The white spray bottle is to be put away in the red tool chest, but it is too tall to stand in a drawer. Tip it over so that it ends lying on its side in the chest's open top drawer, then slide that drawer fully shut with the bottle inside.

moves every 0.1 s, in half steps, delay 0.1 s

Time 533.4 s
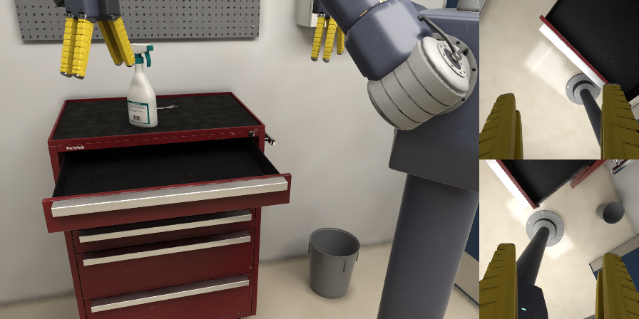C525 R560547520500600500545500589110e594512596 L432545453500600500545500589110e514465470

hold
R493502503501500502500
R478508508502500506500
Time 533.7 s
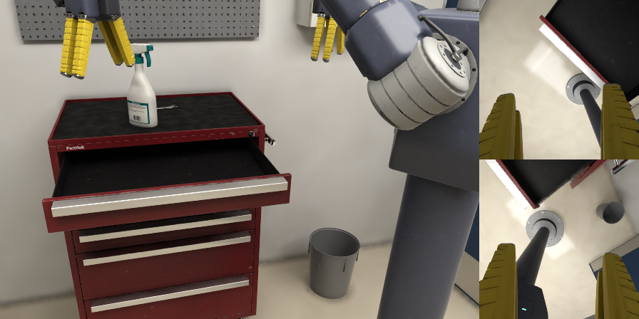C525 R560547520500600500545500589110e594512596 L432545453500600500545500589110e514465470

R461514515505500509500
R446518520507500514500
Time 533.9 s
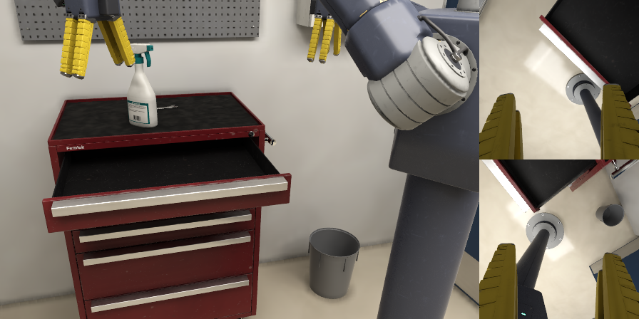C525 R557549522497600501545500589110e594512596 L432545453500600500545500589110e514465470

R430520524509502518500
R418524531512502521500
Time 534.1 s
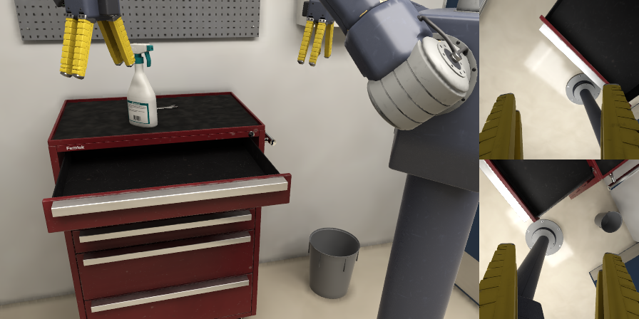C525 R550551524492600504545500589110e594511596 L432545453500600500545500589110e514465470

R406528533514500525500e485510495
R402530535514500527500e483518496
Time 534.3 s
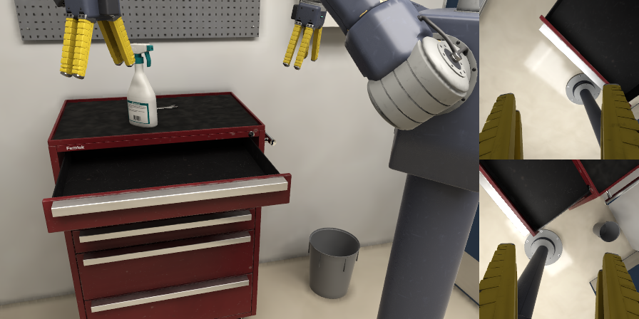C525 R541554527485598509546499589110e593511595 L432545453500600500545500589110e514465470

R403530537514502527500e483520496
R402528535514502527500e481520494
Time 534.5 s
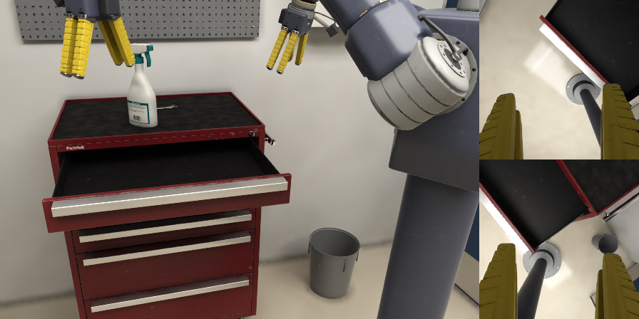C525 R530557531476596514546499589110e591513595 L432545453500600500545500589110e514465470

R401528533514500527500e478524493
R402528535512500527500
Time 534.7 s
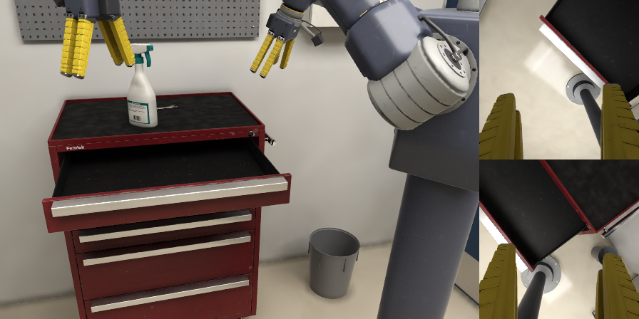C525 R520560535468593518547499588110e589515594 L432545453500600500545500589110e514465470

R403530537512502527500
R402528535514502527500
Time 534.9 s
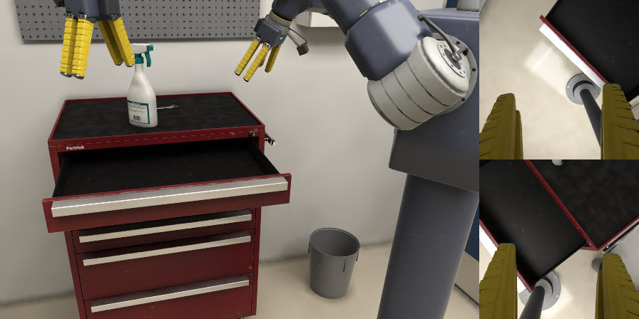C525 R509563539459588522547499588110e586518593 L432545453500600500545500589110e514465470

R401528533514500527500
R402530535514500527500e477504485
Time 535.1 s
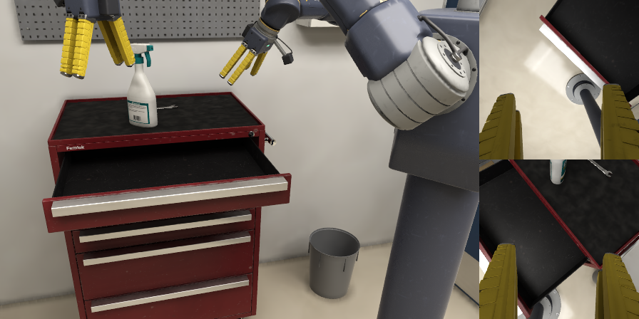C525 R498566542452583527548499588110e584521592 L432545453500600500545500589110e515465470

R403530537514500527500e477492483
R404526534514500527500e473490480
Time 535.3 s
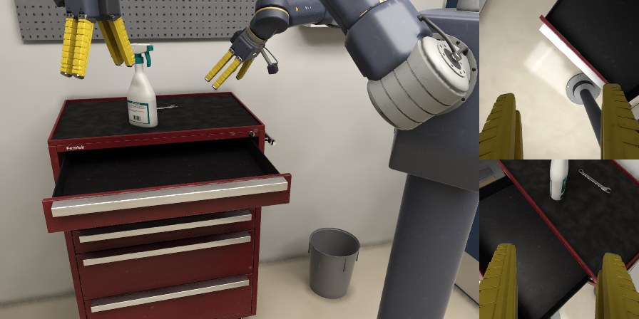C525 R488570546444577532548499588110e581522591 L432545453500600500545500589110e514465470

R404530534512500526500e469490475
R405530538512500526500e466494472
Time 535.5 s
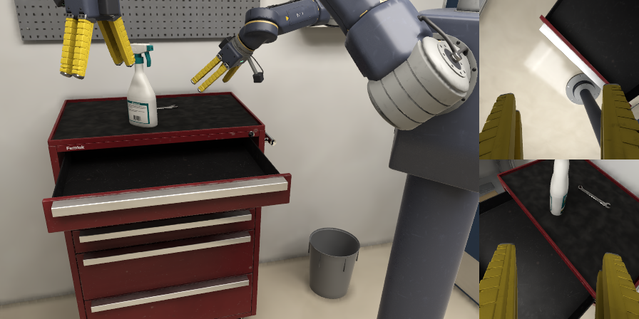C525 R478573550438570535548499588110e578521588 L432545453500600500545500589110e514465470

R407530537512500527500e461504470
R407532537512500527500e455492459
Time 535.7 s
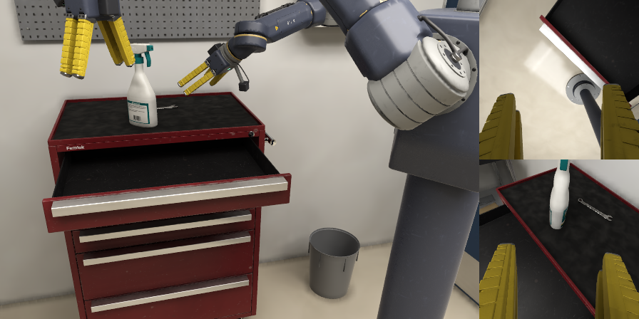C525 R467576554432563539549499587110e574520585 L432545453500600500545500589110e515465470

R415532534511500524500e445458439
R426528530510500522500e438426414
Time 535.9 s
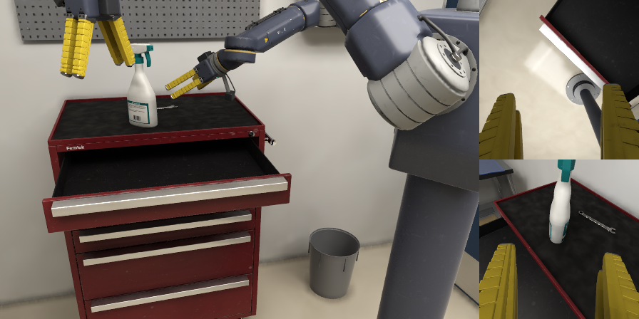C525 R457580558427554541549500587110e569520581 L432545453500600500545500589110e515465470

R443522526509500518500e438422402
R457516522507502512500e442432398
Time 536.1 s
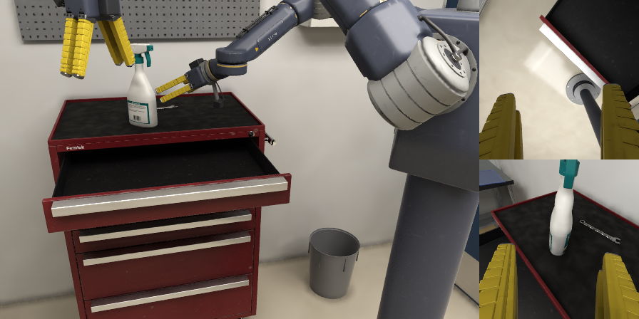C525 R450583561423547543549500587110e563512572 L432545453500600500545500589110e515465470

R474508516505502507500e460454421
Re481478460
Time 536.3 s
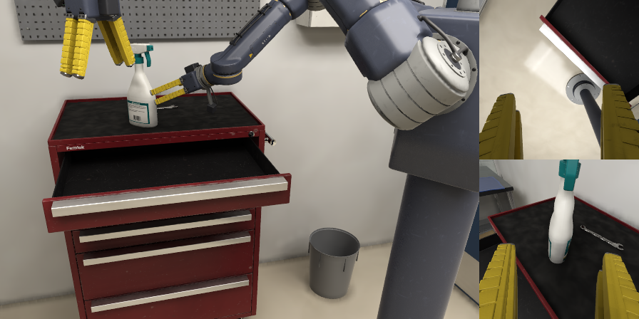C525 R446585564421543545549500587110e556505562 L432545453500600500545500589110e515465470

R499500503
hold
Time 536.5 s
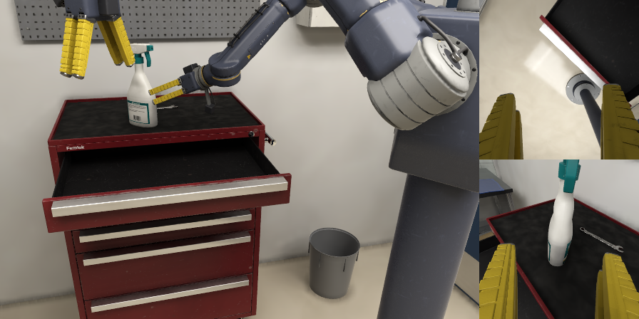C525 R445585564421542545550500587110e554503557 L432545453500600500545500589110e514465470

hold
hold
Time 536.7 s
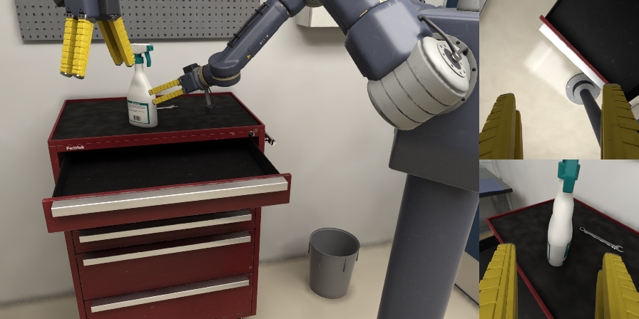C525 R445585564421542545550500587110e554503557 L432545453500600500545500589110e514465470

R483510511500500500480e498524511
R462520523e495554521
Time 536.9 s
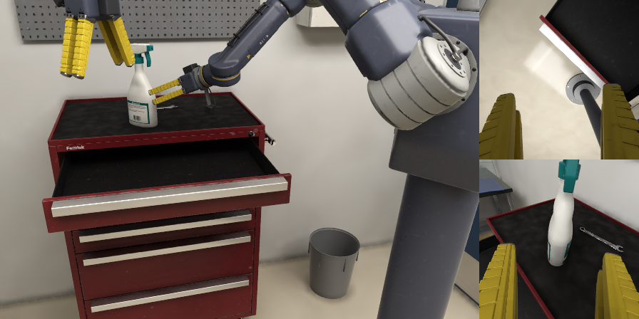C525 R445585564421542545550500587110e554503557 L432545453500600500545500589110e514465470

R447530535e492578524
R443530536500498500500e488580513
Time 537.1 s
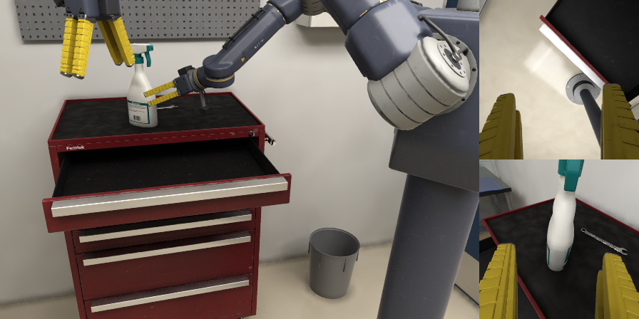C525 R440588567422543545550500587110e553509559 L432545453500600500545500589110e514465470

R444530534
R449526530
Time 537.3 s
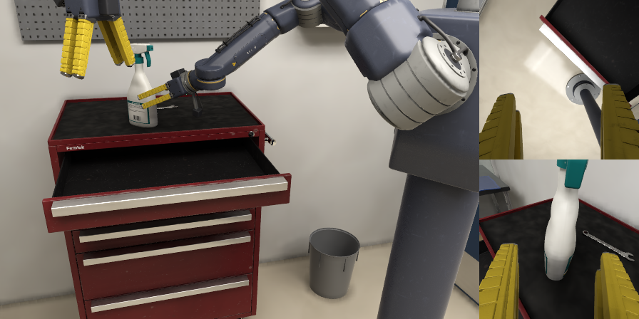C525 R434591571421543545549500587100e552517560 L432545453500600500545500589110e514465470

R458522524
R467518519e488550490
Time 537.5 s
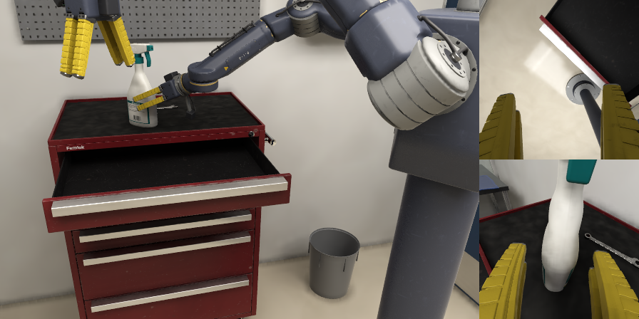C525 R428594574421543544549500587090e549524559 L432545453500600500545500589110e515465470

R473514514e492546495
R480510510e495536498
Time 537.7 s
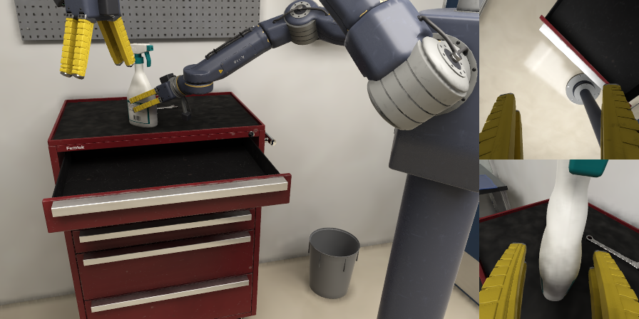C525 R425596576421543544549500587090e548529557 L432545453500600500545500589110e515465470

R489504506
hold
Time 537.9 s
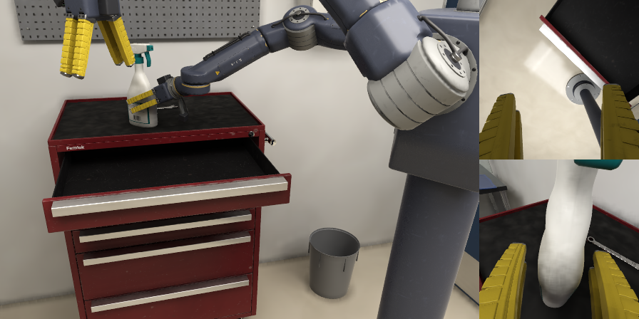C525 R423596577421543545549500587090e547533557 L432545453500600500545500589110e514465470

hold
R500500500500500500460
R500500500500500500460
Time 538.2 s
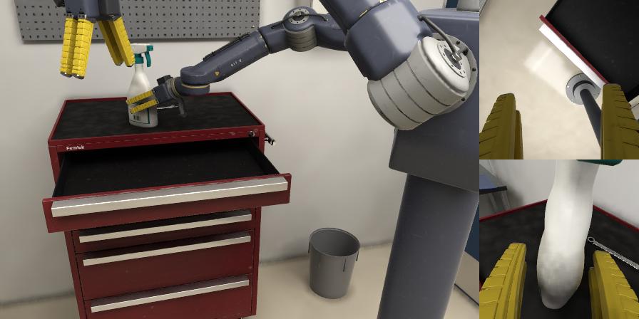C525 R423597577421543544549500587090e547534557 L432545453500600500545500589110e514465470

R500500500500500500460
hold
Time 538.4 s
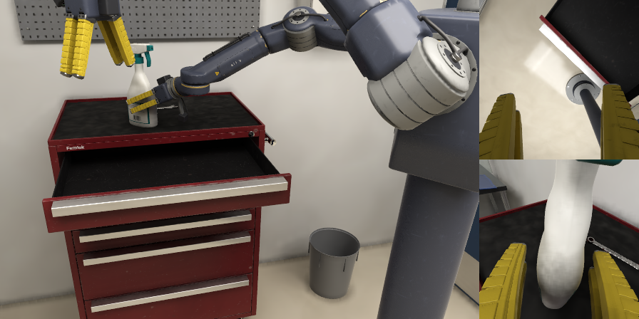C525 R423597577421543544549500587087e547534557 L432545453500600500545500589110e514465470

R500500500500500500460
R500500500500500500460
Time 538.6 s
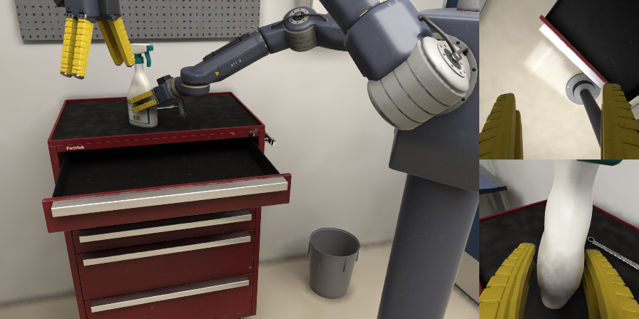C525 R423597577421543544549500587063e547534557 L432545453500600500545500589110e514465470

R500500500500500500460
R500500500500500500490
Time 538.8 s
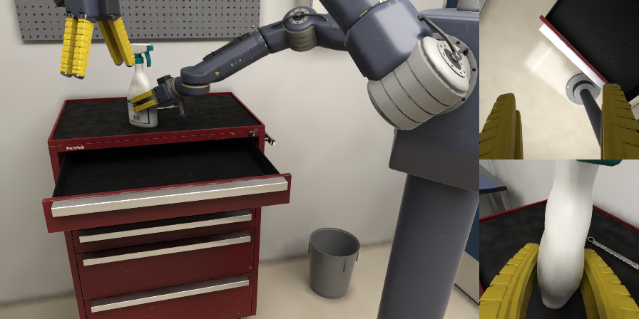C525 R423597577421543544549500587054e547534557 L432545453500600500545500589110e514465470

R500498500500500500490
R500488500500500500490
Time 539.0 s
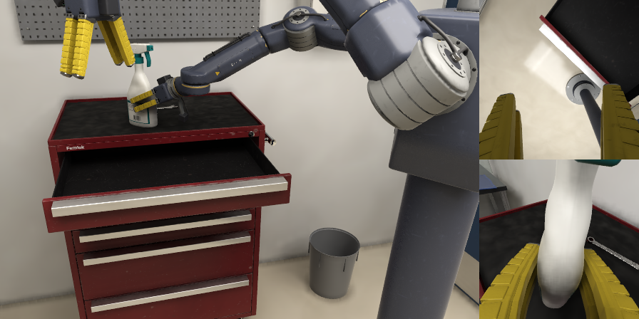C525 R423596577421543544549500587053e547534557 L432545453500600500545500589110e514465470

R499476498500500500490
R501458491501500502490
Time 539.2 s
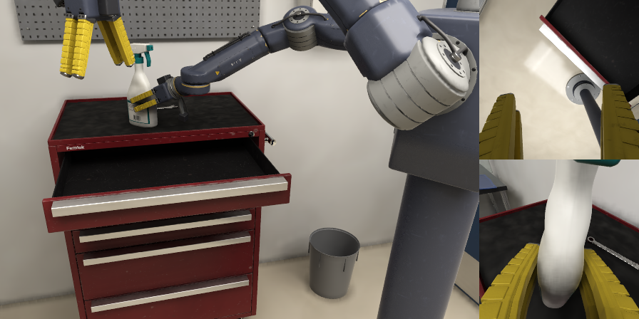C525 R423596577421543544549500587053e547533557 L432545453500600500545500589110e514465470

R504452483
R504464488
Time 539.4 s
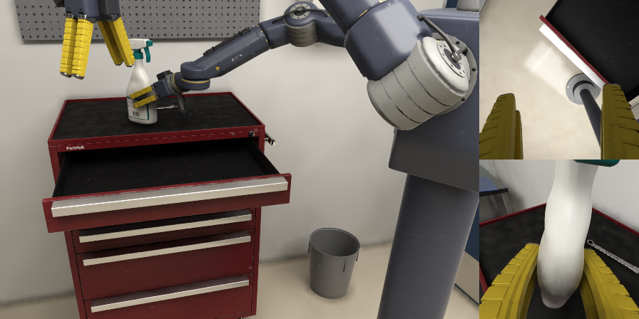C525 R423592576421542544549500587053e548530557 L432545453500600500545500589110e514465470

R502484495
hold
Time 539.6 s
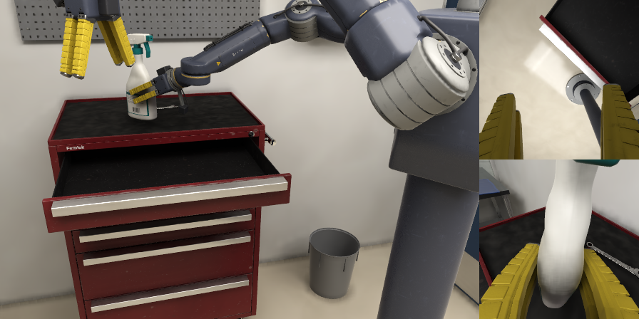C525 R424589575421543544549500587053e548527557 L432545453500600500545500589110e514465470

hold
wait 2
R506494500500492500500
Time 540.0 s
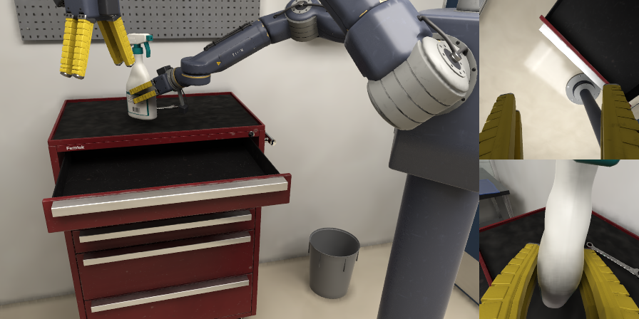C525 R424589575421542544549500587053e548527557 L432545453500600500545500589110e514465470

R515494501500482500500
R526494505500474500500e543500563
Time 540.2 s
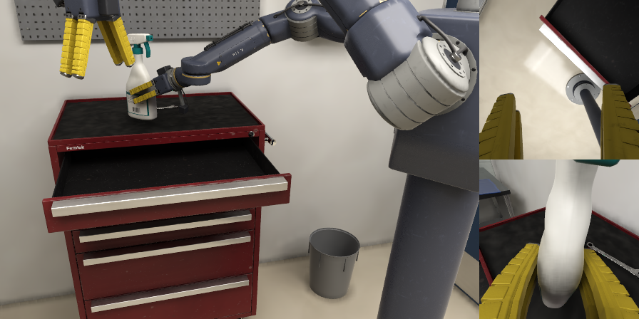C525 R424589574420543543547500588053e549526558 L432545453500600500545500589110e514465470

R531496503500466500500e557514579
R533496503499462503500e565524582
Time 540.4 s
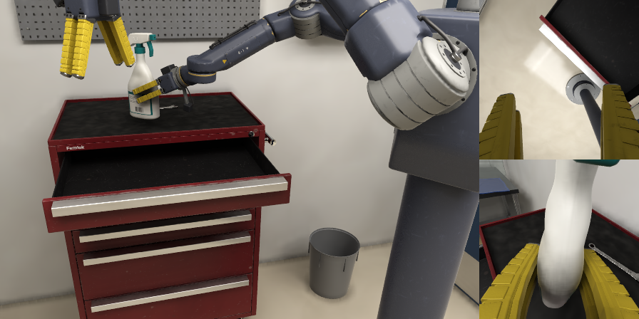C525 R427588575417543535539499592053e553526565 L432545453500600500545500589110e514465470

R533494503499460503500e564530574
R535494502500460500500e560526563
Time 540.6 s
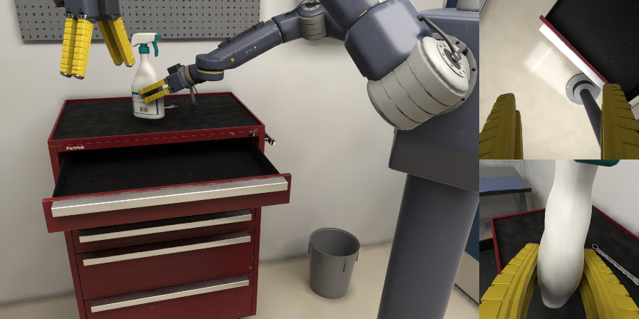C525 R430588575413543523526500597053e560528573 L432545453500600500545500589110e514465470

R536494504500460500500e551514549
R535494502501460502500
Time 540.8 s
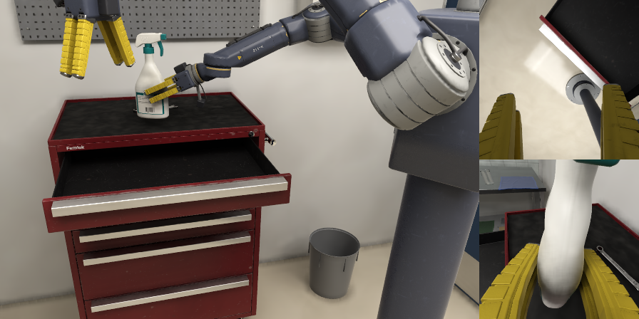C525 R433588575410543510511500599053e566531580 L432545453500600500545500589110e514465470

R535496502499462503500
R535498502498462501500
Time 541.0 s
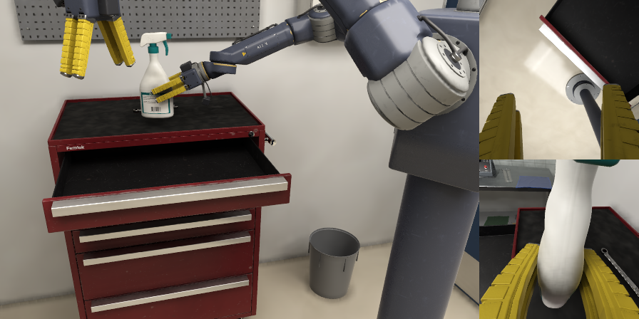C525 R437588576410543497496499600053e571531584 L432545453500600500545500589110e514465470

R535496502500460500500
R535498502500462500500
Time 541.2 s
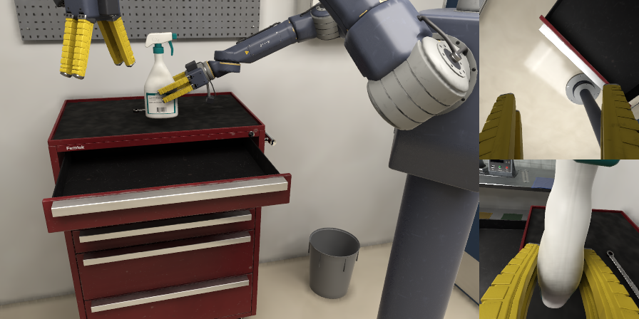C525 R441588576411542484482500598053e573528585 L432545453500600500545500589110e514465470

R533500503500462500500
R534502504500462500500
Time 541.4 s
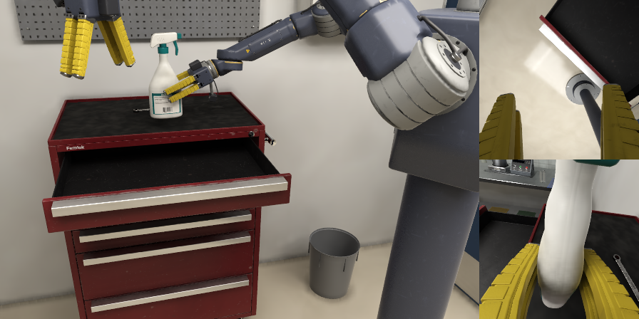C525 R445588576414542471468500595053e573527586 L432545453500600500545500589110e514465470

R533504503500464500500
R530508501500468500500
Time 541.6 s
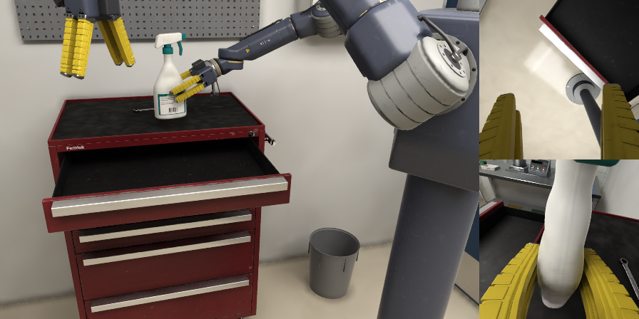C525 R448589576419542459455500589053e573528586 L432545453500600500545500589110e514465470

R526514501500472500500
R520524501498480501500
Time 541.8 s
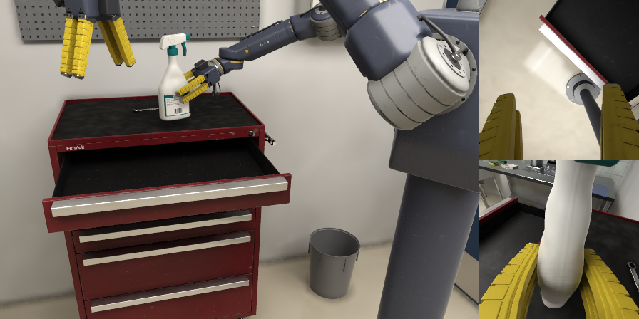C525 R451590577425543450444499583053e572530585 L432545453500600500545500589110e514465470

R511528500498488501500
R506524500500494500500
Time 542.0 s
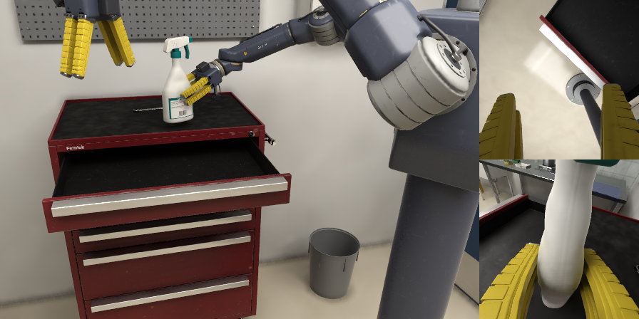C525 R454592577429543443437500578053e571534585 L432545453500600500545500589110e514465470

R502516499
R500508500
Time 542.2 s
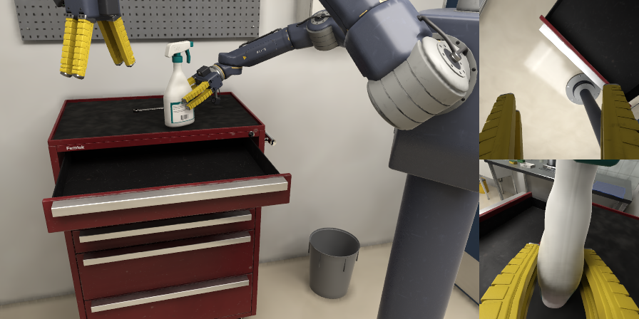C525 R454595577431543442435500576053e570537584 L432545453500600500545500589110e514465470

R500500500498500501500
hold
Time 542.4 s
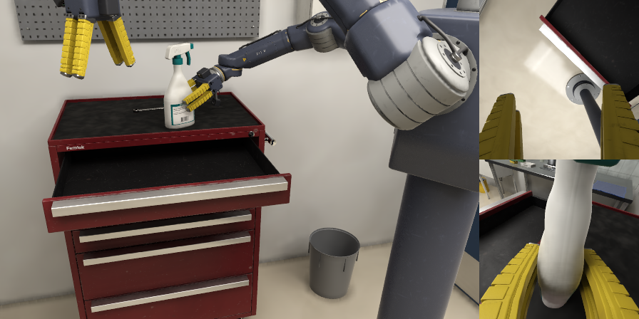C525 R454596577431543442435500576053e570538584 L432545453500600500545500589110e514465470

hold
R500496500
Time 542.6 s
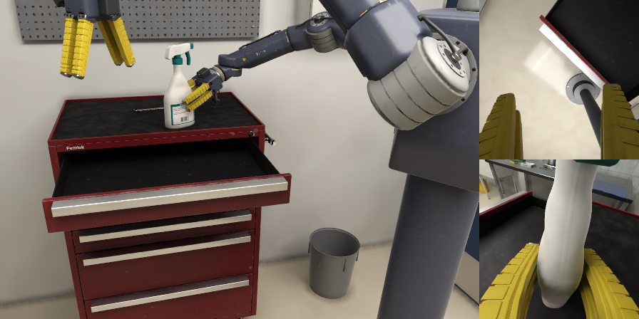C525 R454596577431542441435500576053e570538584 L432545453500600500545500589110e514465470

hold
hold
hold
R500500500500500500534
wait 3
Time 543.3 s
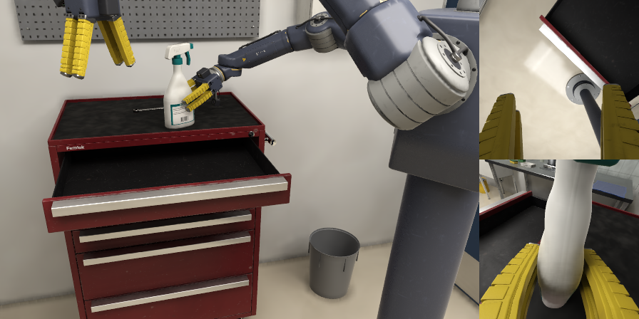C525 R454596577431542441435500576053e570539584 L432545453500600500545500589110e514465470

hold
hold
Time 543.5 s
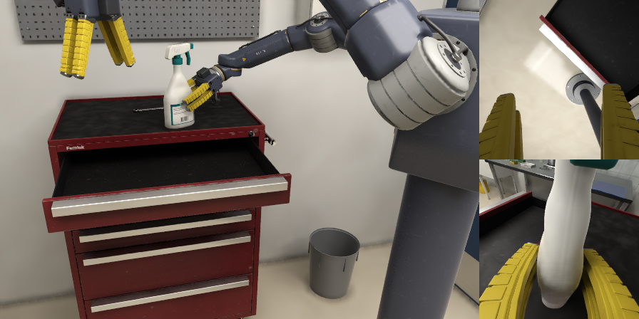C525 R454596577431542441435500576064e570538584 L432545453500600500545500589110e514465470

hold
hold
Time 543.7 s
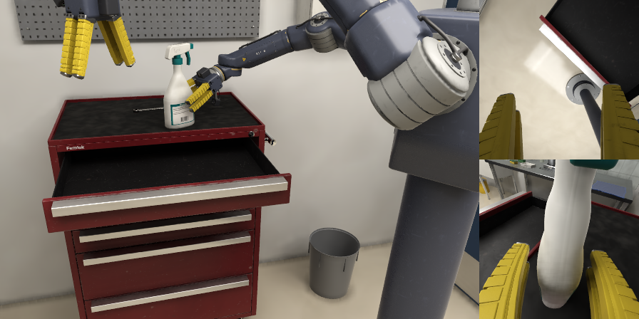C525 R454596577431542441435500576085e570538584 L432545453500600500545500589110e514465470

R502500499500500500525
R512494510
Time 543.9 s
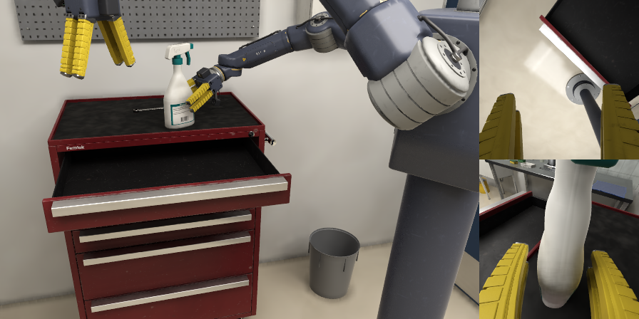C525 R454596577431542441435500576085e570538584 L432545453500600500545500589110e514465470

R526486522
R542476538499508498500
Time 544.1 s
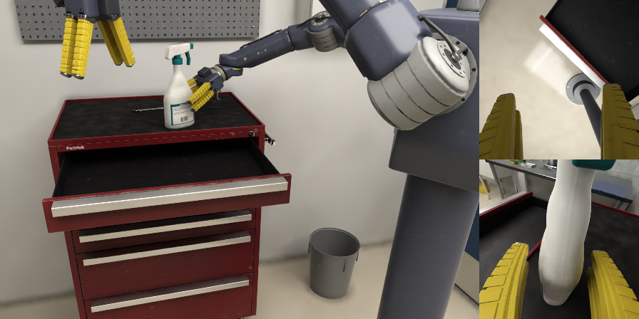C525 R456596578431542441435500576085e571538584 L432545453500600500545500589110e514465470

R552470542500516496500
R552468542500524494500
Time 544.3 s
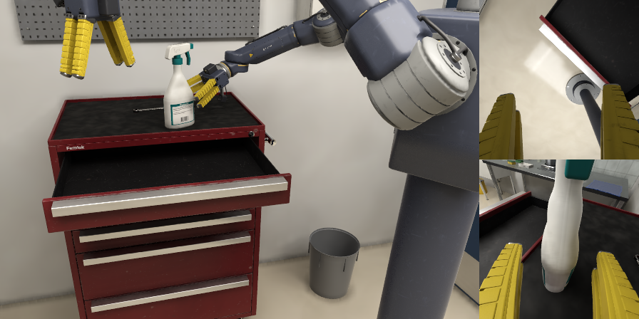C525 R461593582429543444439501579104e576534588 L432545453500600500545500589110e514465470

R546474536498532490500
R544478526500536487500
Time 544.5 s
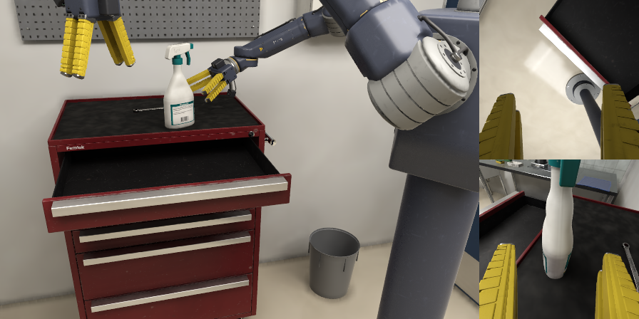C525 R466589587425545452447503585110e584527593 L432545453500600500545500589110e514465470

R545480517500536487500
R543482507500536489500
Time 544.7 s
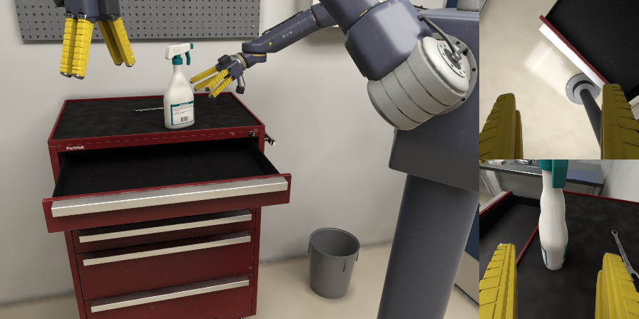C525 R471587589421548462459505591110e591519596 L432545453500600500545500589110e514465470

R543486495498536490500
R538488482498536490500
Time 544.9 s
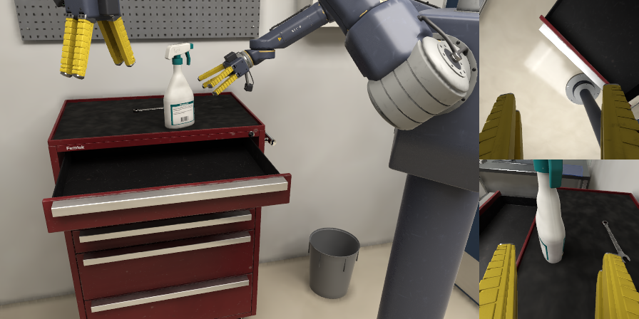C525 R476585590418551473473506596110e597513598 L432545453500600500545500589110e514465470

R533490473500538489500
R523490464500538487500e520486503
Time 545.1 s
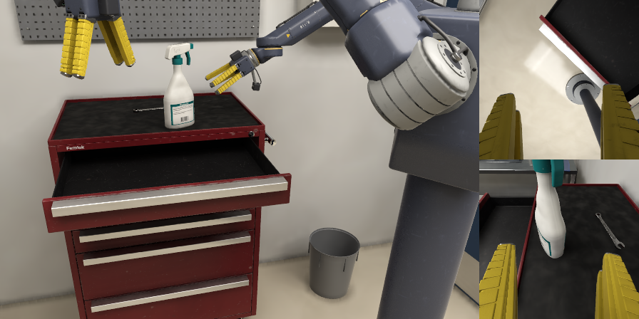C525 R480584587417554484486508599110e602509599 L432545453500600500545500589110e514465470

R514488458500536487500e508508505
R504488460500536487500e492518501
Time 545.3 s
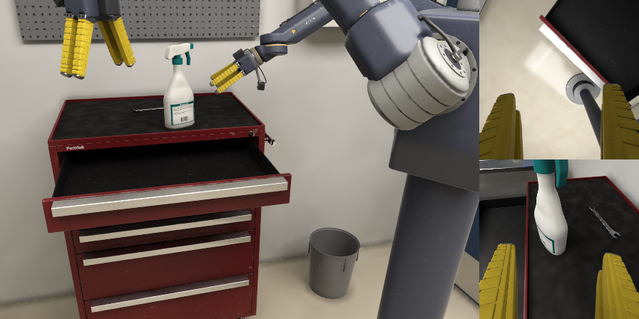C525 R482583583418557496501508600110e605507599 L432545453500600500545500589110e514465470

R494484462500538489500e469506490
R483480461498538490500e446482471
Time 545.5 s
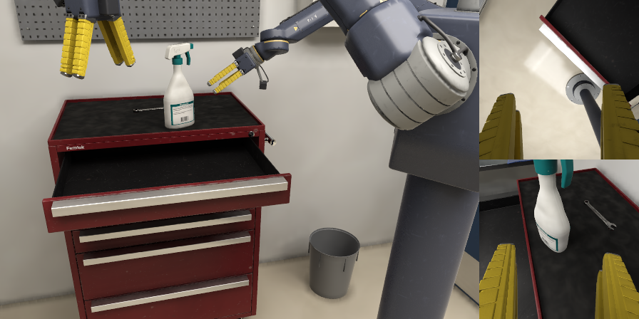C525 R482581579421561507515508599110e604509600 L432545453500600500545500589110e514465470

R478480465498538490500e433464457
R473482467500538487500e422458446
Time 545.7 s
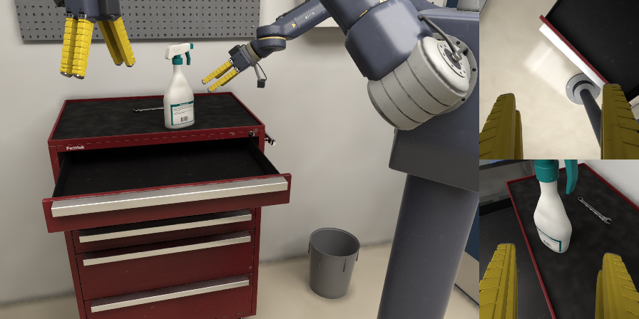C525 R480579574425564517529508595110e599508597 L432545453500600500545500589110e514466470

R469482469500538487500e419458437
R467486470500538489500
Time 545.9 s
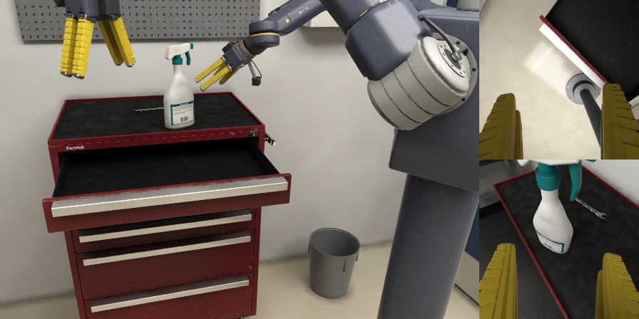C525 R477577571431567527542507590110e591503592 L432545453500600500545500589110e514466470

R464490473500538489500
R463496475500536489500
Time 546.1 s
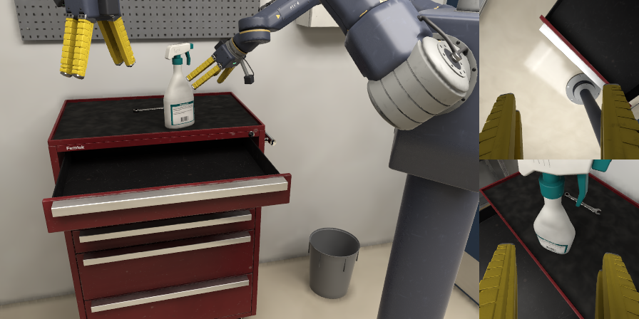C525 R474576568438570536555505584110e582499584 L432545453500600500545500589110e514466470

R463498475500536489500
R469500480499530492500
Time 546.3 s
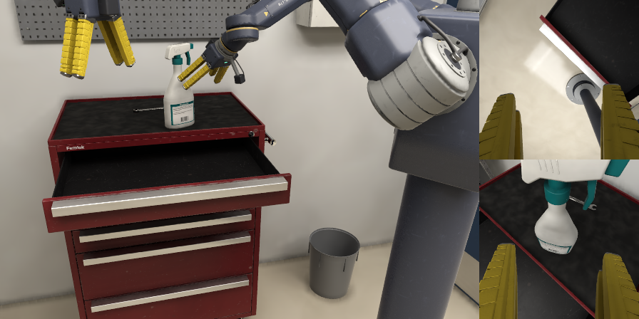C525 R470575565447572544566503575110e573497576 L432545453500600500545500589110e514466470

R477504483500522494500
R487504494500514496500
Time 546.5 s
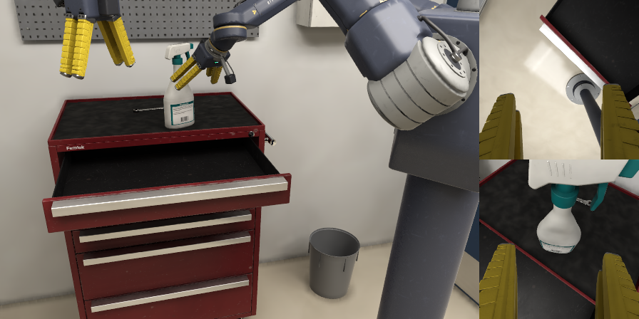C525 R466575563454574549573501568110e566496569 L432545453500600500545500589110e515466470

R495502498
hold
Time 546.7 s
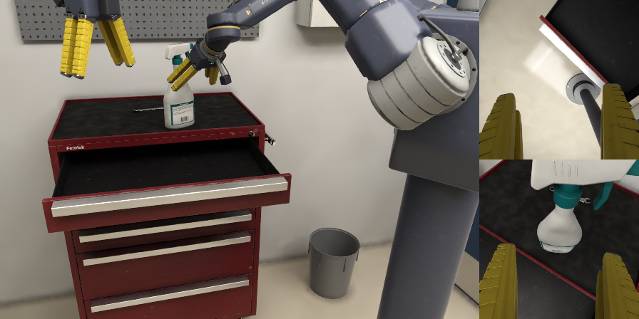C525 R465576562457575551576500565110e563497565 L432545453500600500545500589110e514466470

hold
R490518512
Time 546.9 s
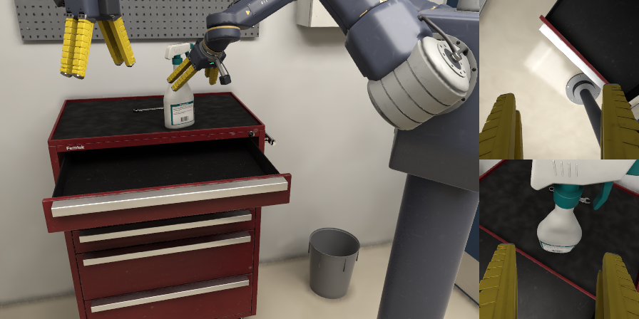C525 R465576562457574551576500565110e563497565 L432545453500600500545500589110e514466470

R478536527
R469552537
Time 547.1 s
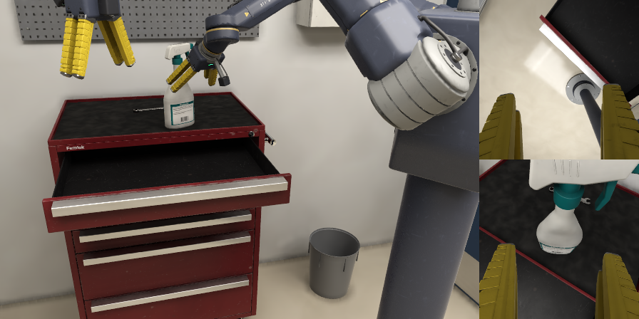C525 R464578564457575551576500565110e562498565 L432545453500600500545500589110e514466470

R465554539
R469554537
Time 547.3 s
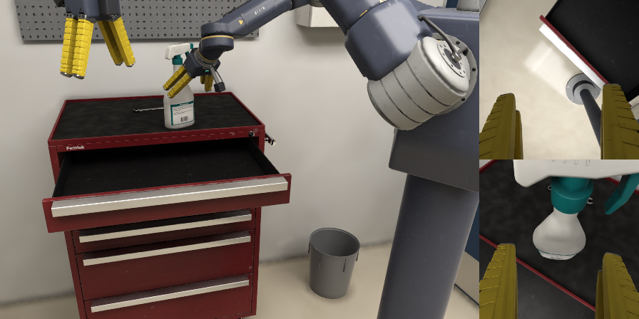C525 R460584568457575551576499565110e560503566 L432545453500600500545500589110e514466470

R472548534
R478540527
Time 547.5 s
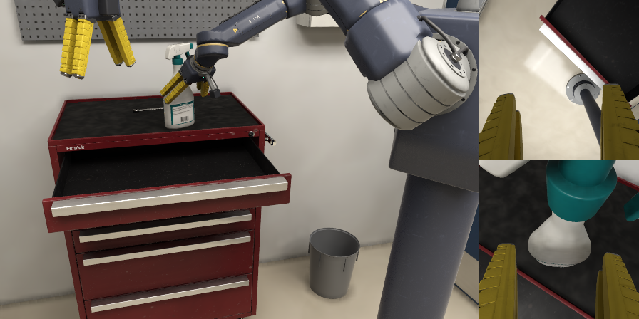C525 R457590572457575551576499565110e558509566 L432545453500600500545500589110e515466470

R482534522
R485524516
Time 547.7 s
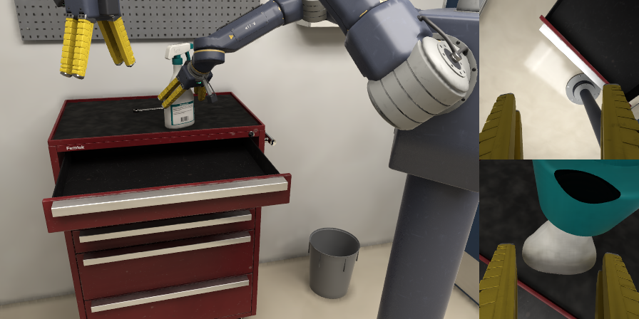C525 R455594575457575551576500565110e557514566 L432545453500600500545500589110e515466470

R490518512
R494508507
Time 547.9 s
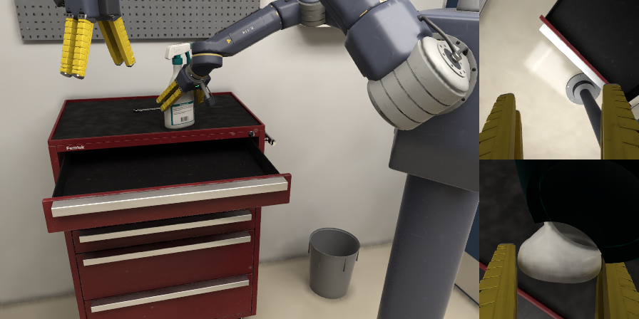C525 R453596577457575551576500565110e556517566 L432545453500600500545500589110e514466470

hold
hold
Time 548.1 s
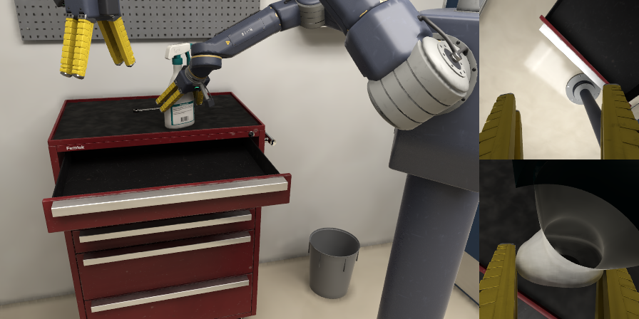C525 R453597577457575551576500565110e555518566 L432545453500600500545500589110e514466470

R500500500500500500460
R501500502500500500460
R500500500500500500460
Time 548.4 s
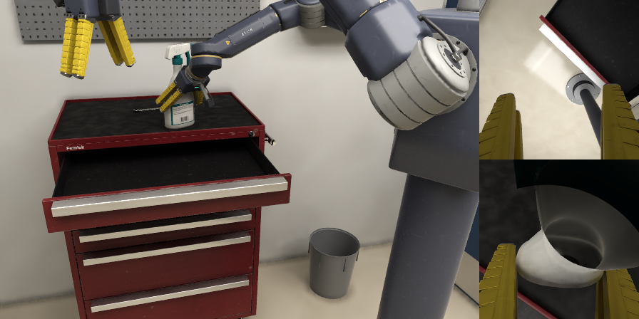C525 R453597577457575551576500565110e555518566 L432545453500600500545500589110e514466470

R500500500500500500460
R500498500500500500490
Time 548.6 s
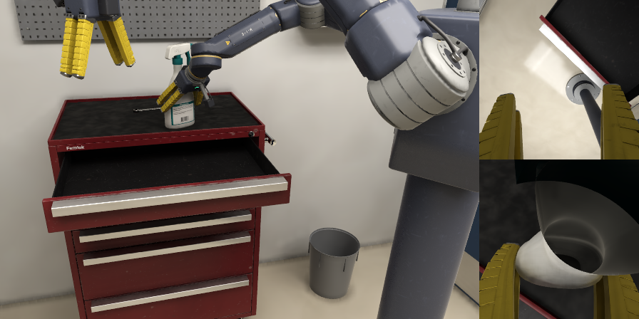C525 R453597577457575551576500565100e555518566 L432545453500600500545500589110e514466470

R500496500501500502490
R500494500500500500490
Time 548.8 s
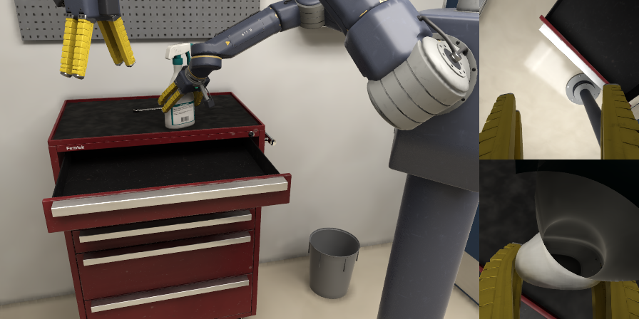C525 R453598577457575551576500565096e555519566 L432545453500600500545500589110e514466470

R500484500500500500490
R501468497
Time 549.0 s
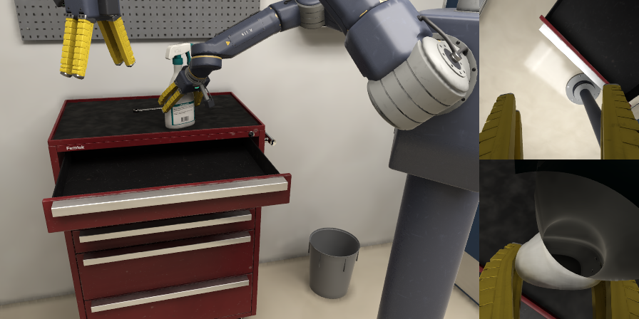C525 R453598577457575551576500565096e555519566 L432545453500600500545500589110e514466470

R503446490
R505434485
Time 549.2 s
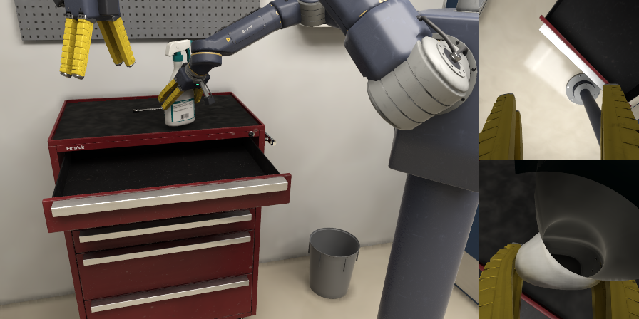C525 R453594577457574551576500565096e556517566 L432545453500600500545500589110e514466470

R502452489
hold
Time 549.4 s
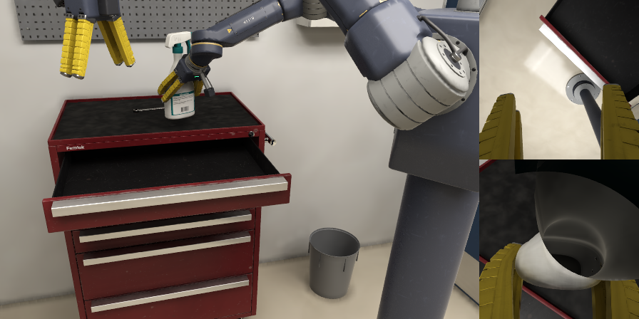C525 R453587575456574551576500565096e557512565 L432545453500600500545500589110e514466470

hold
hold
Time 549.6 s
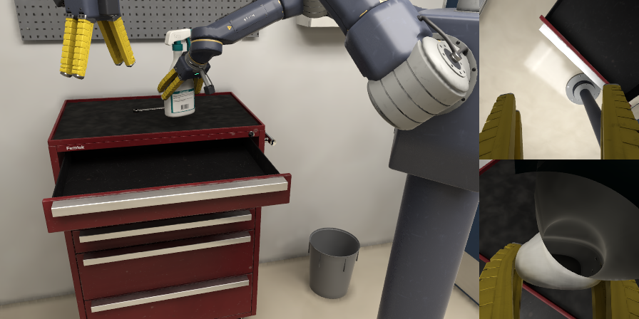C525 R453587575457574551576500565096e557511565 L432545453500600500545500589110e514466470

R502494489494504502500
R503494480489510504500
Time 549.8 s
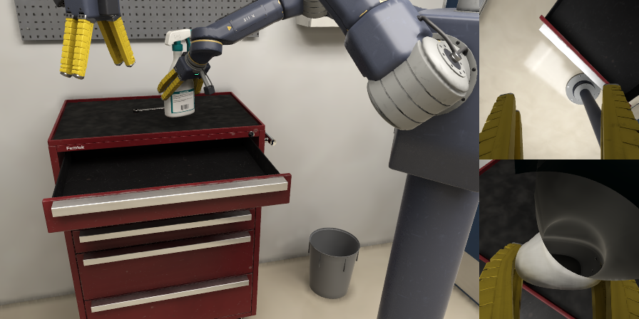C525 R453587575457575551576500565096e557511565 L432545453500600500545500589110e514466470

R501494470482516504500
R500494461479520506500
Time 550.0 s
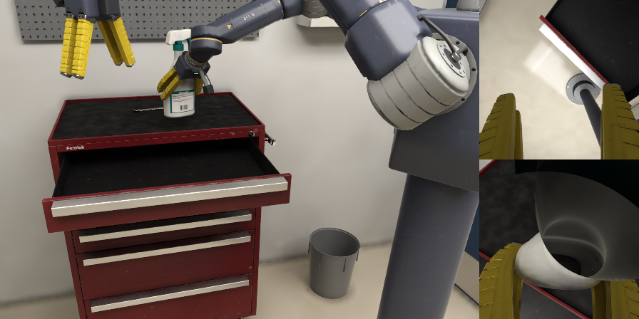C525 R454587573458576549579505561096e557511565 L432545453500600500545500589110e514466470

R501496457475522507500
R502496454473524508500
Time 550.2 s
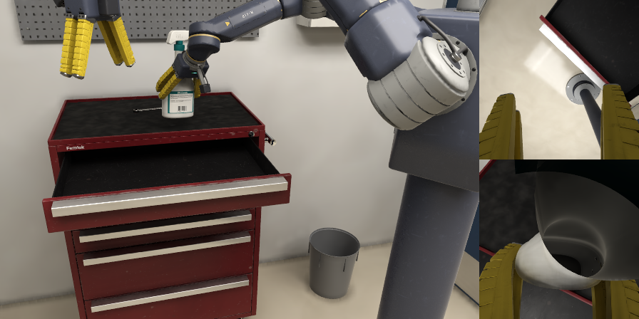C525 R453586568459580545584512554096e556511564 L432545453500600500545500589110e514466470

R502496454473524508500
R501498452473524508500
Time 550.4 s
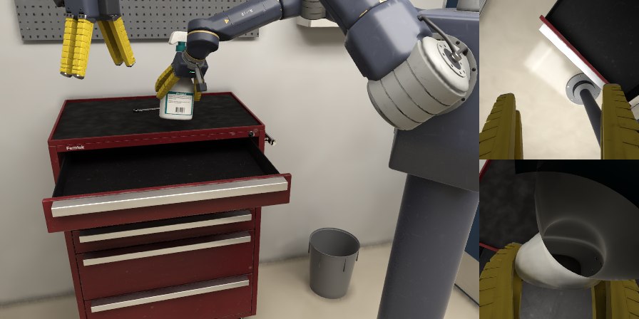C525 R454586563461583540588520544096e556512564 L432545453500600500545500589110e514466470

R503500452471526509500
R501502452471526509500
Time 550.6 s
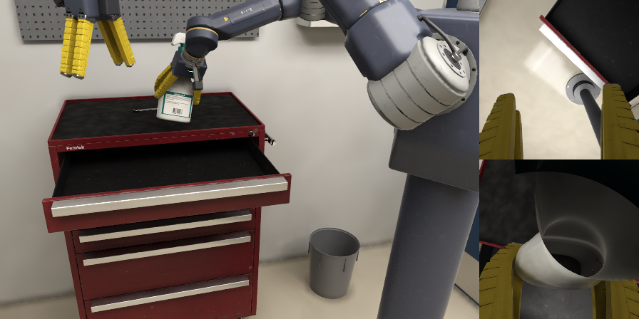C525 R454587558462585535590527533096e555513564 L432545453500600500545500589110e514466470

R502502454473524508500
R502502454474524510500
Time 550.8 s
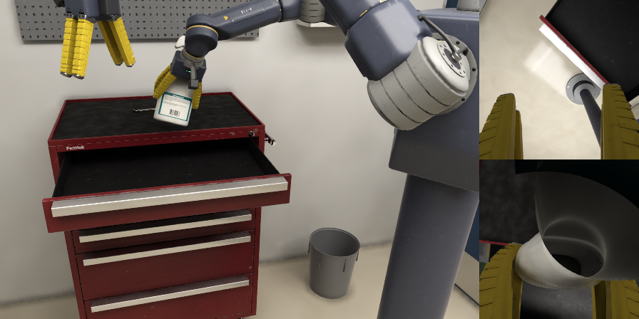C525 R454588553462588529592533520096e555515564 L432545453500600500545500589110e514466470

R502504454472524511500
R501506452471524509500
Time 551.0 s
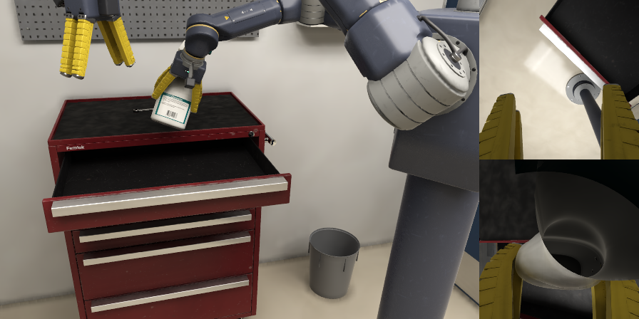C525 R454588548461589524592538508096e555517565 L432545453500600500545500589110e514466470

R500506453473524508500
R501508452473524508500
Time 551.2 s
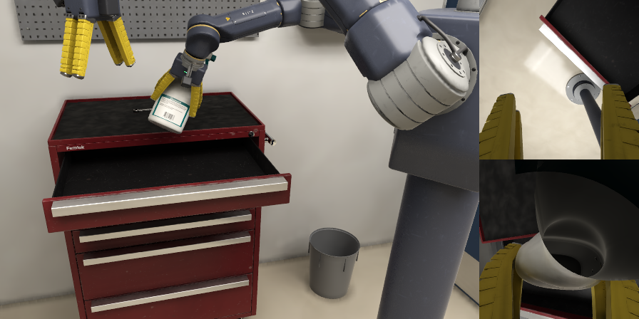C525 R454589543460590518591542495096e556519566 L432545453500600500545500589110e514466470

R503512456473524508500
R501514457471524509500
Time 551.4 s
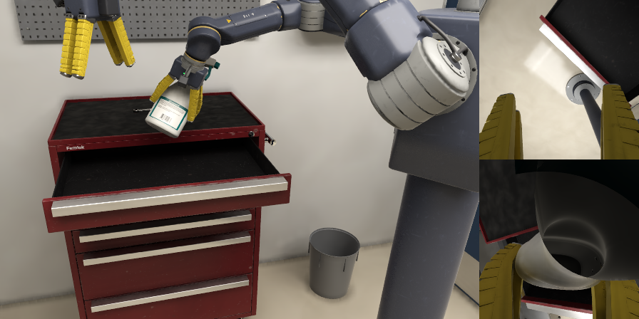C525 R454591538458590513588543482096e555522567 L432545453500600500545500589110e514466470

R502516459471524509500e505546513
R502516459473522508500e504548511
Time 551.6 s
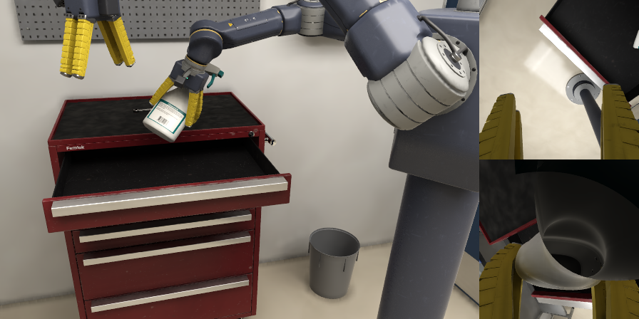C525 R454593534456590507585544469096e556526568 L432545453500600500545500589110e514466470

R502520461473524508500e506546511
R502522461471524509500e505546509
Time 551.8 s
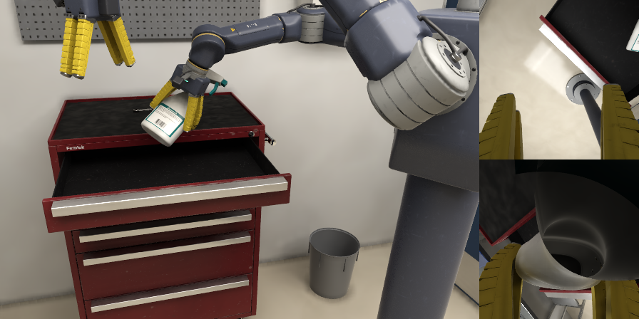C525 R454595529454589502580542457096e556531569 L432545453500600500545500589110e514466470

R502526465471524509500e508550510
R501528470473524508500e510554509
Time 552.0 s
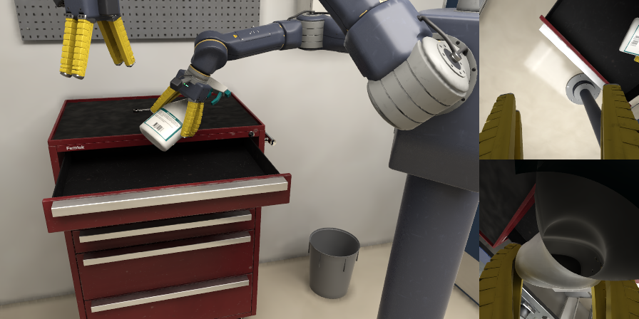C525 R454598525451587497574540445096e557537571 L432545453500600500545500589110e514466470

R503532473473524508500e512558508
R501534474471522509500e514562508
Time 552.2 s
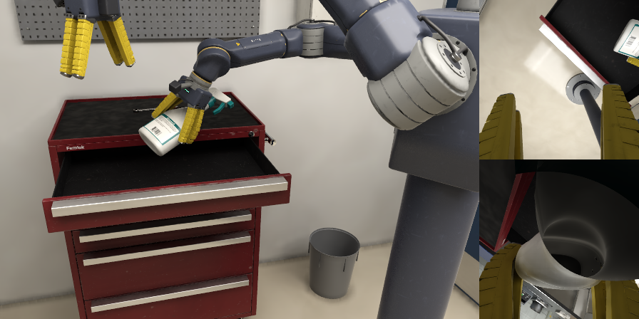C525 R454602522447585493567536435096e558543572 L432545453500600500545500589110e514466470

R500538478471524509500e515566507
R502540482473524508500
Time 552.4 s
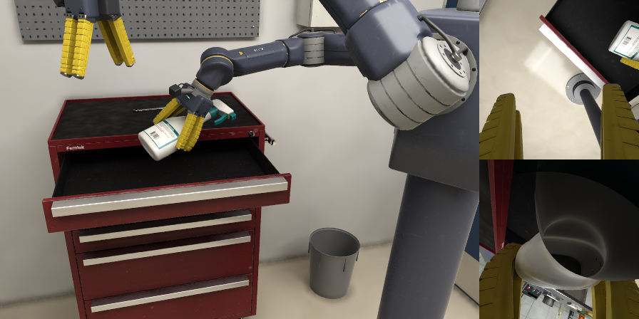C525 R454606519444582488559530425096e560550572 L432545453500600500545500589110e514466470

R501540487473524508500
R502542489473524508500
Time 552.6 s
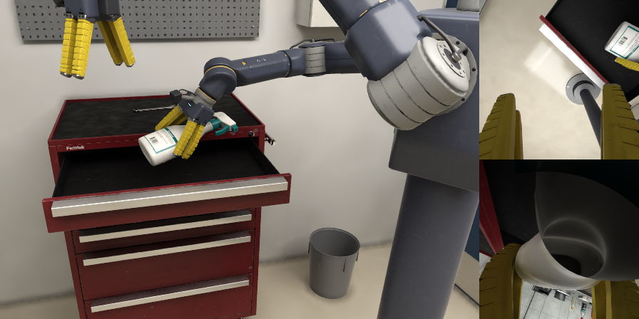C525 R454611518440578486551524417096e561558573 L432545453500600500545500589110e514466470

R501544491473524508500
R501546491473522508500
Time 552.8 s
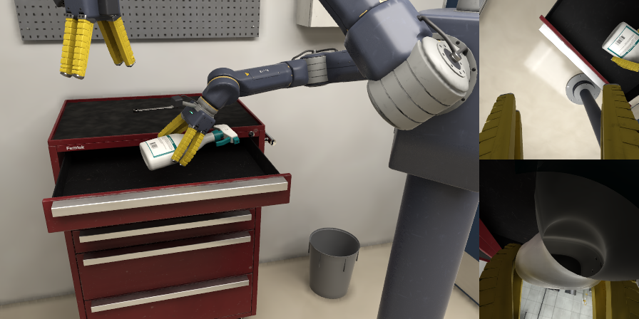C525 R454616516436575483542516411096e564566573 L432545453500600500545500589110e514466470

R502552495477520507500
R503554497481518507500
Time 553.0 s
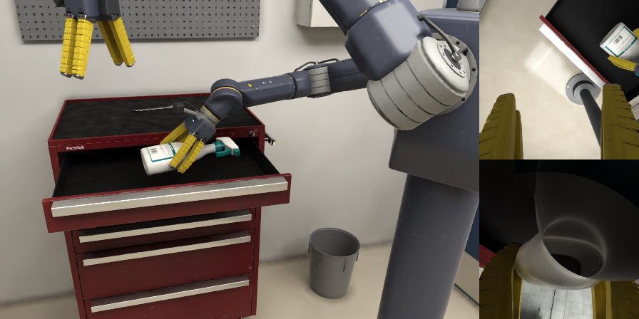C525 R454621516432571481534508406096e567575572 L432545453500600500545500589110e514466470

R502552499487512505500
R502550499493506503500
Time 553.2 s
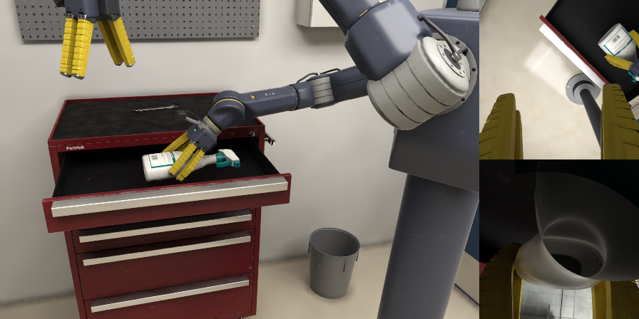C525 R454628515429568481528503404096e570583570 L432545453500600500545500589110e514466470

R500540500496504501500
R502534499
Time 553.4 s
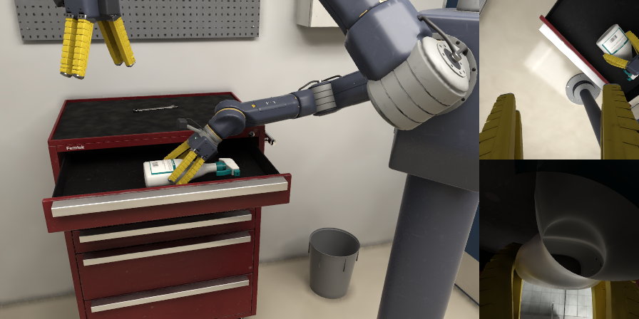C525 R454633516428567481526501404096e572588569 L432545453500600500545500589110e514466470

R502522499
R502512499
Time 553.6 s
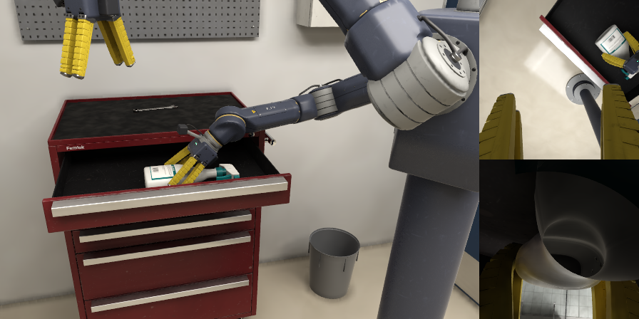C525 R454637515428567481525500403096e572591567 L432545453500600500545500589110e514466470

R502504499
hold
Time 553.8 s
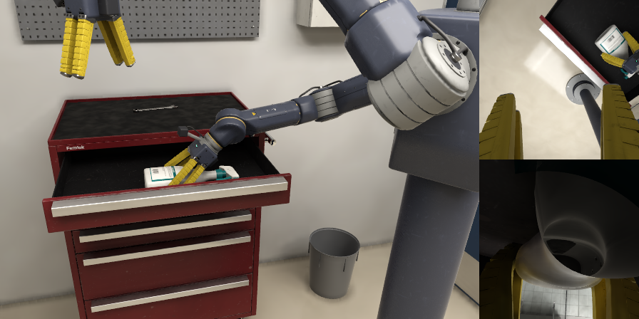C525 R454638515427566481526500403096e573592567 L432545453500600500545500589110e514466470

hold
R500496500500500500500
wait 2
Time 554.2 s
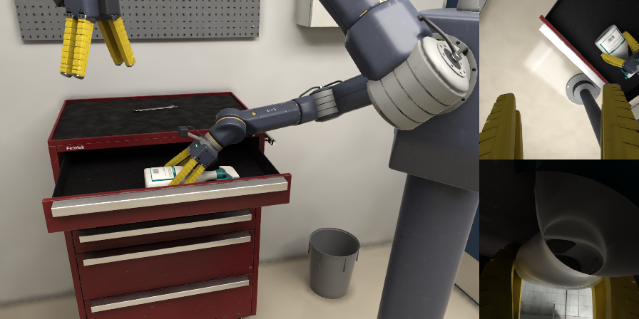C525 R454638515427566481526500403096e573593567 L432545453500600500545500589110e514466470

hold
R500500500500500500510
hold
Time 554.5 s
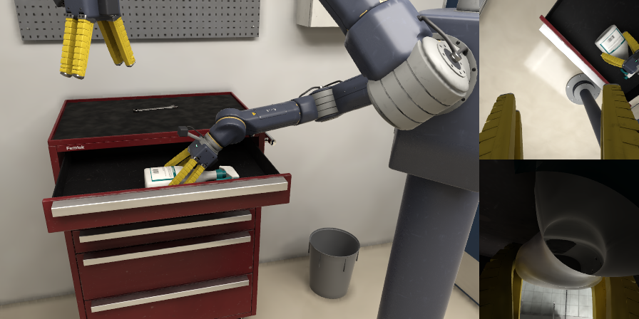C525 R454638515427566481526500403096e573593567 L432545453500600500545500589110e514466470

hold
hold
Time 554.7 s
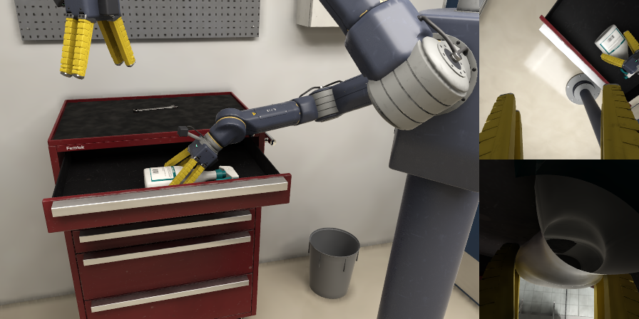C525 R454637515427566481526501403108e573593567 L432545453500600500545500589110e514466470

R500496500
R502480499499500498500
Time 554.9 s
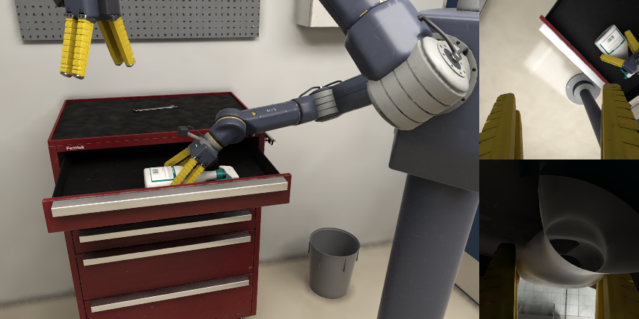C525 R454637515427566481526500403110e573593567 L432545453500600500545500589110e514466470

R502458499500500496500
R501434497
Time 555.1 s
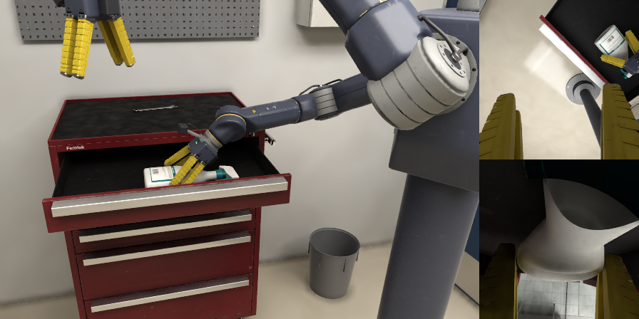C525 R454635515428567481525500403110e572591567 L432545453500600500545500589110e514466470

R505418492500500496500
R515410482502500493500
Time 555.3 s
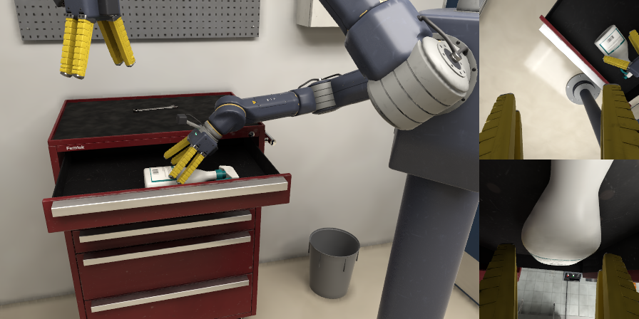C525 R454627515429568481525500403110e571587569 L432545453500600500545500589110e514466470

R527416469503500486460
R541436450506500481460
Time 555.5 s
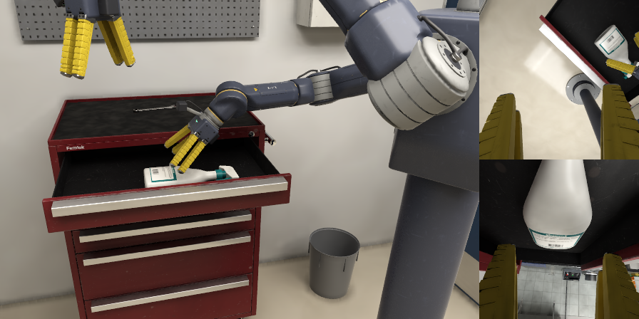C525 R456617513431570482525500403110e569581571 L432545453500600500545500589110e514466470

R553458435505500474460
R564476425508500469500
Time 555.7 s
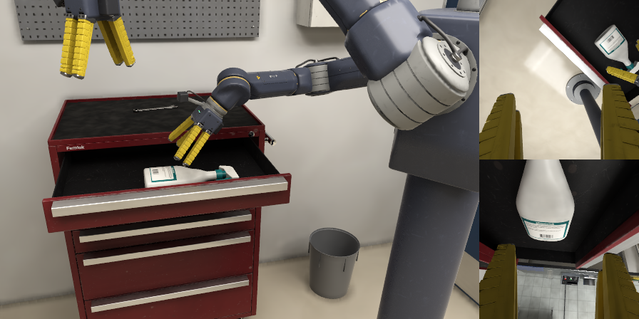C525 R461611507436575484525500403109e566573572 L432545453500600500545500589110e514466470

R572488418509498467460
R575496414508498465460
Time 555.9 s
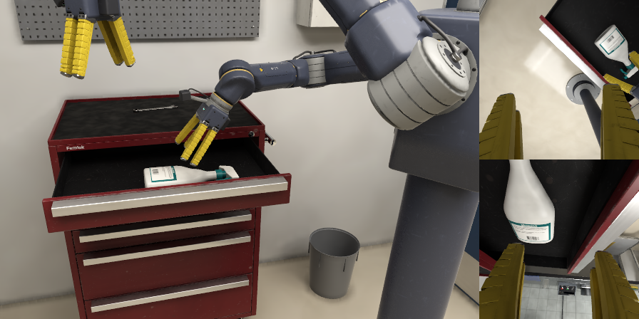C525 R468608499445582486525500403087e561567570 L432545453500600500545500589110e514466470

R574500412508500465460
R571504411510500464460
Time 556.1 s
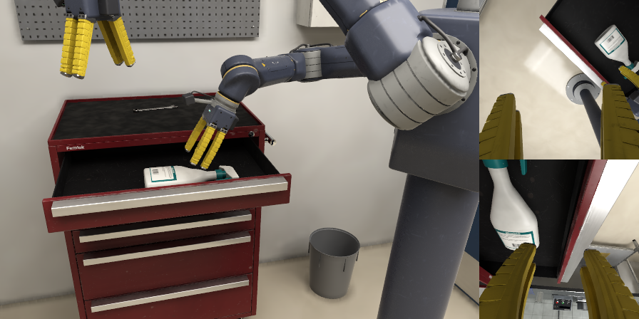C525 R476608490455589488525500403060e556561566 L432545453500600500545500589110e514466470

R571508411510500464460
R572516413508500465460
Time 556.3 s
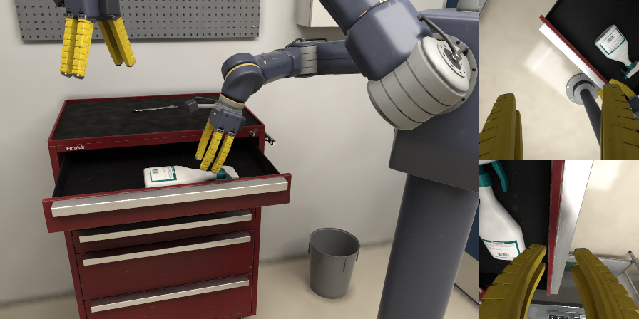C525 R484608480467594492525501403033e551556560 L432545453500600500545500589110e514466470

R568528415506500466500
R559542424507500467500
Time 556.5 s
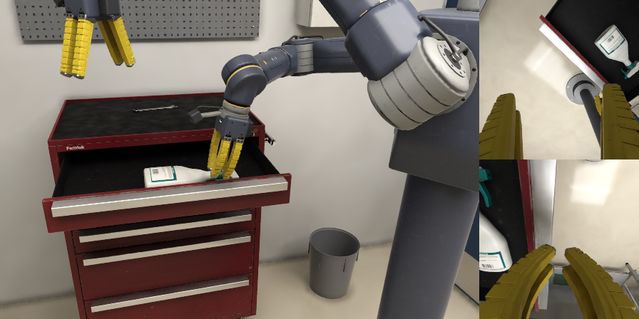C525 R492610471479598495525500403006e546553552 L432545453500600500545500589110e514466470

R548558439507500472500
R533574462505500479500
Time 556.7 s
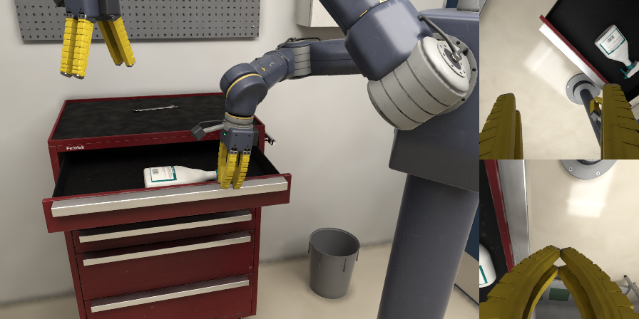C525 R498616463490599498525500403000e542553544 L432545453500600500545500589110e514466470

R518580487503500484500
R504570511501500491500
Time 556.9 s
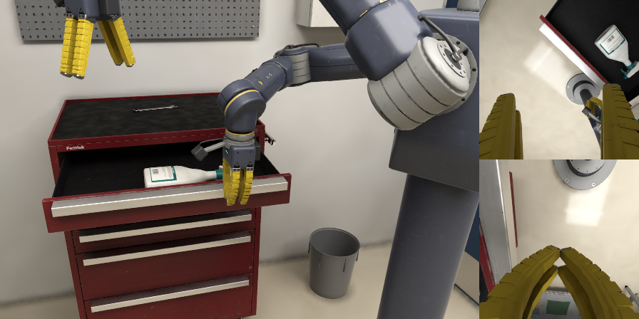C525 R501624460497600499525500403000e540557538 L432545453500600500545500589110e514466470

R497550520500498496500
R497524516
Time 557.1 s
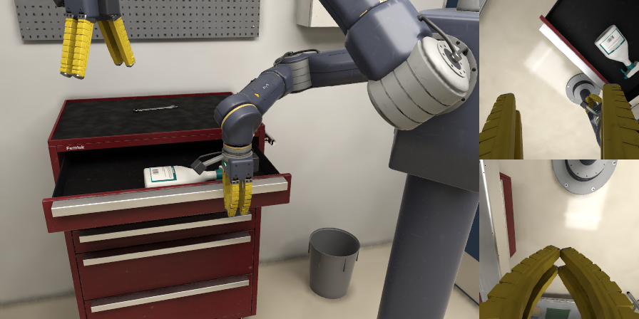C525 R501631462500600500525500403000e541562537 L432545453500600500545500589110e514466470

hold
hold
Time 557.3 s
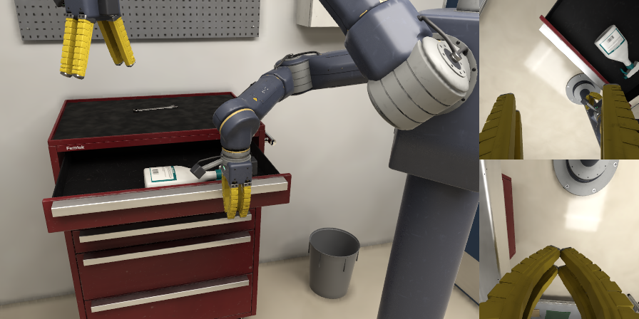C525 R501633463501600500526500403000e541563538 L432545453500600500545500589110e514466470

hold
R493500522
R488500543
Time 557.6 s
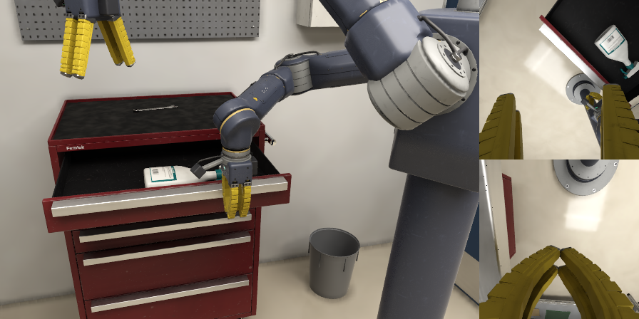C525 R501633463501600500526500403000e541563538 L432545453500600500545500589110e514466470

R484500555
R483500558
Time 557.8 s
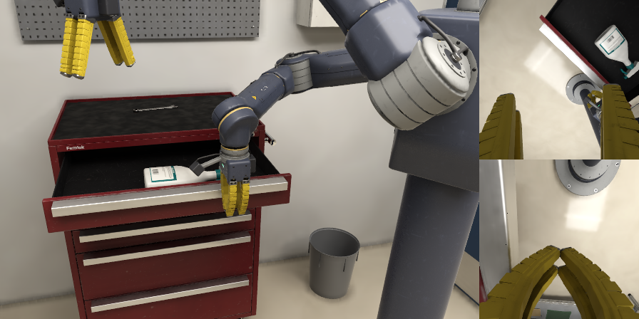C525 R499633468500600500526500403000e543563541 L432545453500600500545500589110e514466470

R481500569e521498544
R477498588
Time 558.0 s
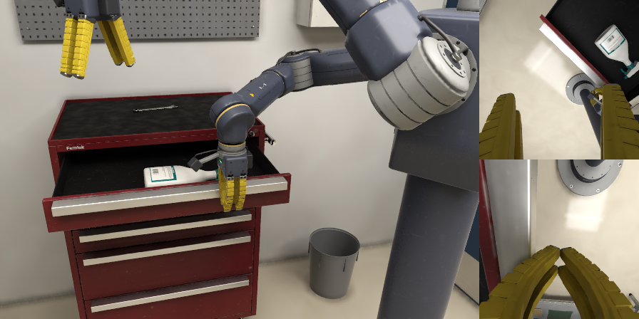C525 R498633473500600500526500403000e544562545 L432545453500600500545500589110e514466470

R474498597
R473500600 L500500500
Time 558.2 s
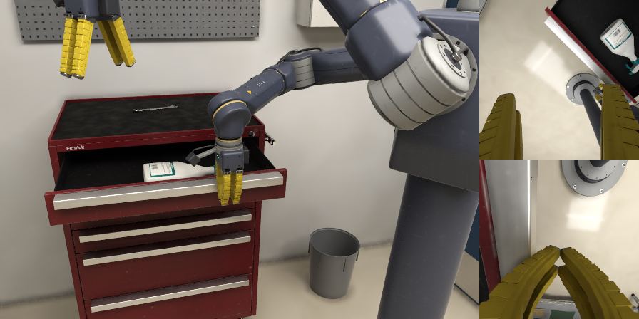C525 R495633482500600500526500403000e546562550 L432545453500600500545500589110e514466470

R474500602
R472500602
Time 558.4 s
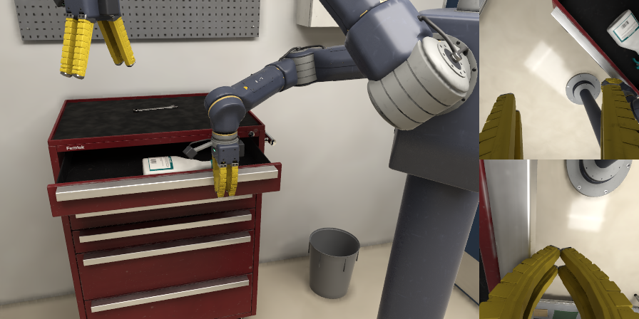C525 R493633492500600500526500403000e549560556 L432545453500600500545500589110e514466470

R472498602
R473498600
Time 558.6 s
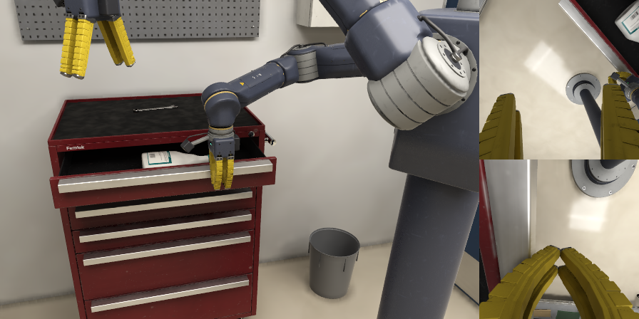C525 R490633502501600500526500403000e552559560 L432545453500600500545500589110e514466470

R474500595
R477500588
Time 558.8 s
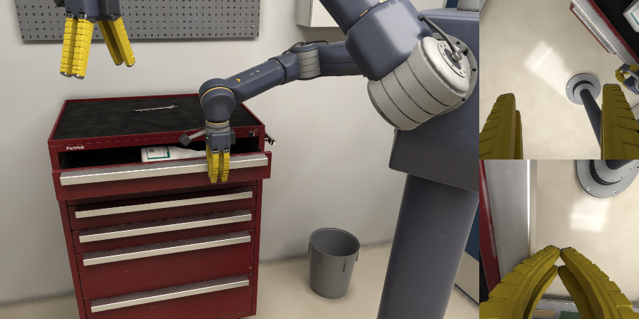C525 R487633513501600500526499403000e554558564 L432545453500600500545500589110e514466470

R478500579
R480500572e513500517
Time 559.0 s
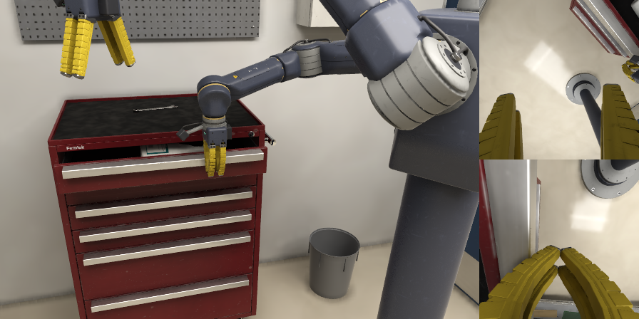C525 R485633522501600500526499403000e556557567 L432545453500600500545500589110e514466470

R483500564e511502513
R484500555
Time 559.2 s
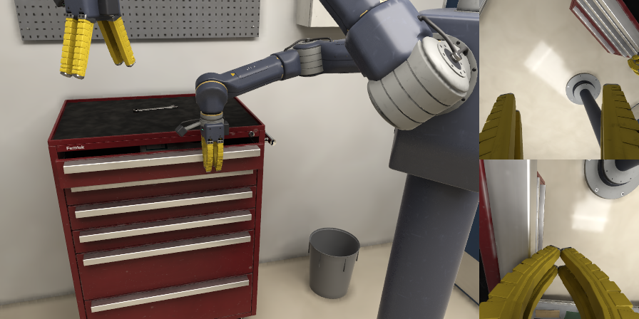C525 R483633530501600500526499403000e558557569 L432545453500600500545500589110e514466470

R487500545
R491500538
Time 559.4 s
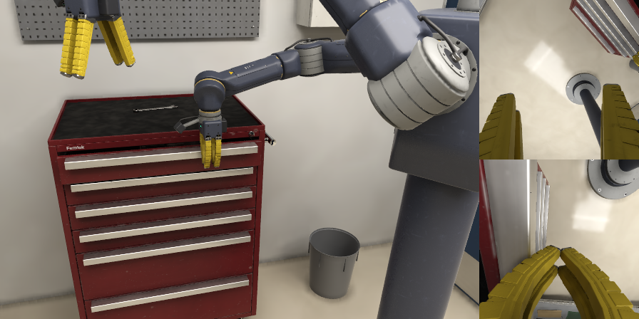C525 R481633536501600500526499403000e558556570 L432545453500600500545500589110e514466470

R492500529
R493500522
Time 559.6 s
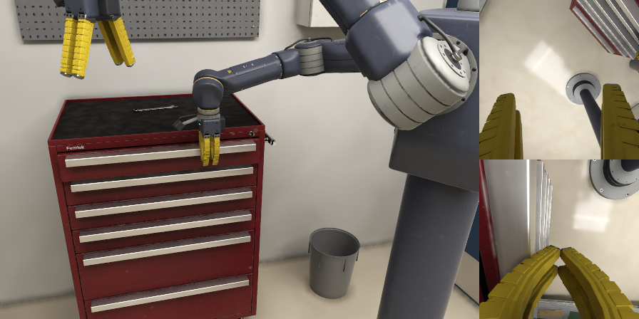C525 R480633540500600500526500403000e559556570 L432545453500600500545500589110e514466470

R497500510
hold
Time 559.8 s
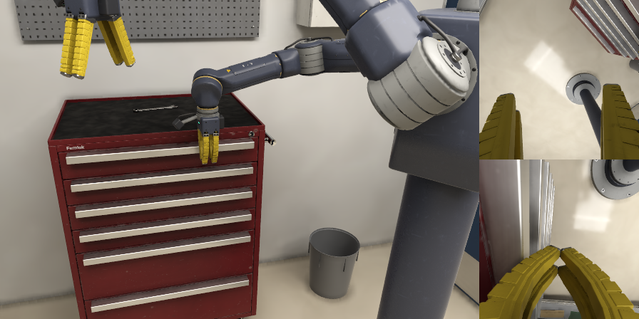C525 R479633542500600500526500403000e559556570 L432545453500600500545500589110e514466470

R500500500
hold
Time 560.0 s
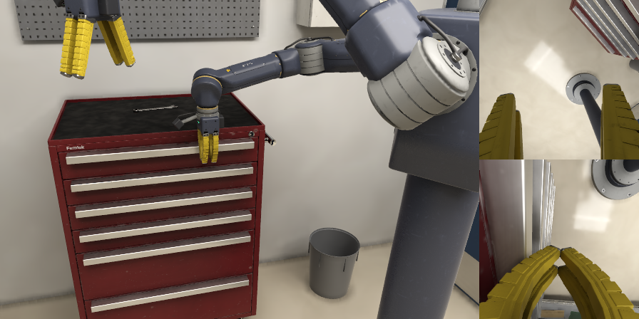C525 R479633543500600500526500403000e559556570 L432545453500600500545500589110e514466470

hold
R505498479
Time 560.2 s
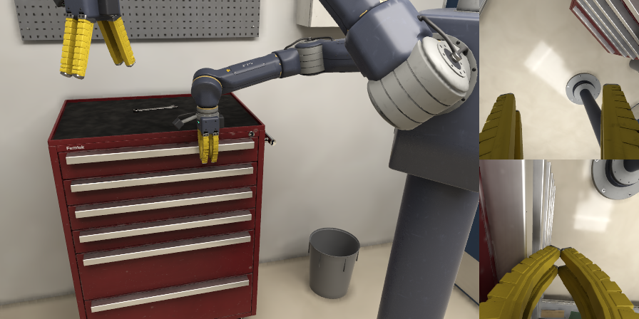C525 R479633543500600500526500403000e559556570 L432545453500600500545500589110e514466470

R512496457
R517488438
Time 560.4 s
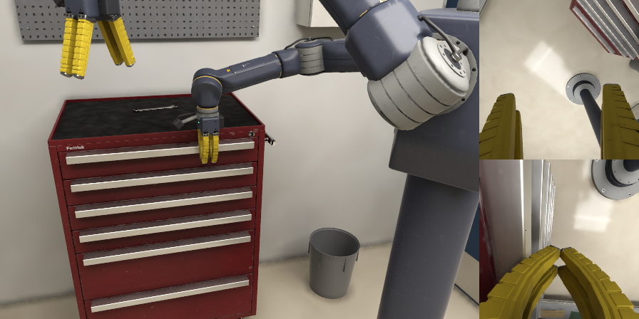C525 R480633541500600500526500403000e559556570 L432545453500600500545500589110e514466470

R518478429500500500540
R520466422500500500540
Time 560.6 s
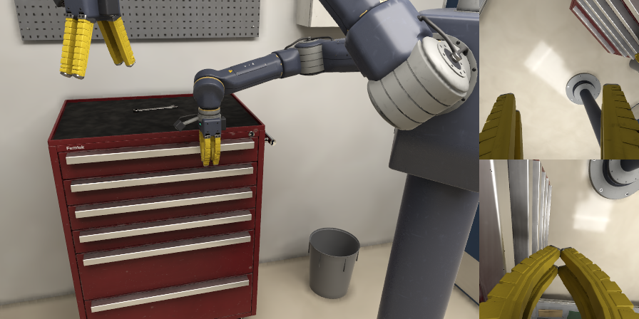C525 R481632535500600500526500403000e558555570 L432545453500600500545500589110e514466470

R521456424500502500540
R519450431500500500540
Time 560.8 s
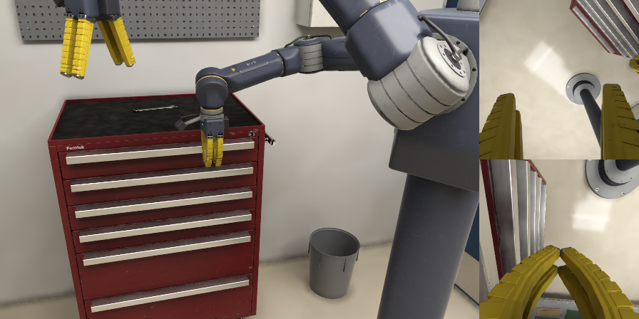C525 R484628526500600500526500403004e557554569 L432545453500600500545500589110e514466470

R516450441499500498540
R510456453499500498540
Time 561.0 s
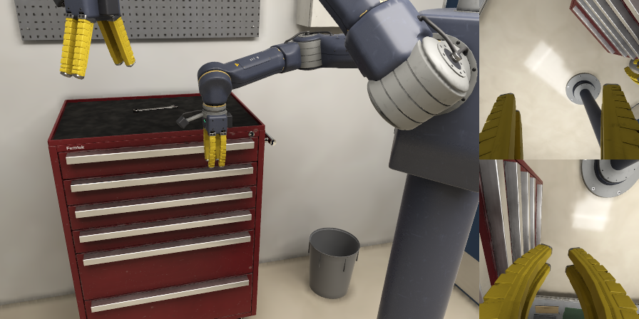C525 R486623519500600501526501403030e556550568 L432545453500600500545500589110e514466470

R509466467499500498540
R504480482498500501540
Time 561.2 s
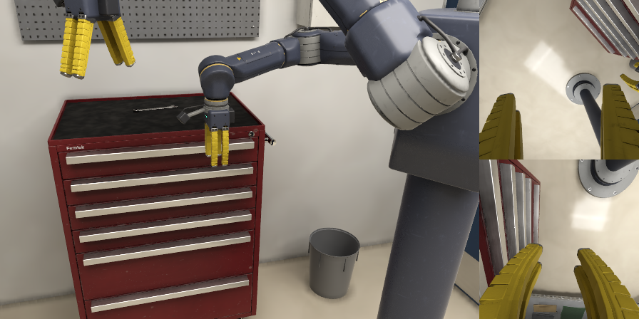C525 R487618513500600501525501403057e554547566 L432545453500600500545500589110e514466470

R500492496498500501539
R501500502499500498500
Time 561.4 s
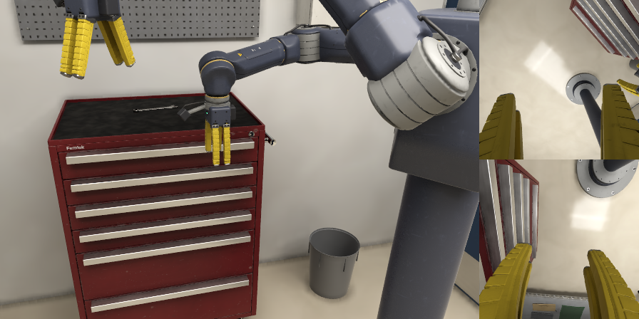C525 R488615511500600500526500403084e554546566 L432545453500600500545500589110e514466470

hold
hold
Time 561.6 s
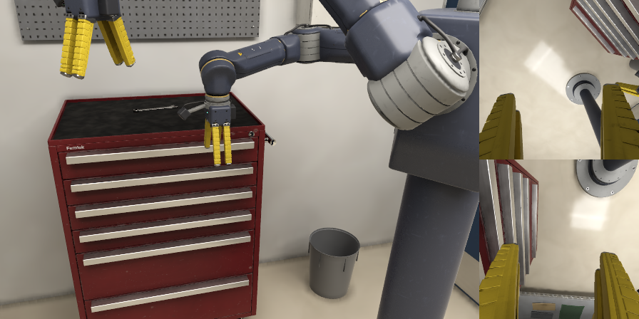C525 R488615511500600500526500403110e554546566 L432545453500600500545500589110e514466470

hold
hold
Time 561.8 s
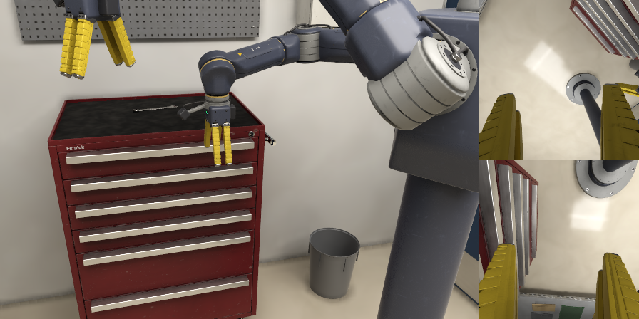C525 R488615511500600500526500403110e554546566 L432545453500600500545500589110e514466470

hold
hold
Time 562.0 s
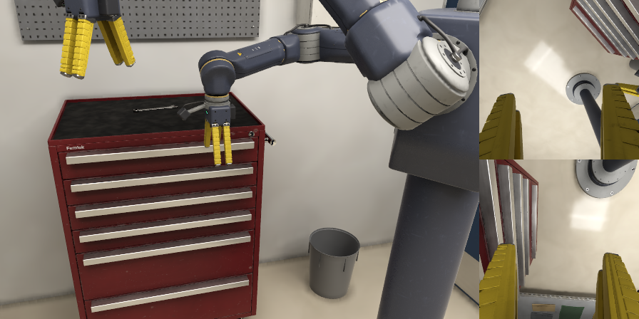C525 R488615511500600500526500403110e554546566 L432545453500600500545500589110e514466470

hold
hold
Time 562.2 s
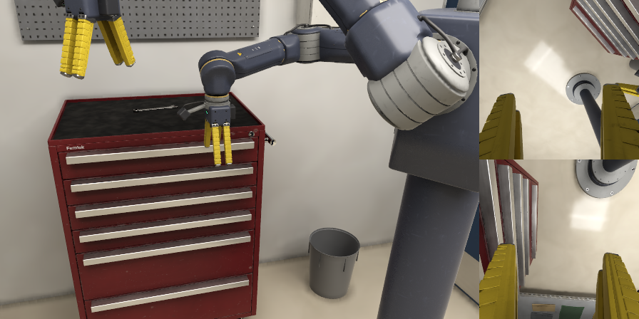C525 R488615511500600500526500403110e554546566 L432545453500600500545500589110e514466470

hold
hold
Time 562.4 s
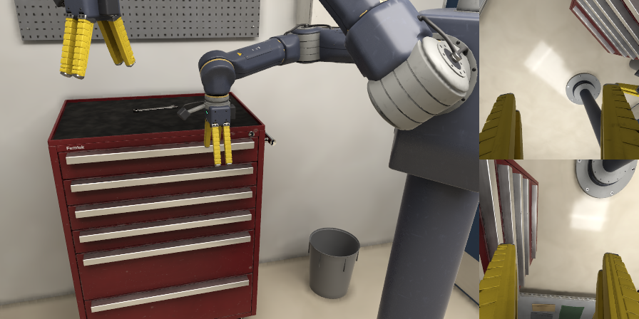C525 R488615511500600500526500403110e554546566 L432545453500600500545500589110e514466470

done
